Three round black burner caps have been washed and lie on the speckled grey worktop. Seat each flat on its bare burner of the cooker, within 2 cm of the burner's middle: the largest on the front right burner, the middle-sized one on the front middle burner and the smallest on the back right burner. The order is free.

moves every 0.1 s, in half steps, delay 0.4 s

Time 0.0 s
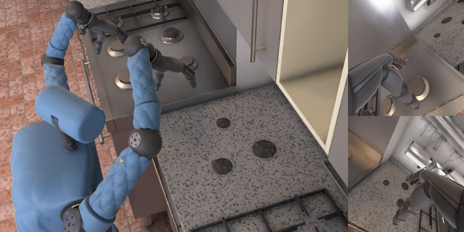C545 R480749536500600500596500528096t517487622i529606624m506607625r482607621e461732456 L417769618500600500404500471096t517513622i529394623m506393625r482393621e350783621

R498498496 L498496496
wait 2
L500498498
L502500498
L502500496500498500500
L502500496
L502502496
L502502496498498500500
L502502496e502506504
L504504496498498500500e504506504
L505504493e502504502
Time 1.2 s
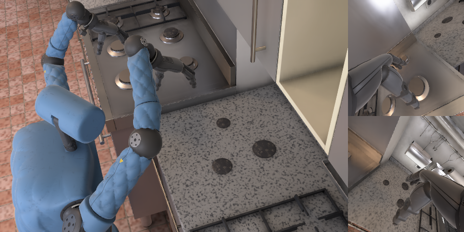C545 R480749536500600500596500528096t517487622i529606624m506607625r482607621e461732456 L417770618500600500404500471096t517513622i529394623m506393625r482393621e350783621

L505504493498498498500e502504502
Re502504504 L505506493498496498500e504508502
L506506495e504506504
L507506493498498500500e502504502
L507510491498498500500e504504502
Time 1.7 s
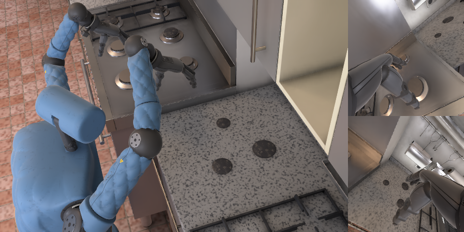C545 R480749536500600500596500528096t517487622i529606624m506607625r482607621e461732456 L419771617500600498405499469096t517513622i529394623m506393625r482393621e350784621

Re500504504 L509508491498498500500e508508503
L509506491498498498500e506506503
Re500500504 L511506491498498498500e506506501
L511512489496496500500e506508501
Re500502504 L513510488e508506503
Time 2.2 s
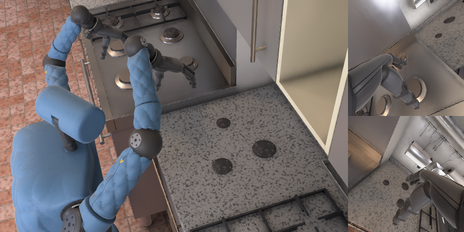C545 R480749535500600500596500528096t517487622i529606624m506607625r482607621e462733456 L421774616500600496406499467096t517513622i529394623m506393625r482393621e351786621

L513510488498498500500e508506501
Re501502506 L513506487e510506503
L514510484498498500500e514506500
L516508484498498498500e510506503
Re496498500 L514510484e510504503
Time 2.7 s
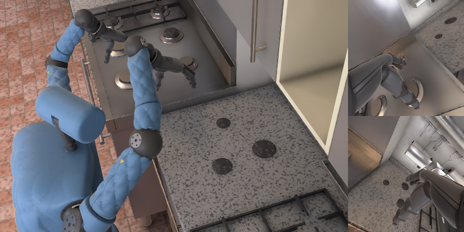C545 R480749536500600500596500528096t517487622i529606624m506607625r482607621e462733456 L425778614500600493407498464096t517513622i529394623m506393625r482393621e353788622

Re496496498 L514510484498500500500e512504503
L516506482e514500502
L516508480498500500500e512500503
L516508480e512500503
L516508480e512500503
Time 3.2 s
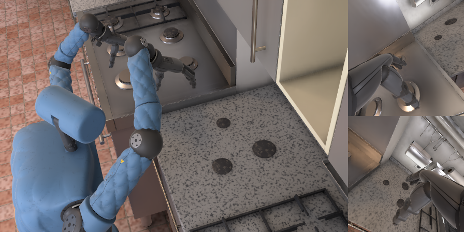C545 R480749536500600500596500528096t517487622i529606624m506607625r482607621e461732456 L429781610501600492407498463096t517513622i529394623m506393625r482393621e356789623

L516506480e514498502
L516506480e512498503
L514504478e512498503
L514506478e514498502
L514506478e514498502
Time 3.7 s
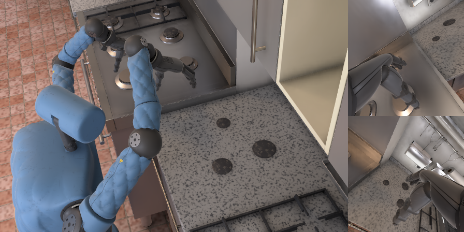C545 R480749536500600500596500528096t517487622i529606624m506607625r482607621e461732456 L434784606500600490407497463096t517513622i529394623m506393625r482393621e360789623

L514506478e514498502
L512504479502498500500e514494502
L512502481e512492503
L510504481502500500500e510496503
L510504481502500500500e512496503
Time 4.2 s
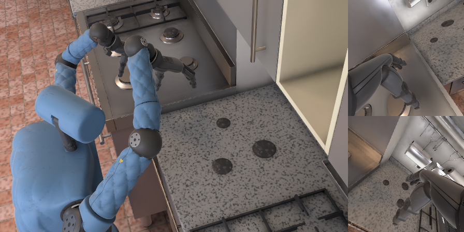C545 R480749536500600500596500528096t517487622i529606624m506607625r482607621e461732456 L438786601500600490407497463096t517513622i529394623m506393625r482393621e363788624

L510504481502500500500e512496503
L508502481504500500500e510494503
L506502483e508490501
L506502485502498500500e508490501
L504502485502498500500e508492501
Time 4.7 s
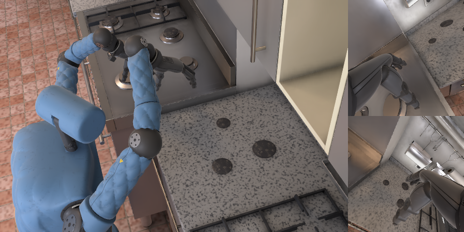C545 R480749536500600500596500528096t517487622i529606624m506607625r482607621e461732456 L442788596500600492407497462096t517513622i529394623m506393625r482393621e366786624

L504502485504500500500e510492501
L503502488e506490499
L503502488502498500500e504490502
L501500490502498500500e504490502
L501500490502498500500e504492502
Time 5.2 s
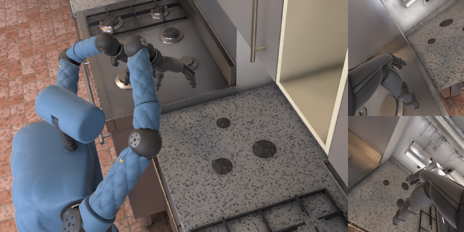C545 R480749536500600500596500528096t517487622i529606624m506607625r482607621e461732456 L444790592500600495408499462096t517513622i529394623m506393625r482393621e368783624

L501500492502498500500e504494502
L501500492e506492501
L499500492502500500500e506494499
L499500492504500500500e506492501
L499500494e502494502
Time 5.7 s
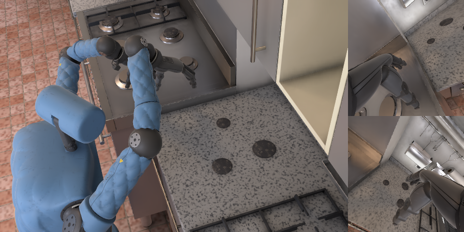C545 R480749536500600500596500528096t517487622i529606624m506607625r482607621e461732456 L445791590500600497408499460096t517513622i529394623m506393625r482393621e369781624

L499500494502498500500e502494502
Le504492500
L500498496
L500498496
L500498496
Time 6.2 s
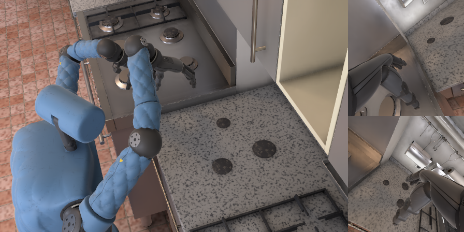C545 R480749535500600500596500528096t517487622i529606624m506607625r482607621e461732456 L445791589500600499408500460096t517513622i529394623m506393625r482393621e369779624

hold
hold
hold
hold
L498496496
L497494494
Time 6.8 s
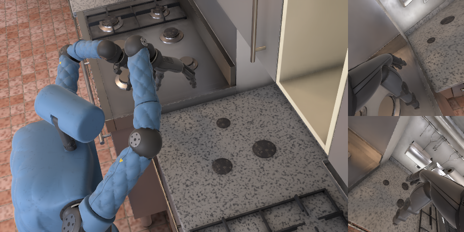C545 R480749536500600500596500528096t517487622i529606624m506607625r482607621e461732456 L445792589500600500409500459096t517513622i529394623m506393625r482393621e369779624

hold
L498496496
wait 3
Lt514492503i501494498m500497500
Lt545465499i502485493m500486497r499494498
Lt559435482i503471481m500473492r498484493
Lt541414462i503471478m500464483r497470483
Lt502418454i503476478m500471481
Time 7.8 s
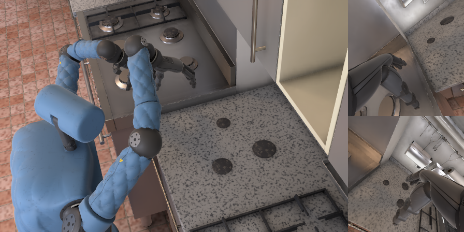C545 R480749536500600500596500528096t517487622i529606624m506607625r482607621e461731456 L445792588500600500409500459096t520511623i529393623m506392625r482393621e369779624

Lt481447469i501489488m500487490
Lt482477487m500493493r499494494
Lt490493498i500503502m500499500
Lt498500501i497524512m500516510r501506504
Lt502503502i495546509m500543516r503529513
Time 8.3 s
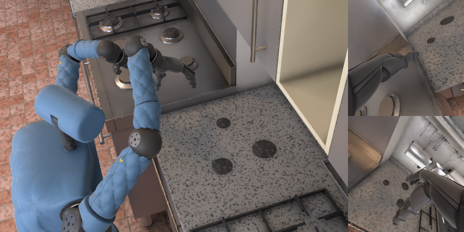C545 R480749536500600500596500528096t517487622i529606624m506607625r482607621e461731456 L445792588500600500409500459033t571406578i533360600m506351606r479362604e369779624

Lt502503502i495550498m500555507r505549508
Lt503503501i497530492m500542497r504546499
Lt502503502m500522494r503531491
Li500504497r501513494
Lm500505497
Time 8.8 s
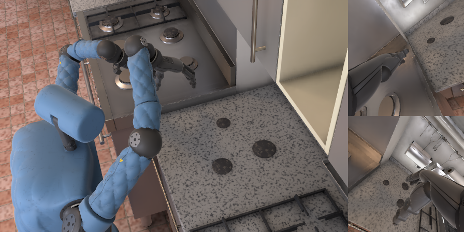C545 R480749536500600500596500528096t517487622i529606624m506607625r482607621e461731456 L445792588500600500409500459000t565402578i528406611m506391619r482390614e369779624

Lt505505501
Lt503509505
Lt503510505
Lt520527510
Lt521533512
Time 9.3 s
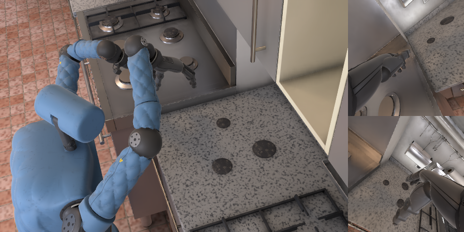C545 R480749536500600500596500528096t517487622i529606624m506607625r482607621e461731456 L445792588500600500409500459000t567406580i527419604m506415611r484421606e369779624

Lt517536512
Lt507532509
Lt501530509
Lt498529508
Lt495530506
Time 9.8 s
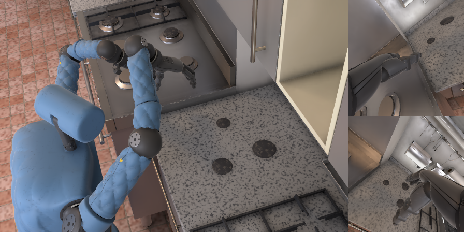C545 R480749536500600500596500528096t517487622i529606624m506607625r482607621e461731456 L445792588500600500409500459008t589442595i527419604m506415611r484421606e369779624

Lt492529505
Lt489530503
Lt487525503
R499496494 L500496496t485516504
R502496480e504502502 L510498485502500502500t485509505e524490499
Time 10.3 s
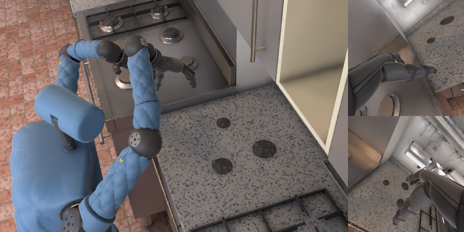C545 R480749536500600500596500528096t517487622i529606624m506607625r482607621e461731456 L445792588500600500409500459054t586488607i527419604m506415611r484421606e369779624

R505498457e511492458 L527498469502502504500t484504506
R514498430e516480426 L546500448504504504500t484502506
R516494410e518478407 L559502433505506506500t484501505
R517500399e523494405 L566504426507506507500t483500504
R519498397 L570504428507508507500t483500504
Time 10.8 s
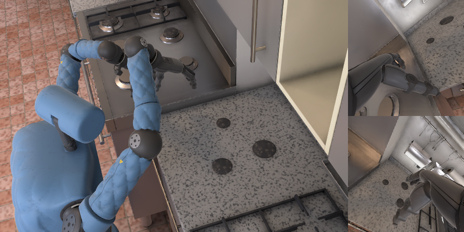C545 R481749530500600500596500528096t517487622i529606623m506607625r482607621e462731452 L449792584499600501408499460080t560514615i527419604m506415611r484421606e374777624

R519498397 L570504426507508505500t483500503
R516496395 L568504426505508506500t483500502e601474452
R516496395 L568504424505508506500t483498501e591470447
R516496395 L570504424507508505500t486498500e586466440
R519498397 L570506426507508507500t492499500e579464431
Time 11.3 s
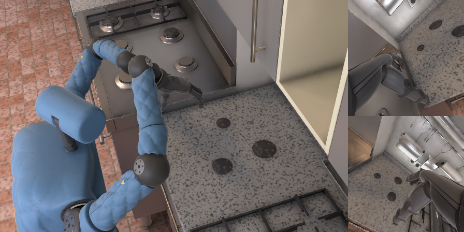C545 R486749503500600500596500528096t517487622i529606623m506607625r482607621e468729425 L468794565492599507406495466081t533515621i527419604m506415611r484421606e404769617

R521498397 L570510428507508507500e576474429
R519496397 L568512428507508505500e572490427
R517498397 L566518428507510505500e570500424
R517498399 L567524430505508506500e564504422
R517496399 L567528432505508506500
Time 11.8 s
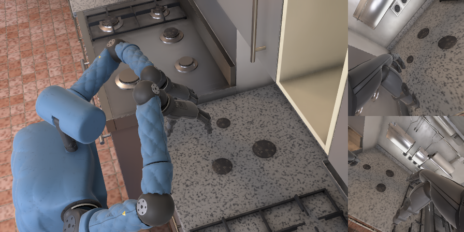C545 R491749478500600500596500528096t517487622i529606623m506607625r482607621e469736400 L485796547486598513405490472079t517513622i527419604m506415611r484421606e427760600

R517496399 L565534432507508505500
R517496401e477536436 L561538435507508505500
R514498414 L559546437505508506500
R510496428 L556550441505508506500
R508498447 L549550452505508506500
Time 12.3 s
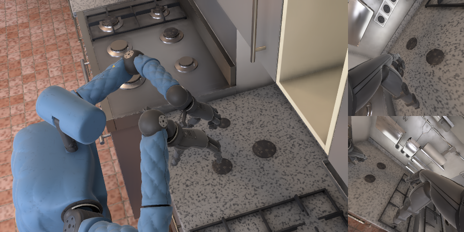C545 R497749447500600500596500528096t517487622i529606623m506607625r482607621e465746379 L505804526480596521403485479079t517513622i527419604m506415611r484421606e444761578

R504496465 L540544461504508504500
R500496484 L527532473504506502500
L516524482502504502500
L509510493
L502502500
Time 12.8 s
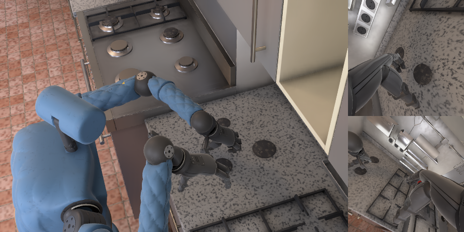C545 R500749431500600500596500528096t517487622i529606623m506607625r482607621e460752369 L519817512476593528403480485079t517513622i527419604m506415611r484421606e453769556

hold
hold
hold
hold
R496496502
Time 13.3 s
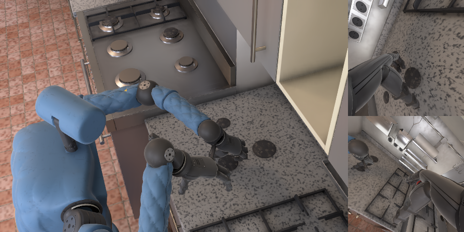C545 R500749431500600500596500528096t517487622i529606623m506607625r482607621e460753369 L521820511476593528403479486079t517513622i527419604m506415611r484421606e454771551

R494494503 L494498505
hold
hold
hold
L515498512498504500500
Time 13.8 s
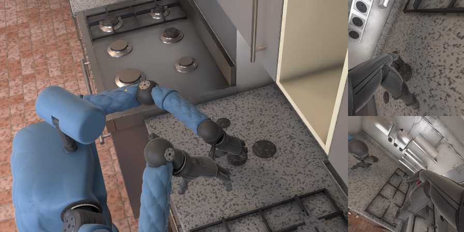C545 R500749431500600500596500528096t517487622i529606623m506607625r482607621e460753369 L521820511476593528403479486079t517513622i527419604m506415611r484421606e454771552

L535498524496508498500
L548500531494512499500
L552500532494514499500
L542500530494512499500
L529500523496510498500
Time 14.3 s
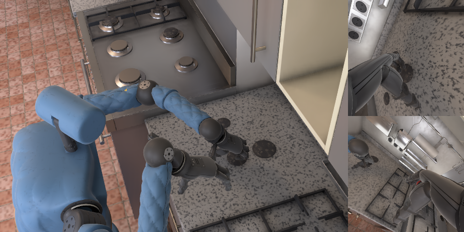C545 R500749431500600500596500528096t517487622i529606623m506607625r482607621e460752369 L525820513477593528403479489079t517513622i527419604m506415611r484421606e454772552

L513498513498506498500
hold
hold
L496498500500500500500
hold
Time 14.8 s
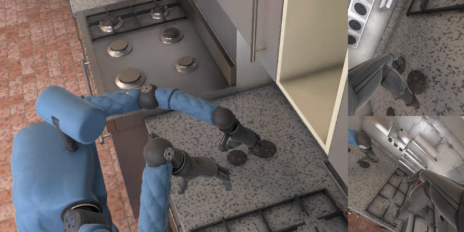C545 R500749431500600500596500528096t517487622i529606623m506607625r482607621e460752369 L535821519480595525402479500079t517513622i527419604m506415611r484421606e455775549

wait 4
L494496501
hold
hold
hold
L496500502
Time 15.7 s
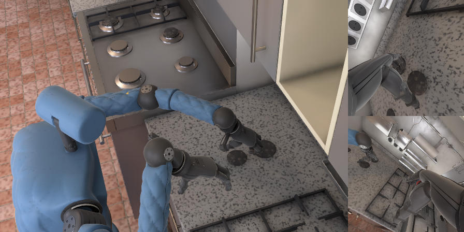C545 R500749431500600500596500528096t517487622i529606623m506607625r482607621e460752369 L535821519480595525402479500079t517513622i527419604m506415611r484421606e455775549

L496504502
L496508502
L496508500
L496508500
L496508500
L494508503
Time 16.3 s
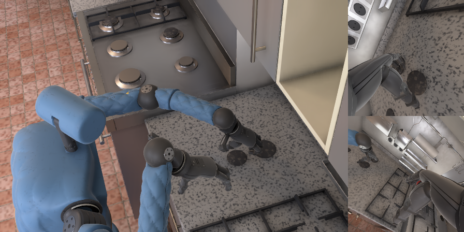C545 R500749431500600500596500528096t517487622i529606623m506607625r482607621e460752369 L535822519480595526402479500079t517513622i527419604m506415611r484421606e455776550

L494508503
L496508502
L496508500
L496510500
L496510502
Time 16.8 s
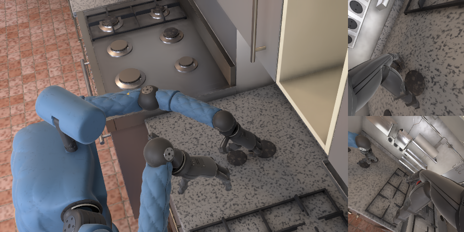C545 R500749431500600500596500528096t517487622i529606623m506607625r482607621e460752369 L535825519480595525402479500079t517513622i527419604m506415611r484421606e455777551

L496508502
L496506502
L496508502
L496508502
L496508500
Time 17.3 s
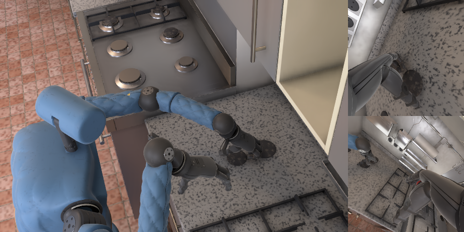C545 R500749431500600500596500528096t517487622i529606623m506607625r482607621e460752369 L535828519480595526402479500079t517513622i527419604m506415611r484421606e455779551

L496508500
L496508500
L496512500
L496498500500500500500
hold
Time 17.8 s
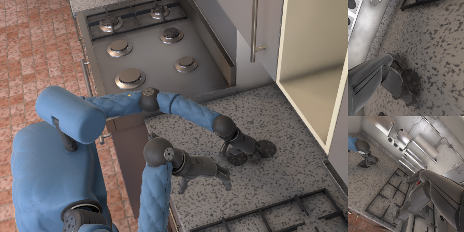C545 R500749431500600500596500528096t517487622i529606623m506607625r482607621e460752369 L535831519480595526402479500079t517513622i527419604m506416611r484421606e455780551

hold
hold
hold
hold
L494498501498500502500
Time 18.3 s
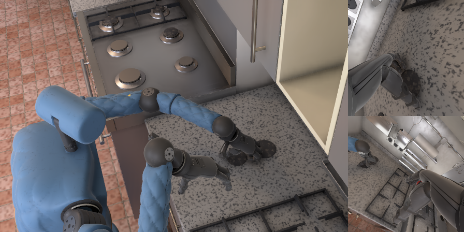C545 R500749431500600500596500528096t517487622i529606623m506607625r482607621e460753369 L535831519481595526402480500079t517513622i527419604m506416611r484421606e455781551

hold
L490498501
L484498502
L476498503
L470498503
L462498506
L454498505
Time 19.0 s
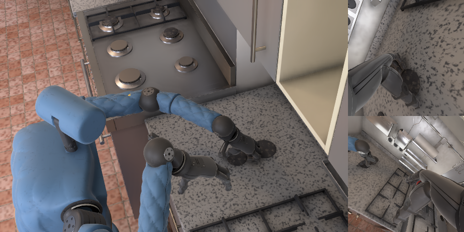C545 R500749431500600500596500528096t517487622i529606623m506607625r482607621e460752369 L534830519480595525402479500079t517513622i527419604m506415611r484421606e455780553

L446498504
L440498505
L436498505e487494542
L436498505
L434498503i500500501
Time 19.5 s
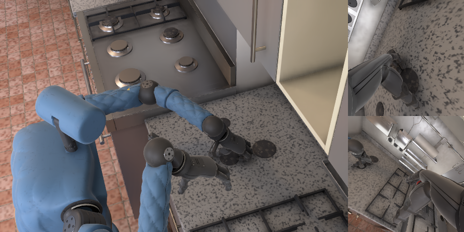C545 R500749431500600500596500528096t517487622i529606623m506607625r482607621e460753369 L524830520480595525402480500079t517513622i527419604m506415611r484421606e453780564

L434498503
L434498505
L434500505
L434500503e487494526
L434500503
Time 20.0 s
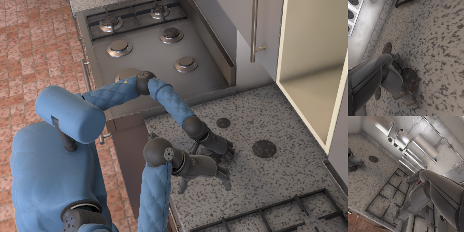C545 R500749431500600500596500528096t517487622i529606623m506607625r482607621e460752369 L507830521480595525402480500079t517513622i527419604m506415611r484421606e449779576

L434500505
L434500505
L434500505
L434500503
L434500503
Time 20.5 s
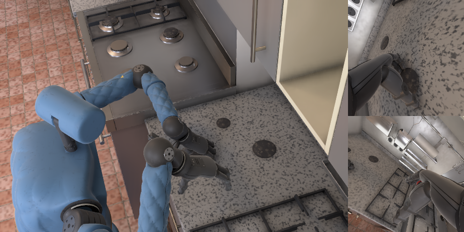C545 R500749431500600500596500528096t517487622i529606623m506607625r482607621e460752369 L488830522480595525402480500079t517513622i527419604m506415611r484421606e445778583

L436500505
L444500504e491494513
L452500503
L464500502
L474500501
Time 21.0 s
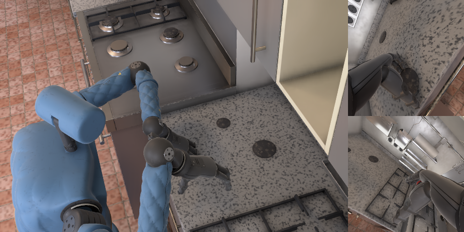C545 R500749431500600500596500528096t517487622i529606623m506607625r482607621e460752369 L471830523481595525402480500079t517513622i527419604m506415611r484421606e442778589

L486500502493500495500
L494504501487500487500
L496504502482500484500
L496504502480500482500
L498504502482500482500
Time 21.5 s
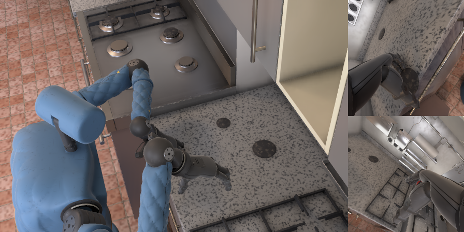C545 R500749431500600500596500528096t517487622i529606623m506607625r482607621e460753369 L464831524482596523402481500079t517513622i527419604m506415611r484421606e440777591

L498504500484500486500
L498502500489500493500
L498502500496500498500
hold
hold
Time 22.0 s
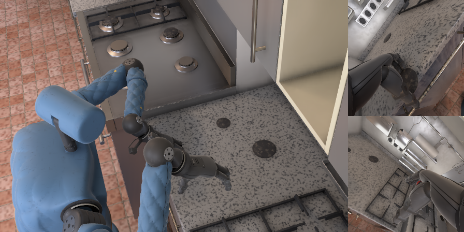C545 R500749431500600500596500528096t517487622i529606623m506607625r482607621e460753369 L464832523497600507400497502079t517513622i527419605m506416610r484421606e434783599

Lt499493501
Lt497487503
Lt497482503
Lt499483502
L500500500t499483501
Lt499481501
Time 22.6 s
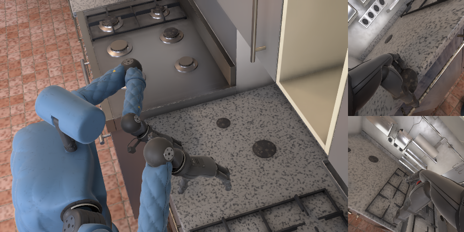C545 R500749431500600500596500528096t517487622i529606623m506607625r482607621e460753369 L464832523499600505400498502072t516507623i527419605m506416610r484421606e433783600

Lt498480500
Lt499481500
Lt500481499m500505500
Lt502481499
Lt504482499
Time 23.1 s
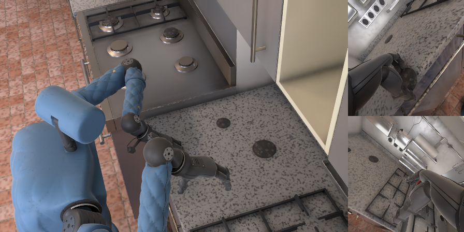C545 R500749431500600500596500528096t517487622i529606623m506607625r482607621e460753369 L464832523499600505400499502064t513495625i527418605m506411611r484421606e433783600

hold
hold
Rt517509502i501507497m500503500r500501500
Rt548538497i502518491m500516497r499508497
Rt559568480i503530480m500531489r498520491
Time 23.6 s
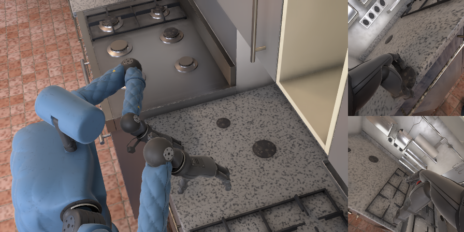C545 R500749431500600500596500528096t517487622i529606623m506607625r482607621e460753369 L464832523499600505400499502060t515490625i527419605m506408611r484421606e433783600

Rt538587460i503528478m500531486r497525486
Rt496581455m500527481r497526482
Rt478551470i501506493m500514488
Rt484519490i500503496r499506495
Rt493504499i499494505m500498502r500499500
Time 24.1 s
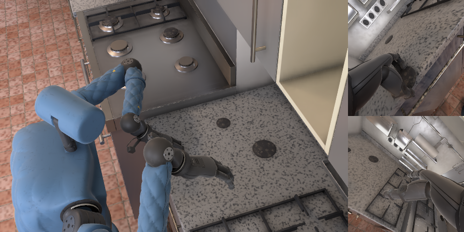C545 R500749431500600500596500528068t581551604i532634606m506636615r480626613e460753369 L464832523499600505400499502060t515490625i527419605m506408611r484421606e433783600

Rt500499501i497472513m500480512r501488508
Rt502497502i495452510m500456514r503468513
Rt504496503i496454501m500448503r505451506
Rt503496503i497470493m500458494r504454496
Rr502474493
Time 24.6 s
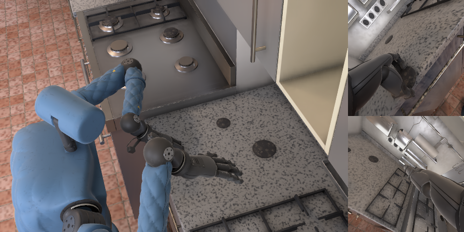C545 R500749431500600500596500528021t563600576i532631606m506643609r479637604e460753369 L464832523499600505400499502059t515490625i527419605m506408611r484421606e433783600

hold
Rr500496498
L500502500
L500496502
L502488502
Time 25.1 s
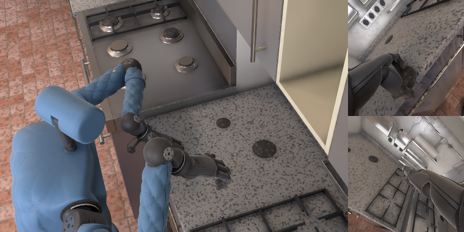C545 R500749431500600500596500528000t566595579i527582605m506586611r484581607e460753369 L464832523499600505400499502059t515490625i527419605m506408611r484421606e433783600

L506472503t502486499
L507458507t501489499
L506446517t500490499m500510498
R498498504 L506438532t498490499e469466526
R506508517 L502434550500498500500t497490499e452466538
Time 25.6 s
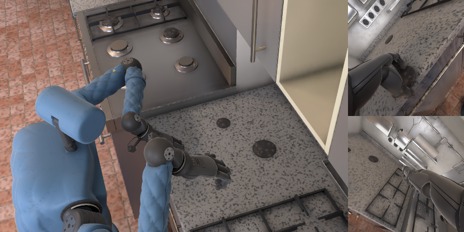C545 R500749431500600500596500528000t566595579i527581605m506585611r484579606e460753369 L465829524498600505400498502058t516487625i527419605m506407612r484421606e433782600

R516522532502498498500 L499434564500494500500e441474545
R528536551 L493440581500490500500e429484548
R536546566504498498500 L488448592500488500500e419494549
R541550576506496495500 L481458599500486500500e413500546
R543552576507496493500 L473466600500482500500e410504540
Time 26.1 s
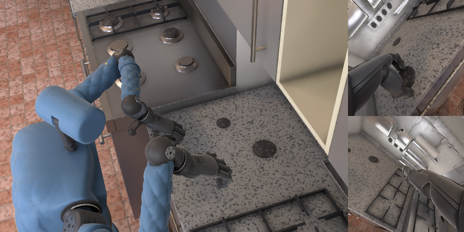C545 R502751435500600500596500529000t566595579i527581605m506585611r484579606e461753370 L466814534498600505400498500058t514487624i527419605m506407612r484421606e423773608

R543554576507496493500 L467476598502482500500e408512537
R543554574507496495500 L465482599502482500500e405516531
R543554574506496495500 L461490599500482500500e402522523
R543554576506496495500 L457494599500480500500e397522518
R543552576507496493500 L455496600500480500500
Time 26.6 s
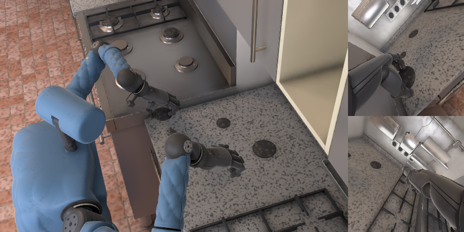C545 R514765454504600505595494532000t566595579i527581605m506585611r484579606e469756377 L461803560497600505401498486058t513487624i527419605m506407612r484421606e398773620

R543554574507496493500 L457496597502482500500
R545554573507496493500 L457498597502482500500
R545554573507496495500 L457498597500482500500
R545552573507496495500 L457496597500482500500
R545552573507498493500 L456496596502480500500
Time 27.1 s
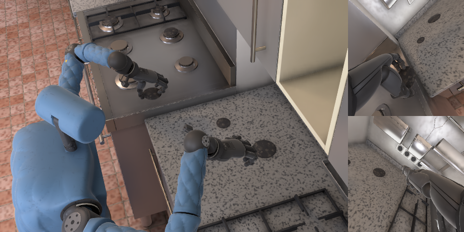C545 R526780475508599510593489535000t566595579i527581605m506585611r484579606e479760389 L450802588497600504405498469058t513487624i527419605m506407612r484421606e370780624

R544554571507498493500 L456496596502480502500
R542554572507496493500 L456496596500482502500
R544552571507496493500 L457496597500482500500e460512486
R545552573507496493500 L455498598502482500500e468512487
R547554573507496493500 L456496596502482500500e477510491
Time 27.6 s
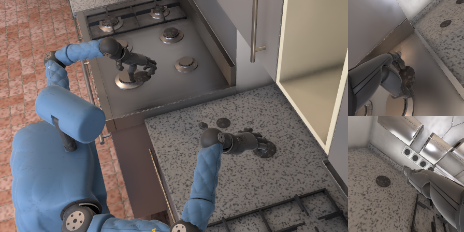C545 R539796496512598517591482537000t566595579i527581605m506585611r484579606e487767404 L439802615496600503412498452058t513487624i527419605m506407612r484421606e349784621

R544552571507498493500 L456496596502482500500e483504492
R544552571507498495500 L456496596502480500500e489504495
R544552569506496495500 L456496596502480500500
R539544562505496493500 L458496595502482500500
R534536551505498493500 L456496596502482500500
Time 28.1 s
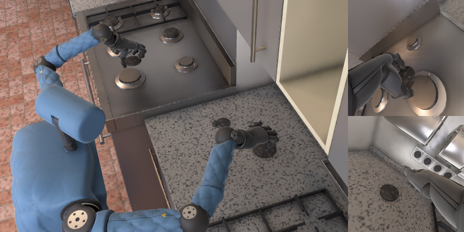C545 R552811517516596523589476539000t566595579i527581605m506585611r484579606e491776423 L428803642495600502421498438058t513487624i527419605m506407612r484421606e340787617

R524526536 L456494596500482500500
R517516522504500498500 L458494593502482500500
R509504509 L461496583502484500500
L466496570502488500500
R498496496 L476494551502494500500
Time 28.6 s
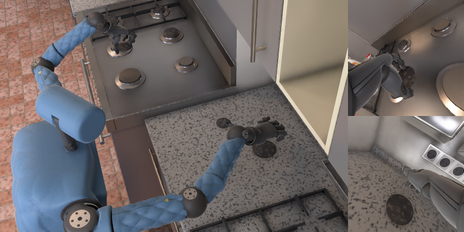C545 R561823533519595527587471541000t567595579i527581605m506585611r484579606e489785443 L416803669495600501434498425058t513487624i527419605m506407612r484421606e340786617

L484494534502496500500
L492496515
hold
hold
hold
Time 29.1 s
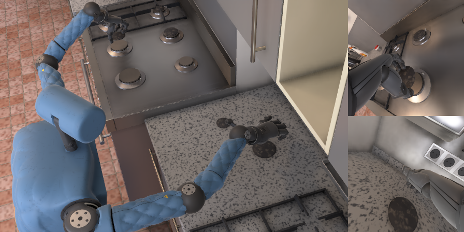C545 R563824535519594528586470541000t567595579i527581605m506585611r484579606e488786446 L408803687495600501441498419058t513487624i527419605m506407612r484421606e344785619

hold
hold
R499496494 L502494496
R499496492 L503494494
hold
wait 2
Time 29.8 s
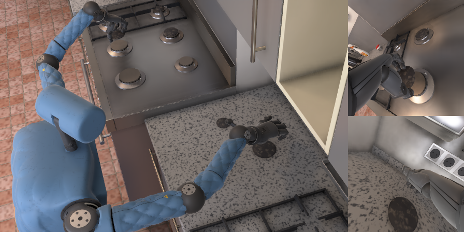C545 R563824535519594528586470541000t567595579i527581605m506585611r484579606e488786446 L408803688495600502441498419058t513487624i527419605m506407612r484421606e344785619

L495508494
L493520493e492510497
L491528493
L493528495
L495526494
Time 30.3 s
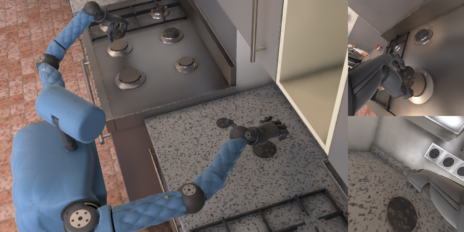C545 R563824534519594528586470541000t567595579i527581605m506585611r484579606e489786445 L409804687495600502441498419058t513487624i527419605m506407612r484421606e343785618

L496522496
L498518496
L500514496
L500510496
L498506498
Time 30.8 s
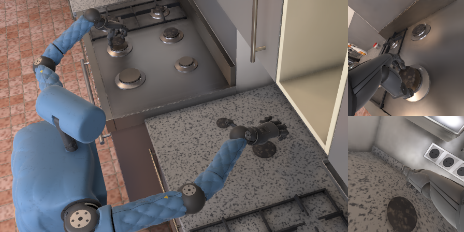C545 R563824534519594528586470541000t567595579i527581605m506585611r484579606e489786445 L407812686495600502441498419058t513487624i527419605m506407612r484421606e340787617

R496498496
hold
hold
hold
Lt506509501m500501500
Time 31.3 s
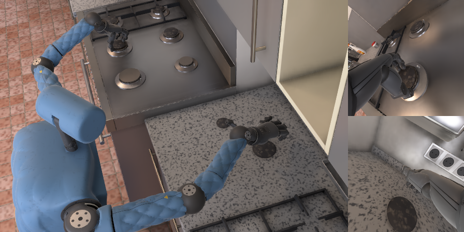C545 R563824534519594528586470541000t567595579i527581605m506585611r484579606e489786445 L407815686495600502441498419058t513487624i527419605m506407612r484421606e339787616

Lt507507501m500501500
Lt507507501m500499500
R498496496 Lt507506500m500499500
Lt501509499
Lt497511498
Lt495511498
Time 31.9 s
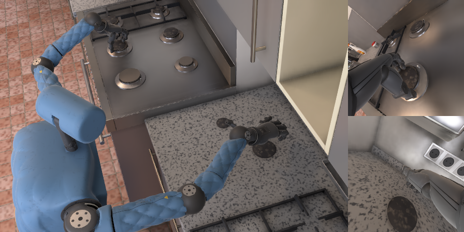C545 R563824534519594528586470541000t567595579i527581605m506585611r484579606e489786445 L407815686495600502441498419065t520495625i527419605m506407612r484421606e339787616

Lt497509498
Lt498509497
Lt499507497
hold
Lt500502499
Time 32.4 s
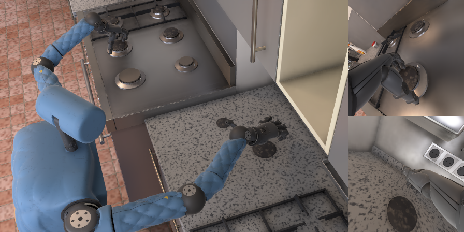C545 R563824534519594528586470541000t567595579i527581605m506585611r484579606e489786445 L407815686495600502441498419080t518510623i527419605m506407612r484421606e339787616

R498500496 Lt500499501
R497516494 Lt500498501
R497532494 Lt500499500
R495536494 Lt500502499
R496530496500502500500 Lt500502499
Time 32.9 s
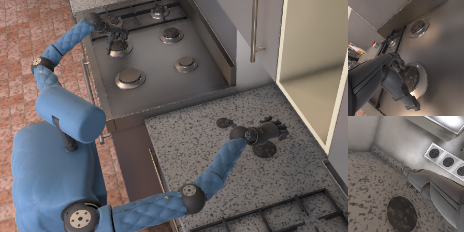C545 R563824534519594528586470541000t567595579i527581605m506585611r484579606e489786445 L407815686495600502441498419086t518516620i527419605m506407612r484421606e339787616

R498524496 Lt500500501
R496516496
R491506495 Lt500499500
R483500494 Lt500501500
R473500493
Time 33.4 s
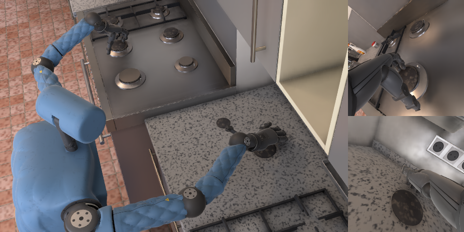C545 R563833534519594528587470540000t567595579i527581605m506585611r484579606e489790445 L407815686495600502441498419087t518516620i527419605m506407612r484421606e339787616

R463500492
R451500490
R440500489
R428500488m500499500
R420500487
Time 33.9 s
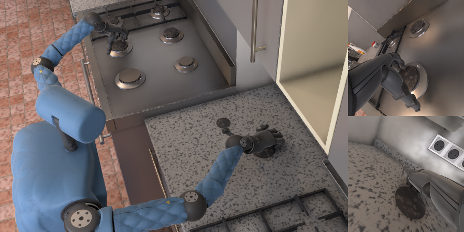C545 R558834533520594527587470540000t567595579i527581605m506585611r484580606e490791440 L407815686495600502441498419087t518516621i527419605m506407612r484421606e339787616

R418500485r500498500
R418500485m500499501
R416500485
R416500487
R416500487
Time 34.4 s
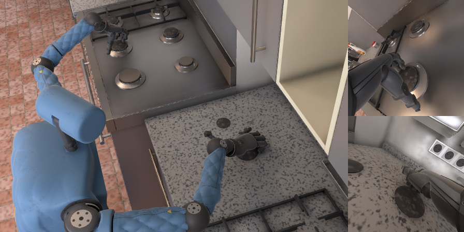C545 R540834530520594528587469540000t567595579i527581605m506585611r484580606e491790429 L407815686495600502441498419087t518516621i527419605m506407612r484421606e339787616

R416500485m500498500
R416500485
R416502485
R416502485
R416502485
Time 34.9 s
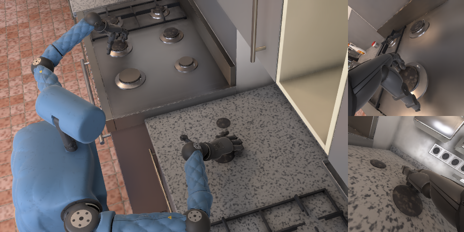C545 R518834527520594528587469540000t567595579i527581605m506585611r484578606e491791424 L407815686495600502441498419087t518516621i527419605m506407612r484421606e339787616

R416502487
R418502487
R420502487
R422502487m500498500
R432502488
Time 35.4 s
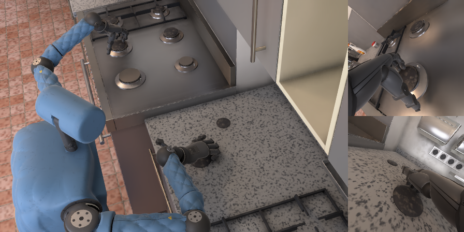C545 R496834524520594528587469540000t567595579i527581605m506585611r484578606e491792426 L407815686495600502441498419087t518516621i527419605m506407612r484421606e339787616

R445502490r500500499
R459500493e497490523
R471500495m500498500e498482516
R490496497e499478508
R502488498r500500501e500476500
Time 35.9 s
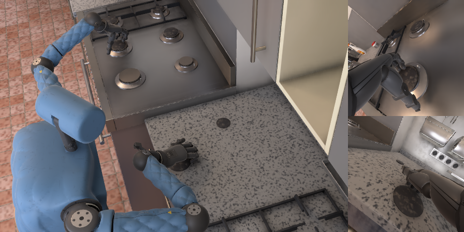C545 R478834521520594528587469540000t567595579i527581605m506585611r484579605e491793433 L407815686495600502441498419087t518516621i527419605m506407612r484421606e339787616

R506472499e502472496
R502458500m500501500
R500452498
R500454496
R500470498m500501500
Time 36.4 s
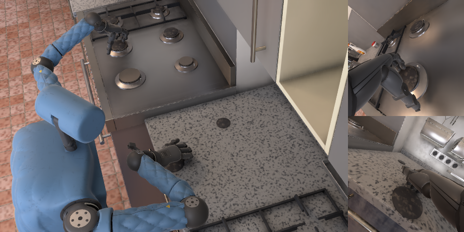C545 R475832521520594528587470540000t567595579i527581605m506583611r484579606e491787434 L407815686495600502441498419087t518516621i527419605m506407612r484421606e339786616

R498488498
hold
hold
hold
hold
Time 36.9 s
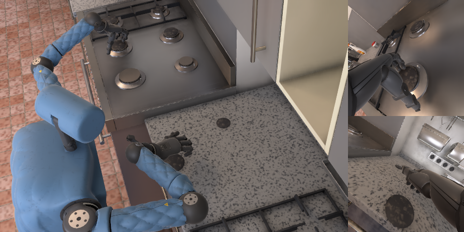C545 R475823521519594527587470540000t567595579i527581605m506585611r484579606e491782434 L407815686495600502441498419087t518516621i527419605m506407612r484421606e339786616

R500498500
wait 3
R499478494 L502476502
R500458486 L506456499
R510446463498502502500 L515446472
R519444437494504503500 L524448443e509504505
R523448419493504505500 L533460418500500502500
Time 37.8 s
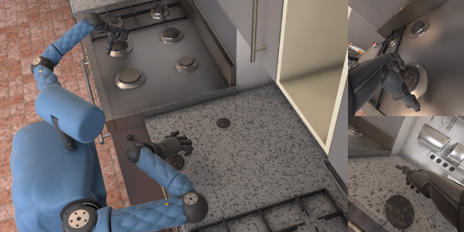C545 R476823521519594527587471540000t567595579i527581605m506585611r484579606e491781434 L407815687495600501441498419087t518516621i527419605m506407612r484421606e339786617

R526458410491506507500 L540478405500502502500
R528468406489506509500 L539492399500504504500
R529470404489506509500 L539496399500506504500
R529470404489506509500 L539498399502508504500
R529472404489506509500 L539498399503510506500
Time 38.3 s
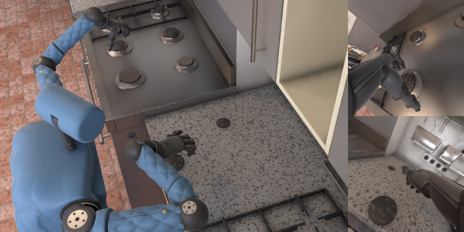C545 R480810507517596523589475539000t567595579i527581605m506585611r484579606e490773416 L414803674494600502441498419087t518516621i527419605m506407612r484421606e340786617

R527472404491506507500 L537496401501510506500e528498513
R529472404491508507500 L537496401501510506500e538498516
R529472404489508509500 L537496401503510506500
R528472408489506509500 L537496401503510506500
R525474419489506507500 L539498401501510506500
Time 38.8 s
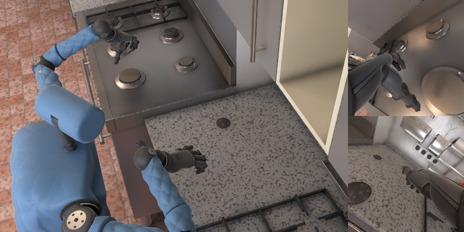C545 R488802481510599513592486535000t567595579i527581605m506585611r484579606e482771388 L424803647490599505436498423087t518516621i527419605m506407612r484421606e342785618

R520480431489506507500 L539498401501508506500
R514484450493504507500 L537498401503508506500
R510488465494504505500 L537496401503510506500
R504494481e497500494 L537496401503510508500e604476508
R499498494e498496498 L537498401501510508500
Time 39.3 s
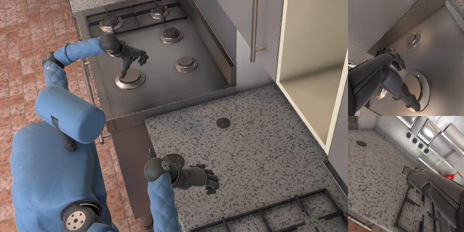C545 R495796457503600503595496530000t567595579i527581605m506585611r484579606e471772371 L435803620485599508430496429087t518516621i527419605m506407612r484421606e357783623

R498498498 L539496401501510506500e612462489
L537498401503510506500e607452482
L537496403503510506500e603444470
Re502498500 L537498403503510506500e598438459
L537496401501510506500e589426448
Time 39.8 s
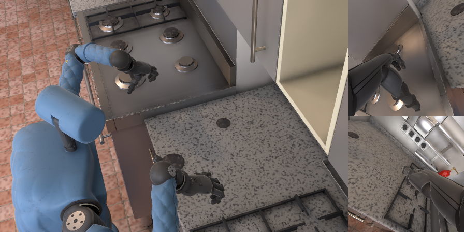C545 R497794450500600500596500528000t567595579i527581605m506585611r484579606e468772369 L445803594480597513424493435087t518516621i527419605m506407612r484421606e384776624

L537498401501510506500e581422436
Re504506504 L537496401502508504500e576418423
L535502403503508506500e565416414
L538508405503510506500e560428407
L538514405502510504500e564458410
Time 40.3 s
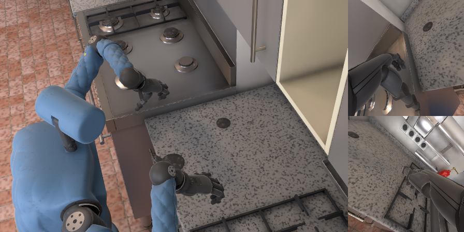C545 R497794450500600500596500528000t567595579i527581605m506585611r484579606e468771369 L456803567476595517419490442087t518516621i527419605m506407612r484421606e410757611

L536524407500510504500e571490415
L536532409501510506500e571508419
L534540414503510506500e567516418
L533544418502508504500
L528542428500508502500
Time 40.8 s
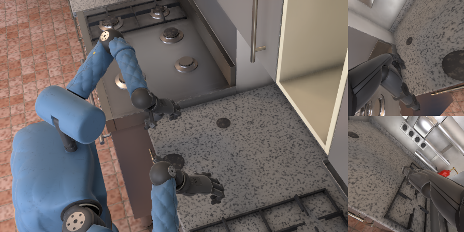C545 R497794450500600500596500528000t567595579i527581605m506585611r484579606e468772369 L466806541473593523415487449087t518516621i527419605m506407612r484421606e428742586

L522540441500506502500
L513530458500504502500
L509520473
L503510488
hold
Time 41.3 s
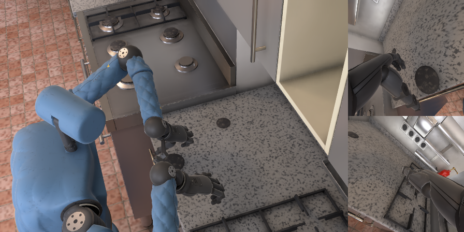C545 R497794450500600500596500528000t567595579i527581605m506585611r484579606e468772369 L475817519470591527412484456087t518516621i527419605m506407612r484421606e443748566

hold
L498496502
hold
hold
R496496502 L496498502
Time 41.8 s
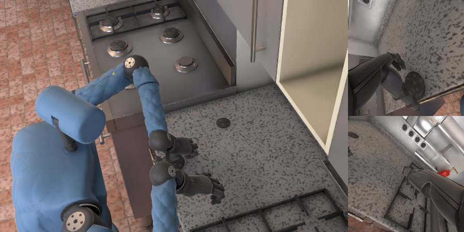C545 R497794450500600500596500528000t567595579i527581605m506585611r484579606e468772369 L477821514469591528411483457087t518516621i527419605m506407612r484421606e445750562

R496496504 L496498504
L496498504
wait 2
L498518500
L500538498
L500542498
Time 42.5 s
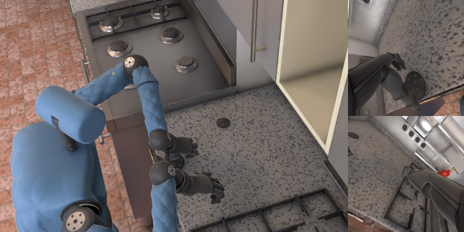C545 R497794451500600500596500528000t567595579i527581605m506585611r484579606e469772369 L477821515469591527411483457087t518516621i527419605m506407612r484421606e445750562

L498532500
L494518501
L488504499
L482498500e498496500
L478498500e496490498
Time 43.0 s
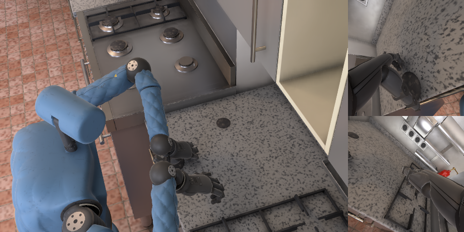C545 R497794451500600500596500528000t567595579i527581605m506585611r484579606e469772369 L477829514469591528412483456087t518516621i527419605m506407612r484421606e447755561

L472498501e496494504
L470498499
L474498501
L478500500500502500500
L484500502496506496500
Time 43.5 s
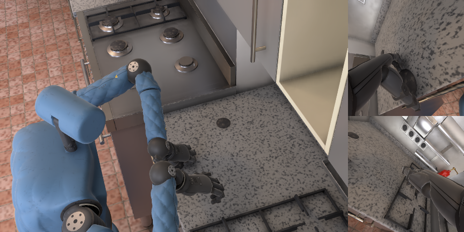C545 R497794450500600500596500528000t567595579i527581605m506585611r484579606e469772369 L473830514470591528411484457087t518516621i527419605m506406612r484421606e447753561

L491500505489510491500
L493500509487516487500
L493502511484518486500
L491502511482520484500
L491502511482520484500
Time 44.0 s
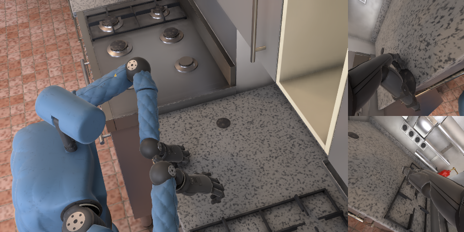C545 R497794450500600500596500528000t567595579i527581605m506585611r484579606e469772369 L469830514473593526410485460087t518516621i527419605m506406612r484421606e446753564

L493504511482520486500
L493504511482518486500
L493504509485516488500
L495502507489512491500
L496502504495508494500
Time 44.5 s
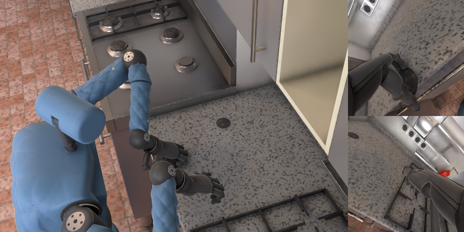C545 R497794451500600500596500528000t567595579i527581605m506585611r484579606e469772369 L468831516491598515403494478087t518516621i527419605m506407612r484421606e441754578

hold
hold
Lt498491502
Lt497485504
Lt497485503
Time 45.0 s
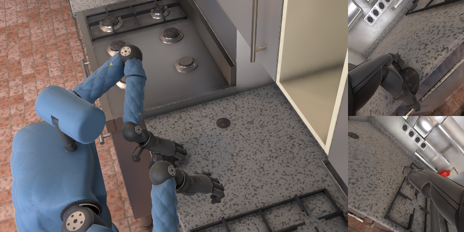C545 R497794451500600500596500528000t567595579i527581605m506585611r484579606e469772369 L467832517501600506400502491087t518516621i527419605m506407612r484421606e437756585

Lt498482502
Lt498482502
Lt498481501
Lt499481501
Lt501481500
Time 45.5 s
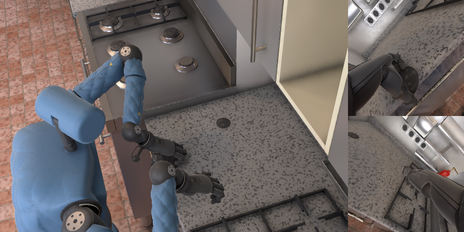C545 R497794451500600500596500528000t567595579i527581605m506585611r484579606e469772369 L467832517501600506400502491076t514504623i527419605m506405612r484421606e437756585

Lt504482500
hold
hold
L500494502
L500486502e492486503
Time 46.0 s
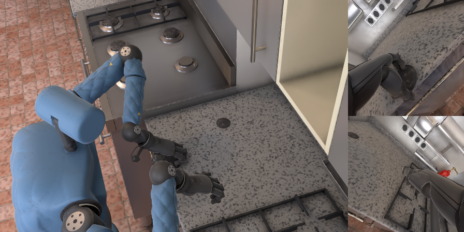C545 R497794451500600500596500528000t567595579i527581605m506585611r484579606e469772369 L467832517502600506400502491068t514493624i527419605m506399611r484421606e437756585

L502472504
L501458506
L502446514498498500500
L501440526498496500500
L499436544500494500500
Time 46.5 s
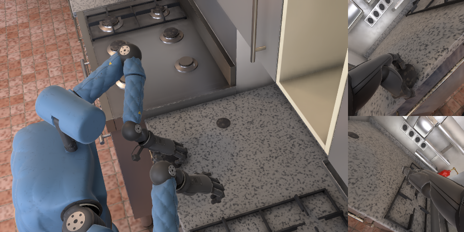C545 R497794451500600500596500528000t567595579i527581605m506585611r484579606e469772369 L468829517501600506400501490065t516490624i527419605m506397612r484421606e436753586

L497436559500490500500
L492440573500488500500e432488554
L488446586502486500500e422494561
L481456595502484500500e420508559
L475466595500484500500e416520560
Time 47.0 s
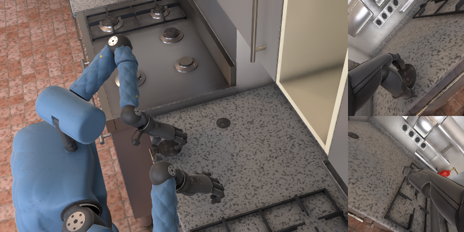C545 R497794451500600500596500528000t567595579i527581605m506585611r484579606e469772369 L468814526500600505401501486065t516490624i527419605m506397612r484421606e424748595

L469474596500484500500e414528556
L462480595500484500500e413536552
L456488594502484500500e413546548
L454492594502484500500e412552540
L454496594500484502500e411556532
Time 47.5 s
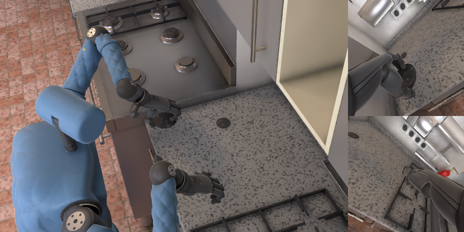C545 R497794451500600500596500528000t567595579i527581605m506585611r484579606e469772369 L463804551500600505404501472065t516490624i527419605m506397612r484421606e401751612

L452496592500484502500
L450496590502484500500
L452496592502484500500
L452496592502484500500
L452496592502484500500
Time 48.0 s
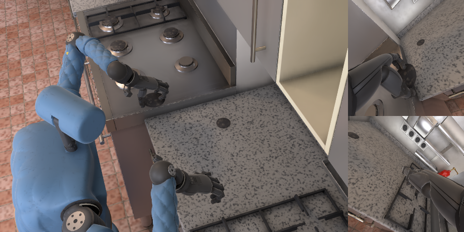C545 R497794451500600500596500528000t567595579i527581605m506585611r484579606e469772369 L451802577498600504409500458065t516490624i527419605m506397612r484421606e376766622

L452498592500484500500
L452498592500484502500
L452496590502484502500
L454496588502486500500
L459496579502486500500
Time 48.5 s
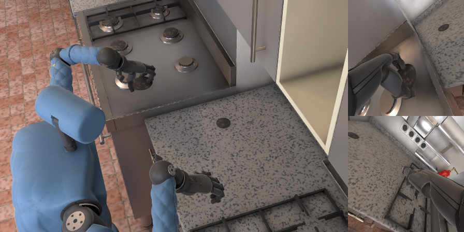C545 R497794451500600500596500528000t567595579i527581605m506585611r484579606e469772369 L438802603498600504417501445065t516490624i527419605m506397612r484421606e355785622

L465496566502488500500
L475496547502492500500
L481496530500494500500
L490494515
L496496502
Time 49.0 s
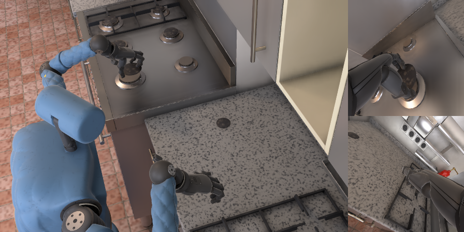C545 R497794451500600500596500528000t567595579i527581605m506585611r484579606e469772369 L427802626497600504425501434065t516490624i527419605m506397612r484421606e344795618

L500496498502500500500
hold
L500498496
L497506494e502510500
L495516494
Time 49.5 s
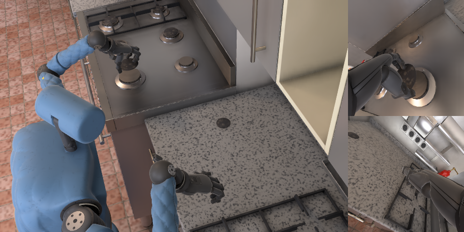C545 R497794451500600500596500528000t567595579i527581605m506585611r484579606e469772369 L425802630497600504427501432065t516490624i527419605m506397612r484421606e342796617

L493524493
L493528493
L493526495
L495522494
L498520496
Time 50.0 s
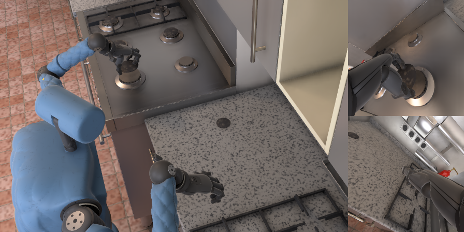C545 R497794451500600500596500528000t567595579i527581605m506585611r484579606e469772369 L424806629497600505427501432065t516490624i527419605m506397612r484421606e341799616

L498518498
L498514498
L498510498
L500508498
L500506500
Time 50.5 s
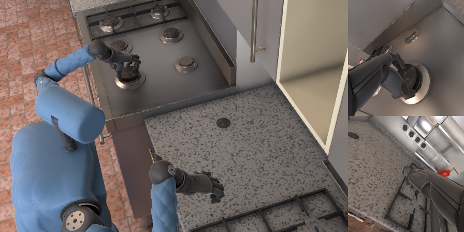C545 R497794451500600500596500528000t567595579i527581605m506585611r484579606e469772369 L424813629497600505427501432065t516490624i527419605m506397612r484421606e337802614

hold
hold
Lt503506501m500501500
Lt507505501m500500501
Lt507503501m500499500
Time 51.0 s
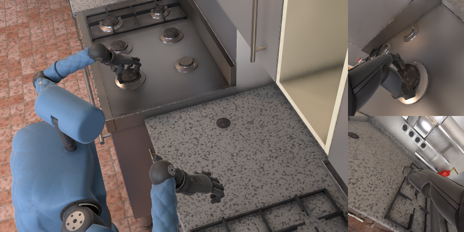C545 R497794451500600500596500528000t567595579i527581605m506585611r484579606e469772369 L424815628497600505427501432066t516490624i527419605m506397612r484421606e336802613

Lt506504500
Lt499507499m500501500
Lt496508499m500501500
Lt495507499
Lt497507499
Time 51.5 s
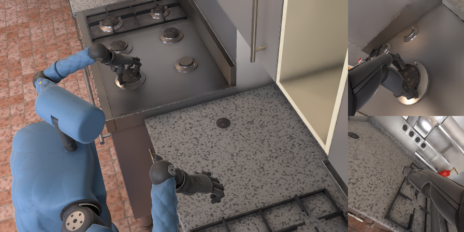C545 R497794451500600500596500528000t567595579i527581605m506585611r484579606e469772369 L424816629497600505427501432072t523496626i527419605m506397612r484421606e336802613

Lt498507498
hold
hold
hold
L498498496
L497500494
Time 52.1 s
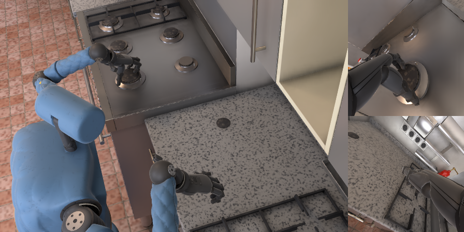C545 R497794451500600500596500528000t567595579i527581605m506585611r484579606e469772369 L424816629497600505427501432084t518509623i527419605m506397612r484421606e336802613

hold
hold
hold
L500480500
L502460504e524486515
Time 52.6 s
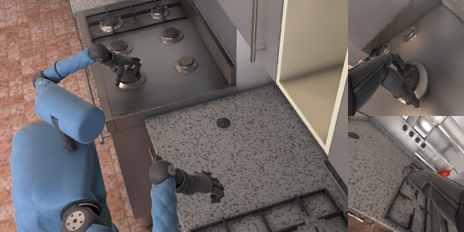C545 R497794451500600500596500528000t567595579i527581605m506585611r484579606e469772369 L424816628497600505427501432086t518511623i527419605m506396612r484421606e336802613

L505444506t499501500e528478519
L502438502t499503499e528472519
L500446500e524474515
L500462500t500503499e521484512
L500480500e513490507
L498492498
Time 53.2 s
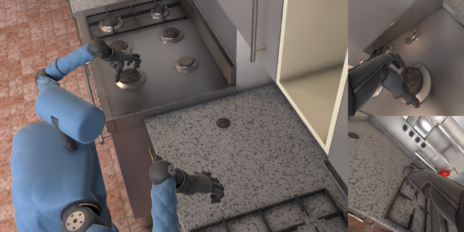C545 R497794451500600500596500528000t567595579i527581605m506585611r484579606e469772369 L425807629497600505427501432086t518511622i527419605m506397612r484421606e341798616

hold
Lt500501500
hold
Li500498506m500505500r500501500
Lt500499500i501490515m500524497r501511497
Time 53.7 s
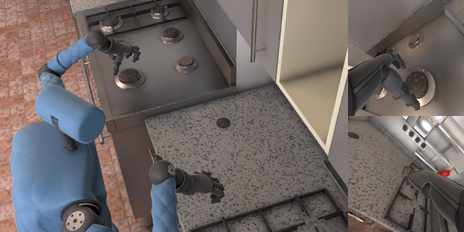C545 R497794451500600500596500528000t567595579i527581605m506585611r484579606e469772369 L425801629497600505427501432090t517515621i527419605m506397612r484421606e343797618

Lt500498501i501481518m500546484r502527485
Li502480511m500547471r503534473
Li501489503m500533472r502525469
Li500497500m500513481
hold
Lm500501494r500501495
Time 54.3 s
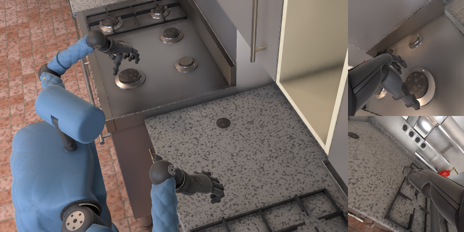C545 R497794451500600500596500528000t567595579i527581605m506585611r484579606e469772369 L425801629497600505427501432075t517514622i529396624m506448591r487452585e343797618

L502498496t500497501i500502501m500501496r500501496
L517498488t499492502i499507501
L536498476t499489502i499511501
L558498461500502500500t500490501i499512500
L575498449500504500500t500490498i499511495
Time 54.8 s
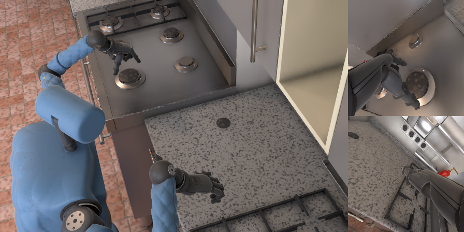C545 R497794451500600500596500528000t567595579i527581605m506585611r484579606e469772369 L425801629497600505427501432070t517513622i529395624m506456576r487459568e343796618

L584500444500508500500t500490493i499511489
L586500444498510498500t500489488i500505493
L586500444498512498500t500496493i500503493
L588500442498516498500t500497494
L588500442498516498500t500497501i500505498m500500499r500500499e582446499
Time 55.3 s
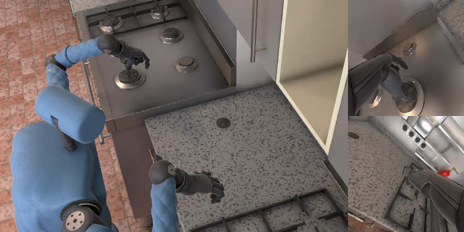C545 R497794451500600500596500528000t567595579i527581605m506585611r484579606e469772369 L442801619497600505424501435043t517495622i527416620m506456575r487460567e355785622

L588500444498516498500t500499498i500501499m500501500r500501500e586448492
L586498444500514498500r500500501e585454488
L586500444500514498500m500500501r500500501e589460482
L588500444498516496500i500499500
L588506444498516498500
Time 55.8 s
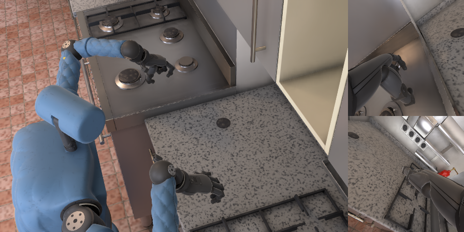C545 R497794451500600500596500528000t567595579i527581605m506585611r484579606e469772369 L466802603498600503416500445033t517488614i527421613m506456574r487460566e377770623

L586512444498516498500
L584518444500516498500
L582524446500516496500e579496465
L583530448498514496500
L579538451498514498500
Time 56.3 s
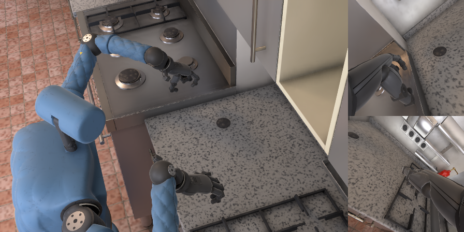C545 R497794451500600500596500528000t567595579i527581605m506585611r484579606e469772369 L491805588498600502409499458034t517489612i527419613m506456575r487460567e401762617

L575544453498516498500
L564542461500514498500
L553538468500512498500
L538528478500510498500
L524520485500506498500
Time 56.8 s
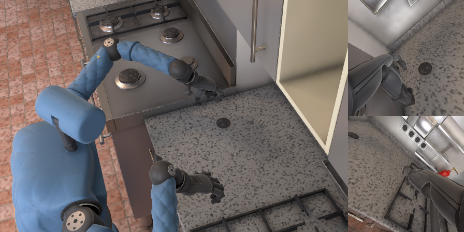C545 R497794451500600500596500528000t567595579i527581605m506585611r484579606e469772369 L513814573499600500404499471034t517489612i527419613m506456575r487460567e421764606

L511508493e513504488
Le504500496
hold
hold
hold
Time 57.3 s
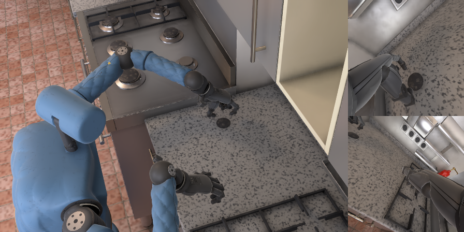C545 R497794451500600500596500528000t567595579i527581605m506585611r484579606e469772369 L523822567499600500402499478034t517489612i527419613m506456575r487460567e430768600

hold
L496496502
hold
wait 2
L504512500498500502500
L508528499498500504500
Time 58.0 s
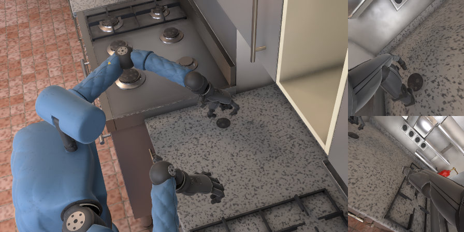C545 R497794451500600500596500528000t567595579i527581605m506585611r484579606e469772369 L523822568500600500402500478034t517489612i527419613m506456575r487460567e430768601

L506534499499500506500
L504530500501500506500
L500520500500500504500
L496514500
L490506501
L486500500
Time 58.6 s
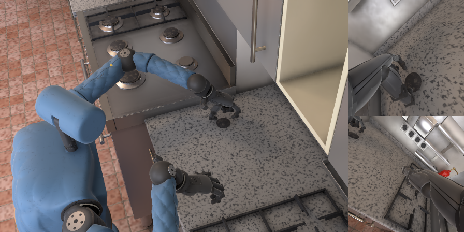C545 R497794451500600500596500528000t567595579i527581605m506585611r484579606e469772369 L524828567496600499403496478034t517489612i527419613m506456575r487460567e432771599

L482498500e494494505
L482500498
L486502500501500492500
L492506499500500486500
hold
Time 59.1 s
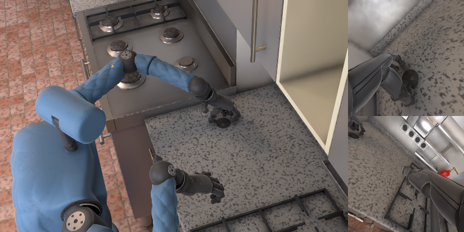C545 R497794451500600500596500528000t567595579i527581605m506585611r484579606e469772369 L523831567495600500403495478034t517489612i527419613m506456575r487460567e431772600

hold
hold
hold
L496504500t500495496i499505496
L496506500
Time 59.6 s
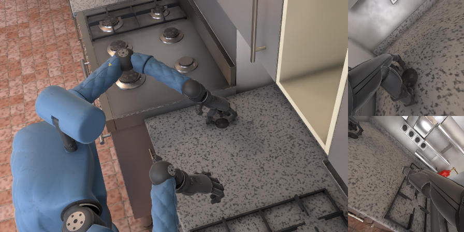C545 R497794451500600500596500528000t567595579i527581605m506585611r484579606e469772369 L521831567502600500402501478034t517488611i527419613m506456575r487460567e429772602

L498506500t500495497i500499500
Lt500500501i500501501m500500499r500500499
L498504500t501497502i500504501m500500497r500500497
Lt501496501i500506500
Lt501497501i500504500m500500497r500500497
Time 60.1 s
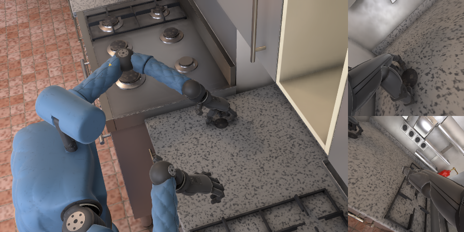C545 R497794451500600500596500528000t567595579i527581605m506585611r484579606e469772369 L521832567501600500402501478030t517485608i527421610m506456575r487460567e429772603

Lm500500497r500500497
Lm500500497r500500497
Lm500500497r500499498
hold
L496498500
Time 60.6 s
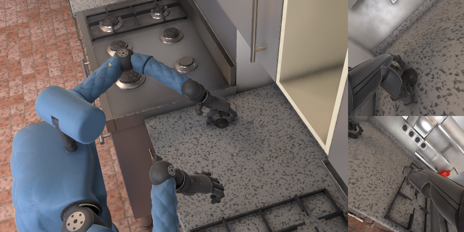C545 R497794451500600500596500528000t567595579i527581605m506585611r484579606e469772369 L521832567502600500402502478030t517485609i527421611m506456572r487460564e429772603

L494490501
L494474501
L492456503t500496499i500504499m500500499r500499499
L487442512502496498500t500495499i500505499m500500498r500499498
L484438522500492500500t500494498m500500497r500499497e483472506
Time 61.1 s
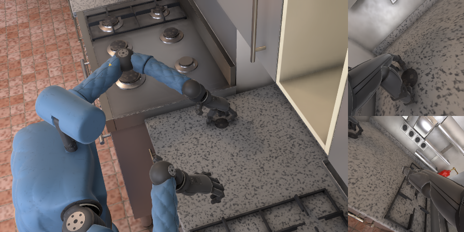C545 R497794451500600500596500528000t567595579i527581605m506585611r484579606e469772369 L521831567501600500402501478030t517485610i527422611m506456568r487459561e429772603

L480434540500488500500i500506498e479470508
L475434559500486500500t501494499m500499498r500499498e470474516
L468438576500484500500m500499498
L466446586500482500500
L464458593500482500500
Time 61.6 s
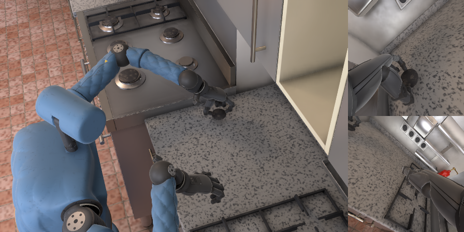C545 R497794451500600500596500528000t567595579i527581605m506585611r484579606e469772369 L518817572502600500404502473030t516485610i527422611m506456566r487458558e424765605

L462468595500482500500
L459476597500482500500e454500523
L457482599500484500500e460502521
L457488599500484500500e460510521
L457494599502482502500e462514518
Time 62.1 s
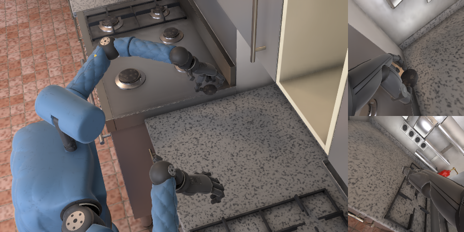C545 R497794451500600500596500528000t567595579i527581605m506585611r484579606e468772369 L508804599502600500410502456030t516485610i527422611m506455564r486457557e411763613

L459496597502482500500e469508514
L459498597500482500500
L457498597500482500500
L456496596502484500500
L461496585502484500500
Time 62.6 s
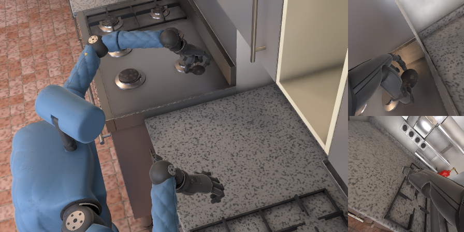C545 R497794451500600500596500528000t567595579i527581605m506585611r484579606e468771369 L498802623502600501417502444030t516485610i527422611m506455564r486457557e399765618

L468496570500484500500
L476496551500488500500
L484496534
L492496517502498500500
hold
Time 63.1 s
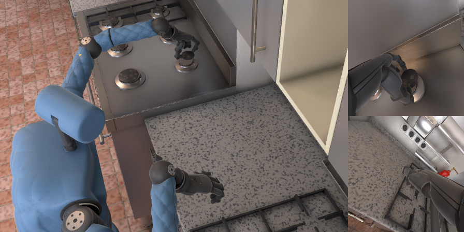C545 R497794451500600500596500528000t567595579i527581605m506585611r484579606e468772369 L488802648502600501427501431030t516485610i527422611m506455564r486457557e392769621

hold
hold
hold
hold
L498496496
hold
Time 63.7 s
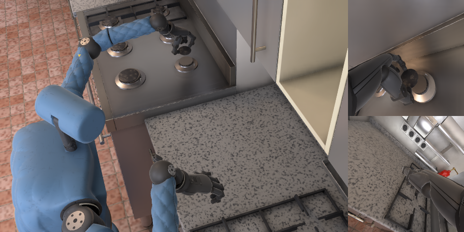C545 R497794451500600500596500528000t567595579i527581605m506585611r484579606e469772369 L486802653501600501429502429030t516485610i527422611m506455564r486457557e391769621

L498496496
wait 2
L498508498e504496498
L498518496
L500524496
L498526498
L498526498
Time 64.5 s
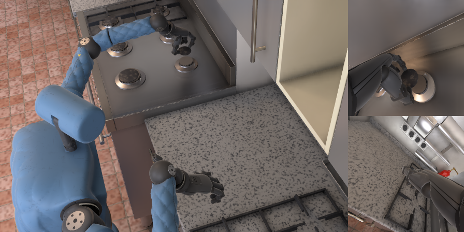C545 R497794451500600500596500528000t567595579i527581605m506585611r484579606e469772369 L486803652502600501429502429030t516485610i527422611m506455564r486457557e391769621

L498524496
L498520496
L498516498
L498512498
L498512498
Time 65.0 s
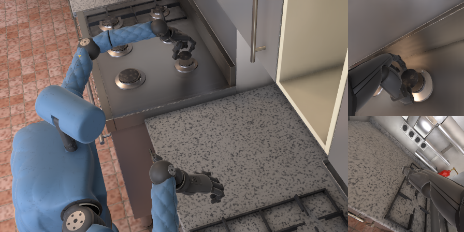C545 R497794451500600500596500528000t567595579i527581605m506585611r484579606e469772369 L486811652501600501429502429030t516485610i527422611m506455564r486457557e390772622

L498508498
L500504498
hold
hold
hold
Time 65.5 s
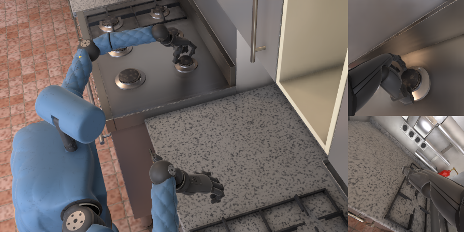C545 R497794451500600500596500528000t567595579i527581605m506585611r484579606e469772369 L486815652501600501429502429030t516485610i527422611m506455564r486457557e389773622

L498500498t501497499i500503499
Lt501500500i500501500
Lt500501502i500499502
Lt500502503i500498503
Li500497504
Lt500501502
Lt500501502
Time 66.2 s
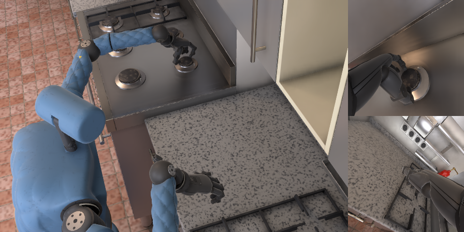C545 R497794451500600500596500528000t567595579i527581605m506585611r484579606e469772369 L486816652502600501429502429032t516487611i527421612m506455564r486457557e390773622

L498498500
L498496500
L498494498i500498501
L498488498
L498476498
L496462496m500501505r500502504
L495448494t501501500m500502507r500502506
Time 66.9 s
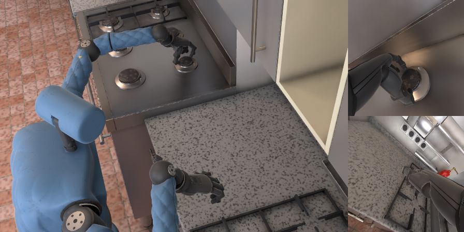C545 R497794451500600500596500528000t567595579i527581605m506585611r484579606e469772369 L486815652502600501429502429035t516489614i527419615m506455564r486457557e390773622

L490434485m500501507r500502507e505472493
L483422472m500500506r500501505
L473418455t500501500
L465422440m500500503r500500502
L462432434
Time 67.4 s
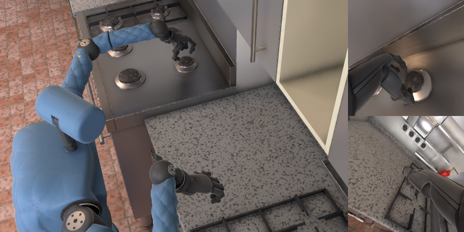C545 R497794451500600500596500528000t567595579i527581605m506585611r484579606e469772369 L486806651502600501429502429034t516489614i527418615m506457569r487459562e390769622

L463446436
L470460445
L477472460
L485482476
L493492489
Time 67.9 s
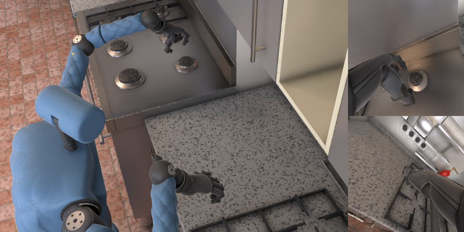C545 R497794451500600500596500528000t567595579i527581605m506585611r484579606e469772369 L478787637502600502429503429036t517490614i527418615m506457575r487460566e384765621

hold
hold
hold
hold
hold
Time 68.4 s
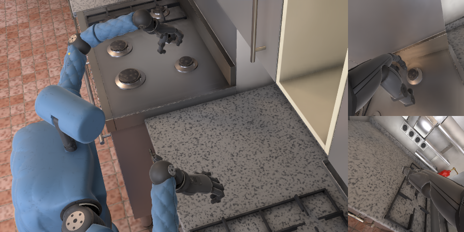C545 R497794451500600500596500528000t567595579i527581605m506585611r484579606e469772369 L474782630502600501429502429036t517490614i527418615m506457575r487460566e382764621

hold
hold
hold
hold
hold
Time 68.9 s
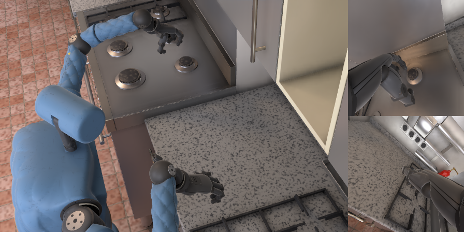C545 R497794451500600500596500528000t567595579i527581605m506585611r484579606e469772369 L474782630502600501429502429036t517490614i527418615m506457575r487460566e382764621

hold
hold
hold
hold
hold
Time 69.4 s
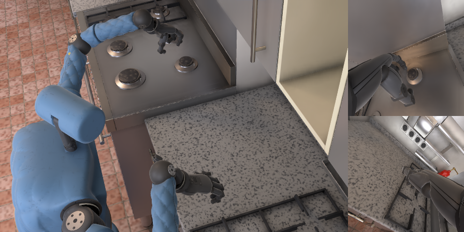C545 R497794451500600500596500528000t567595579i527581605m506585611r484579606e469772369 L474782630502600501429502429036t517490614i527418615m506457575r487460566e382764621

done
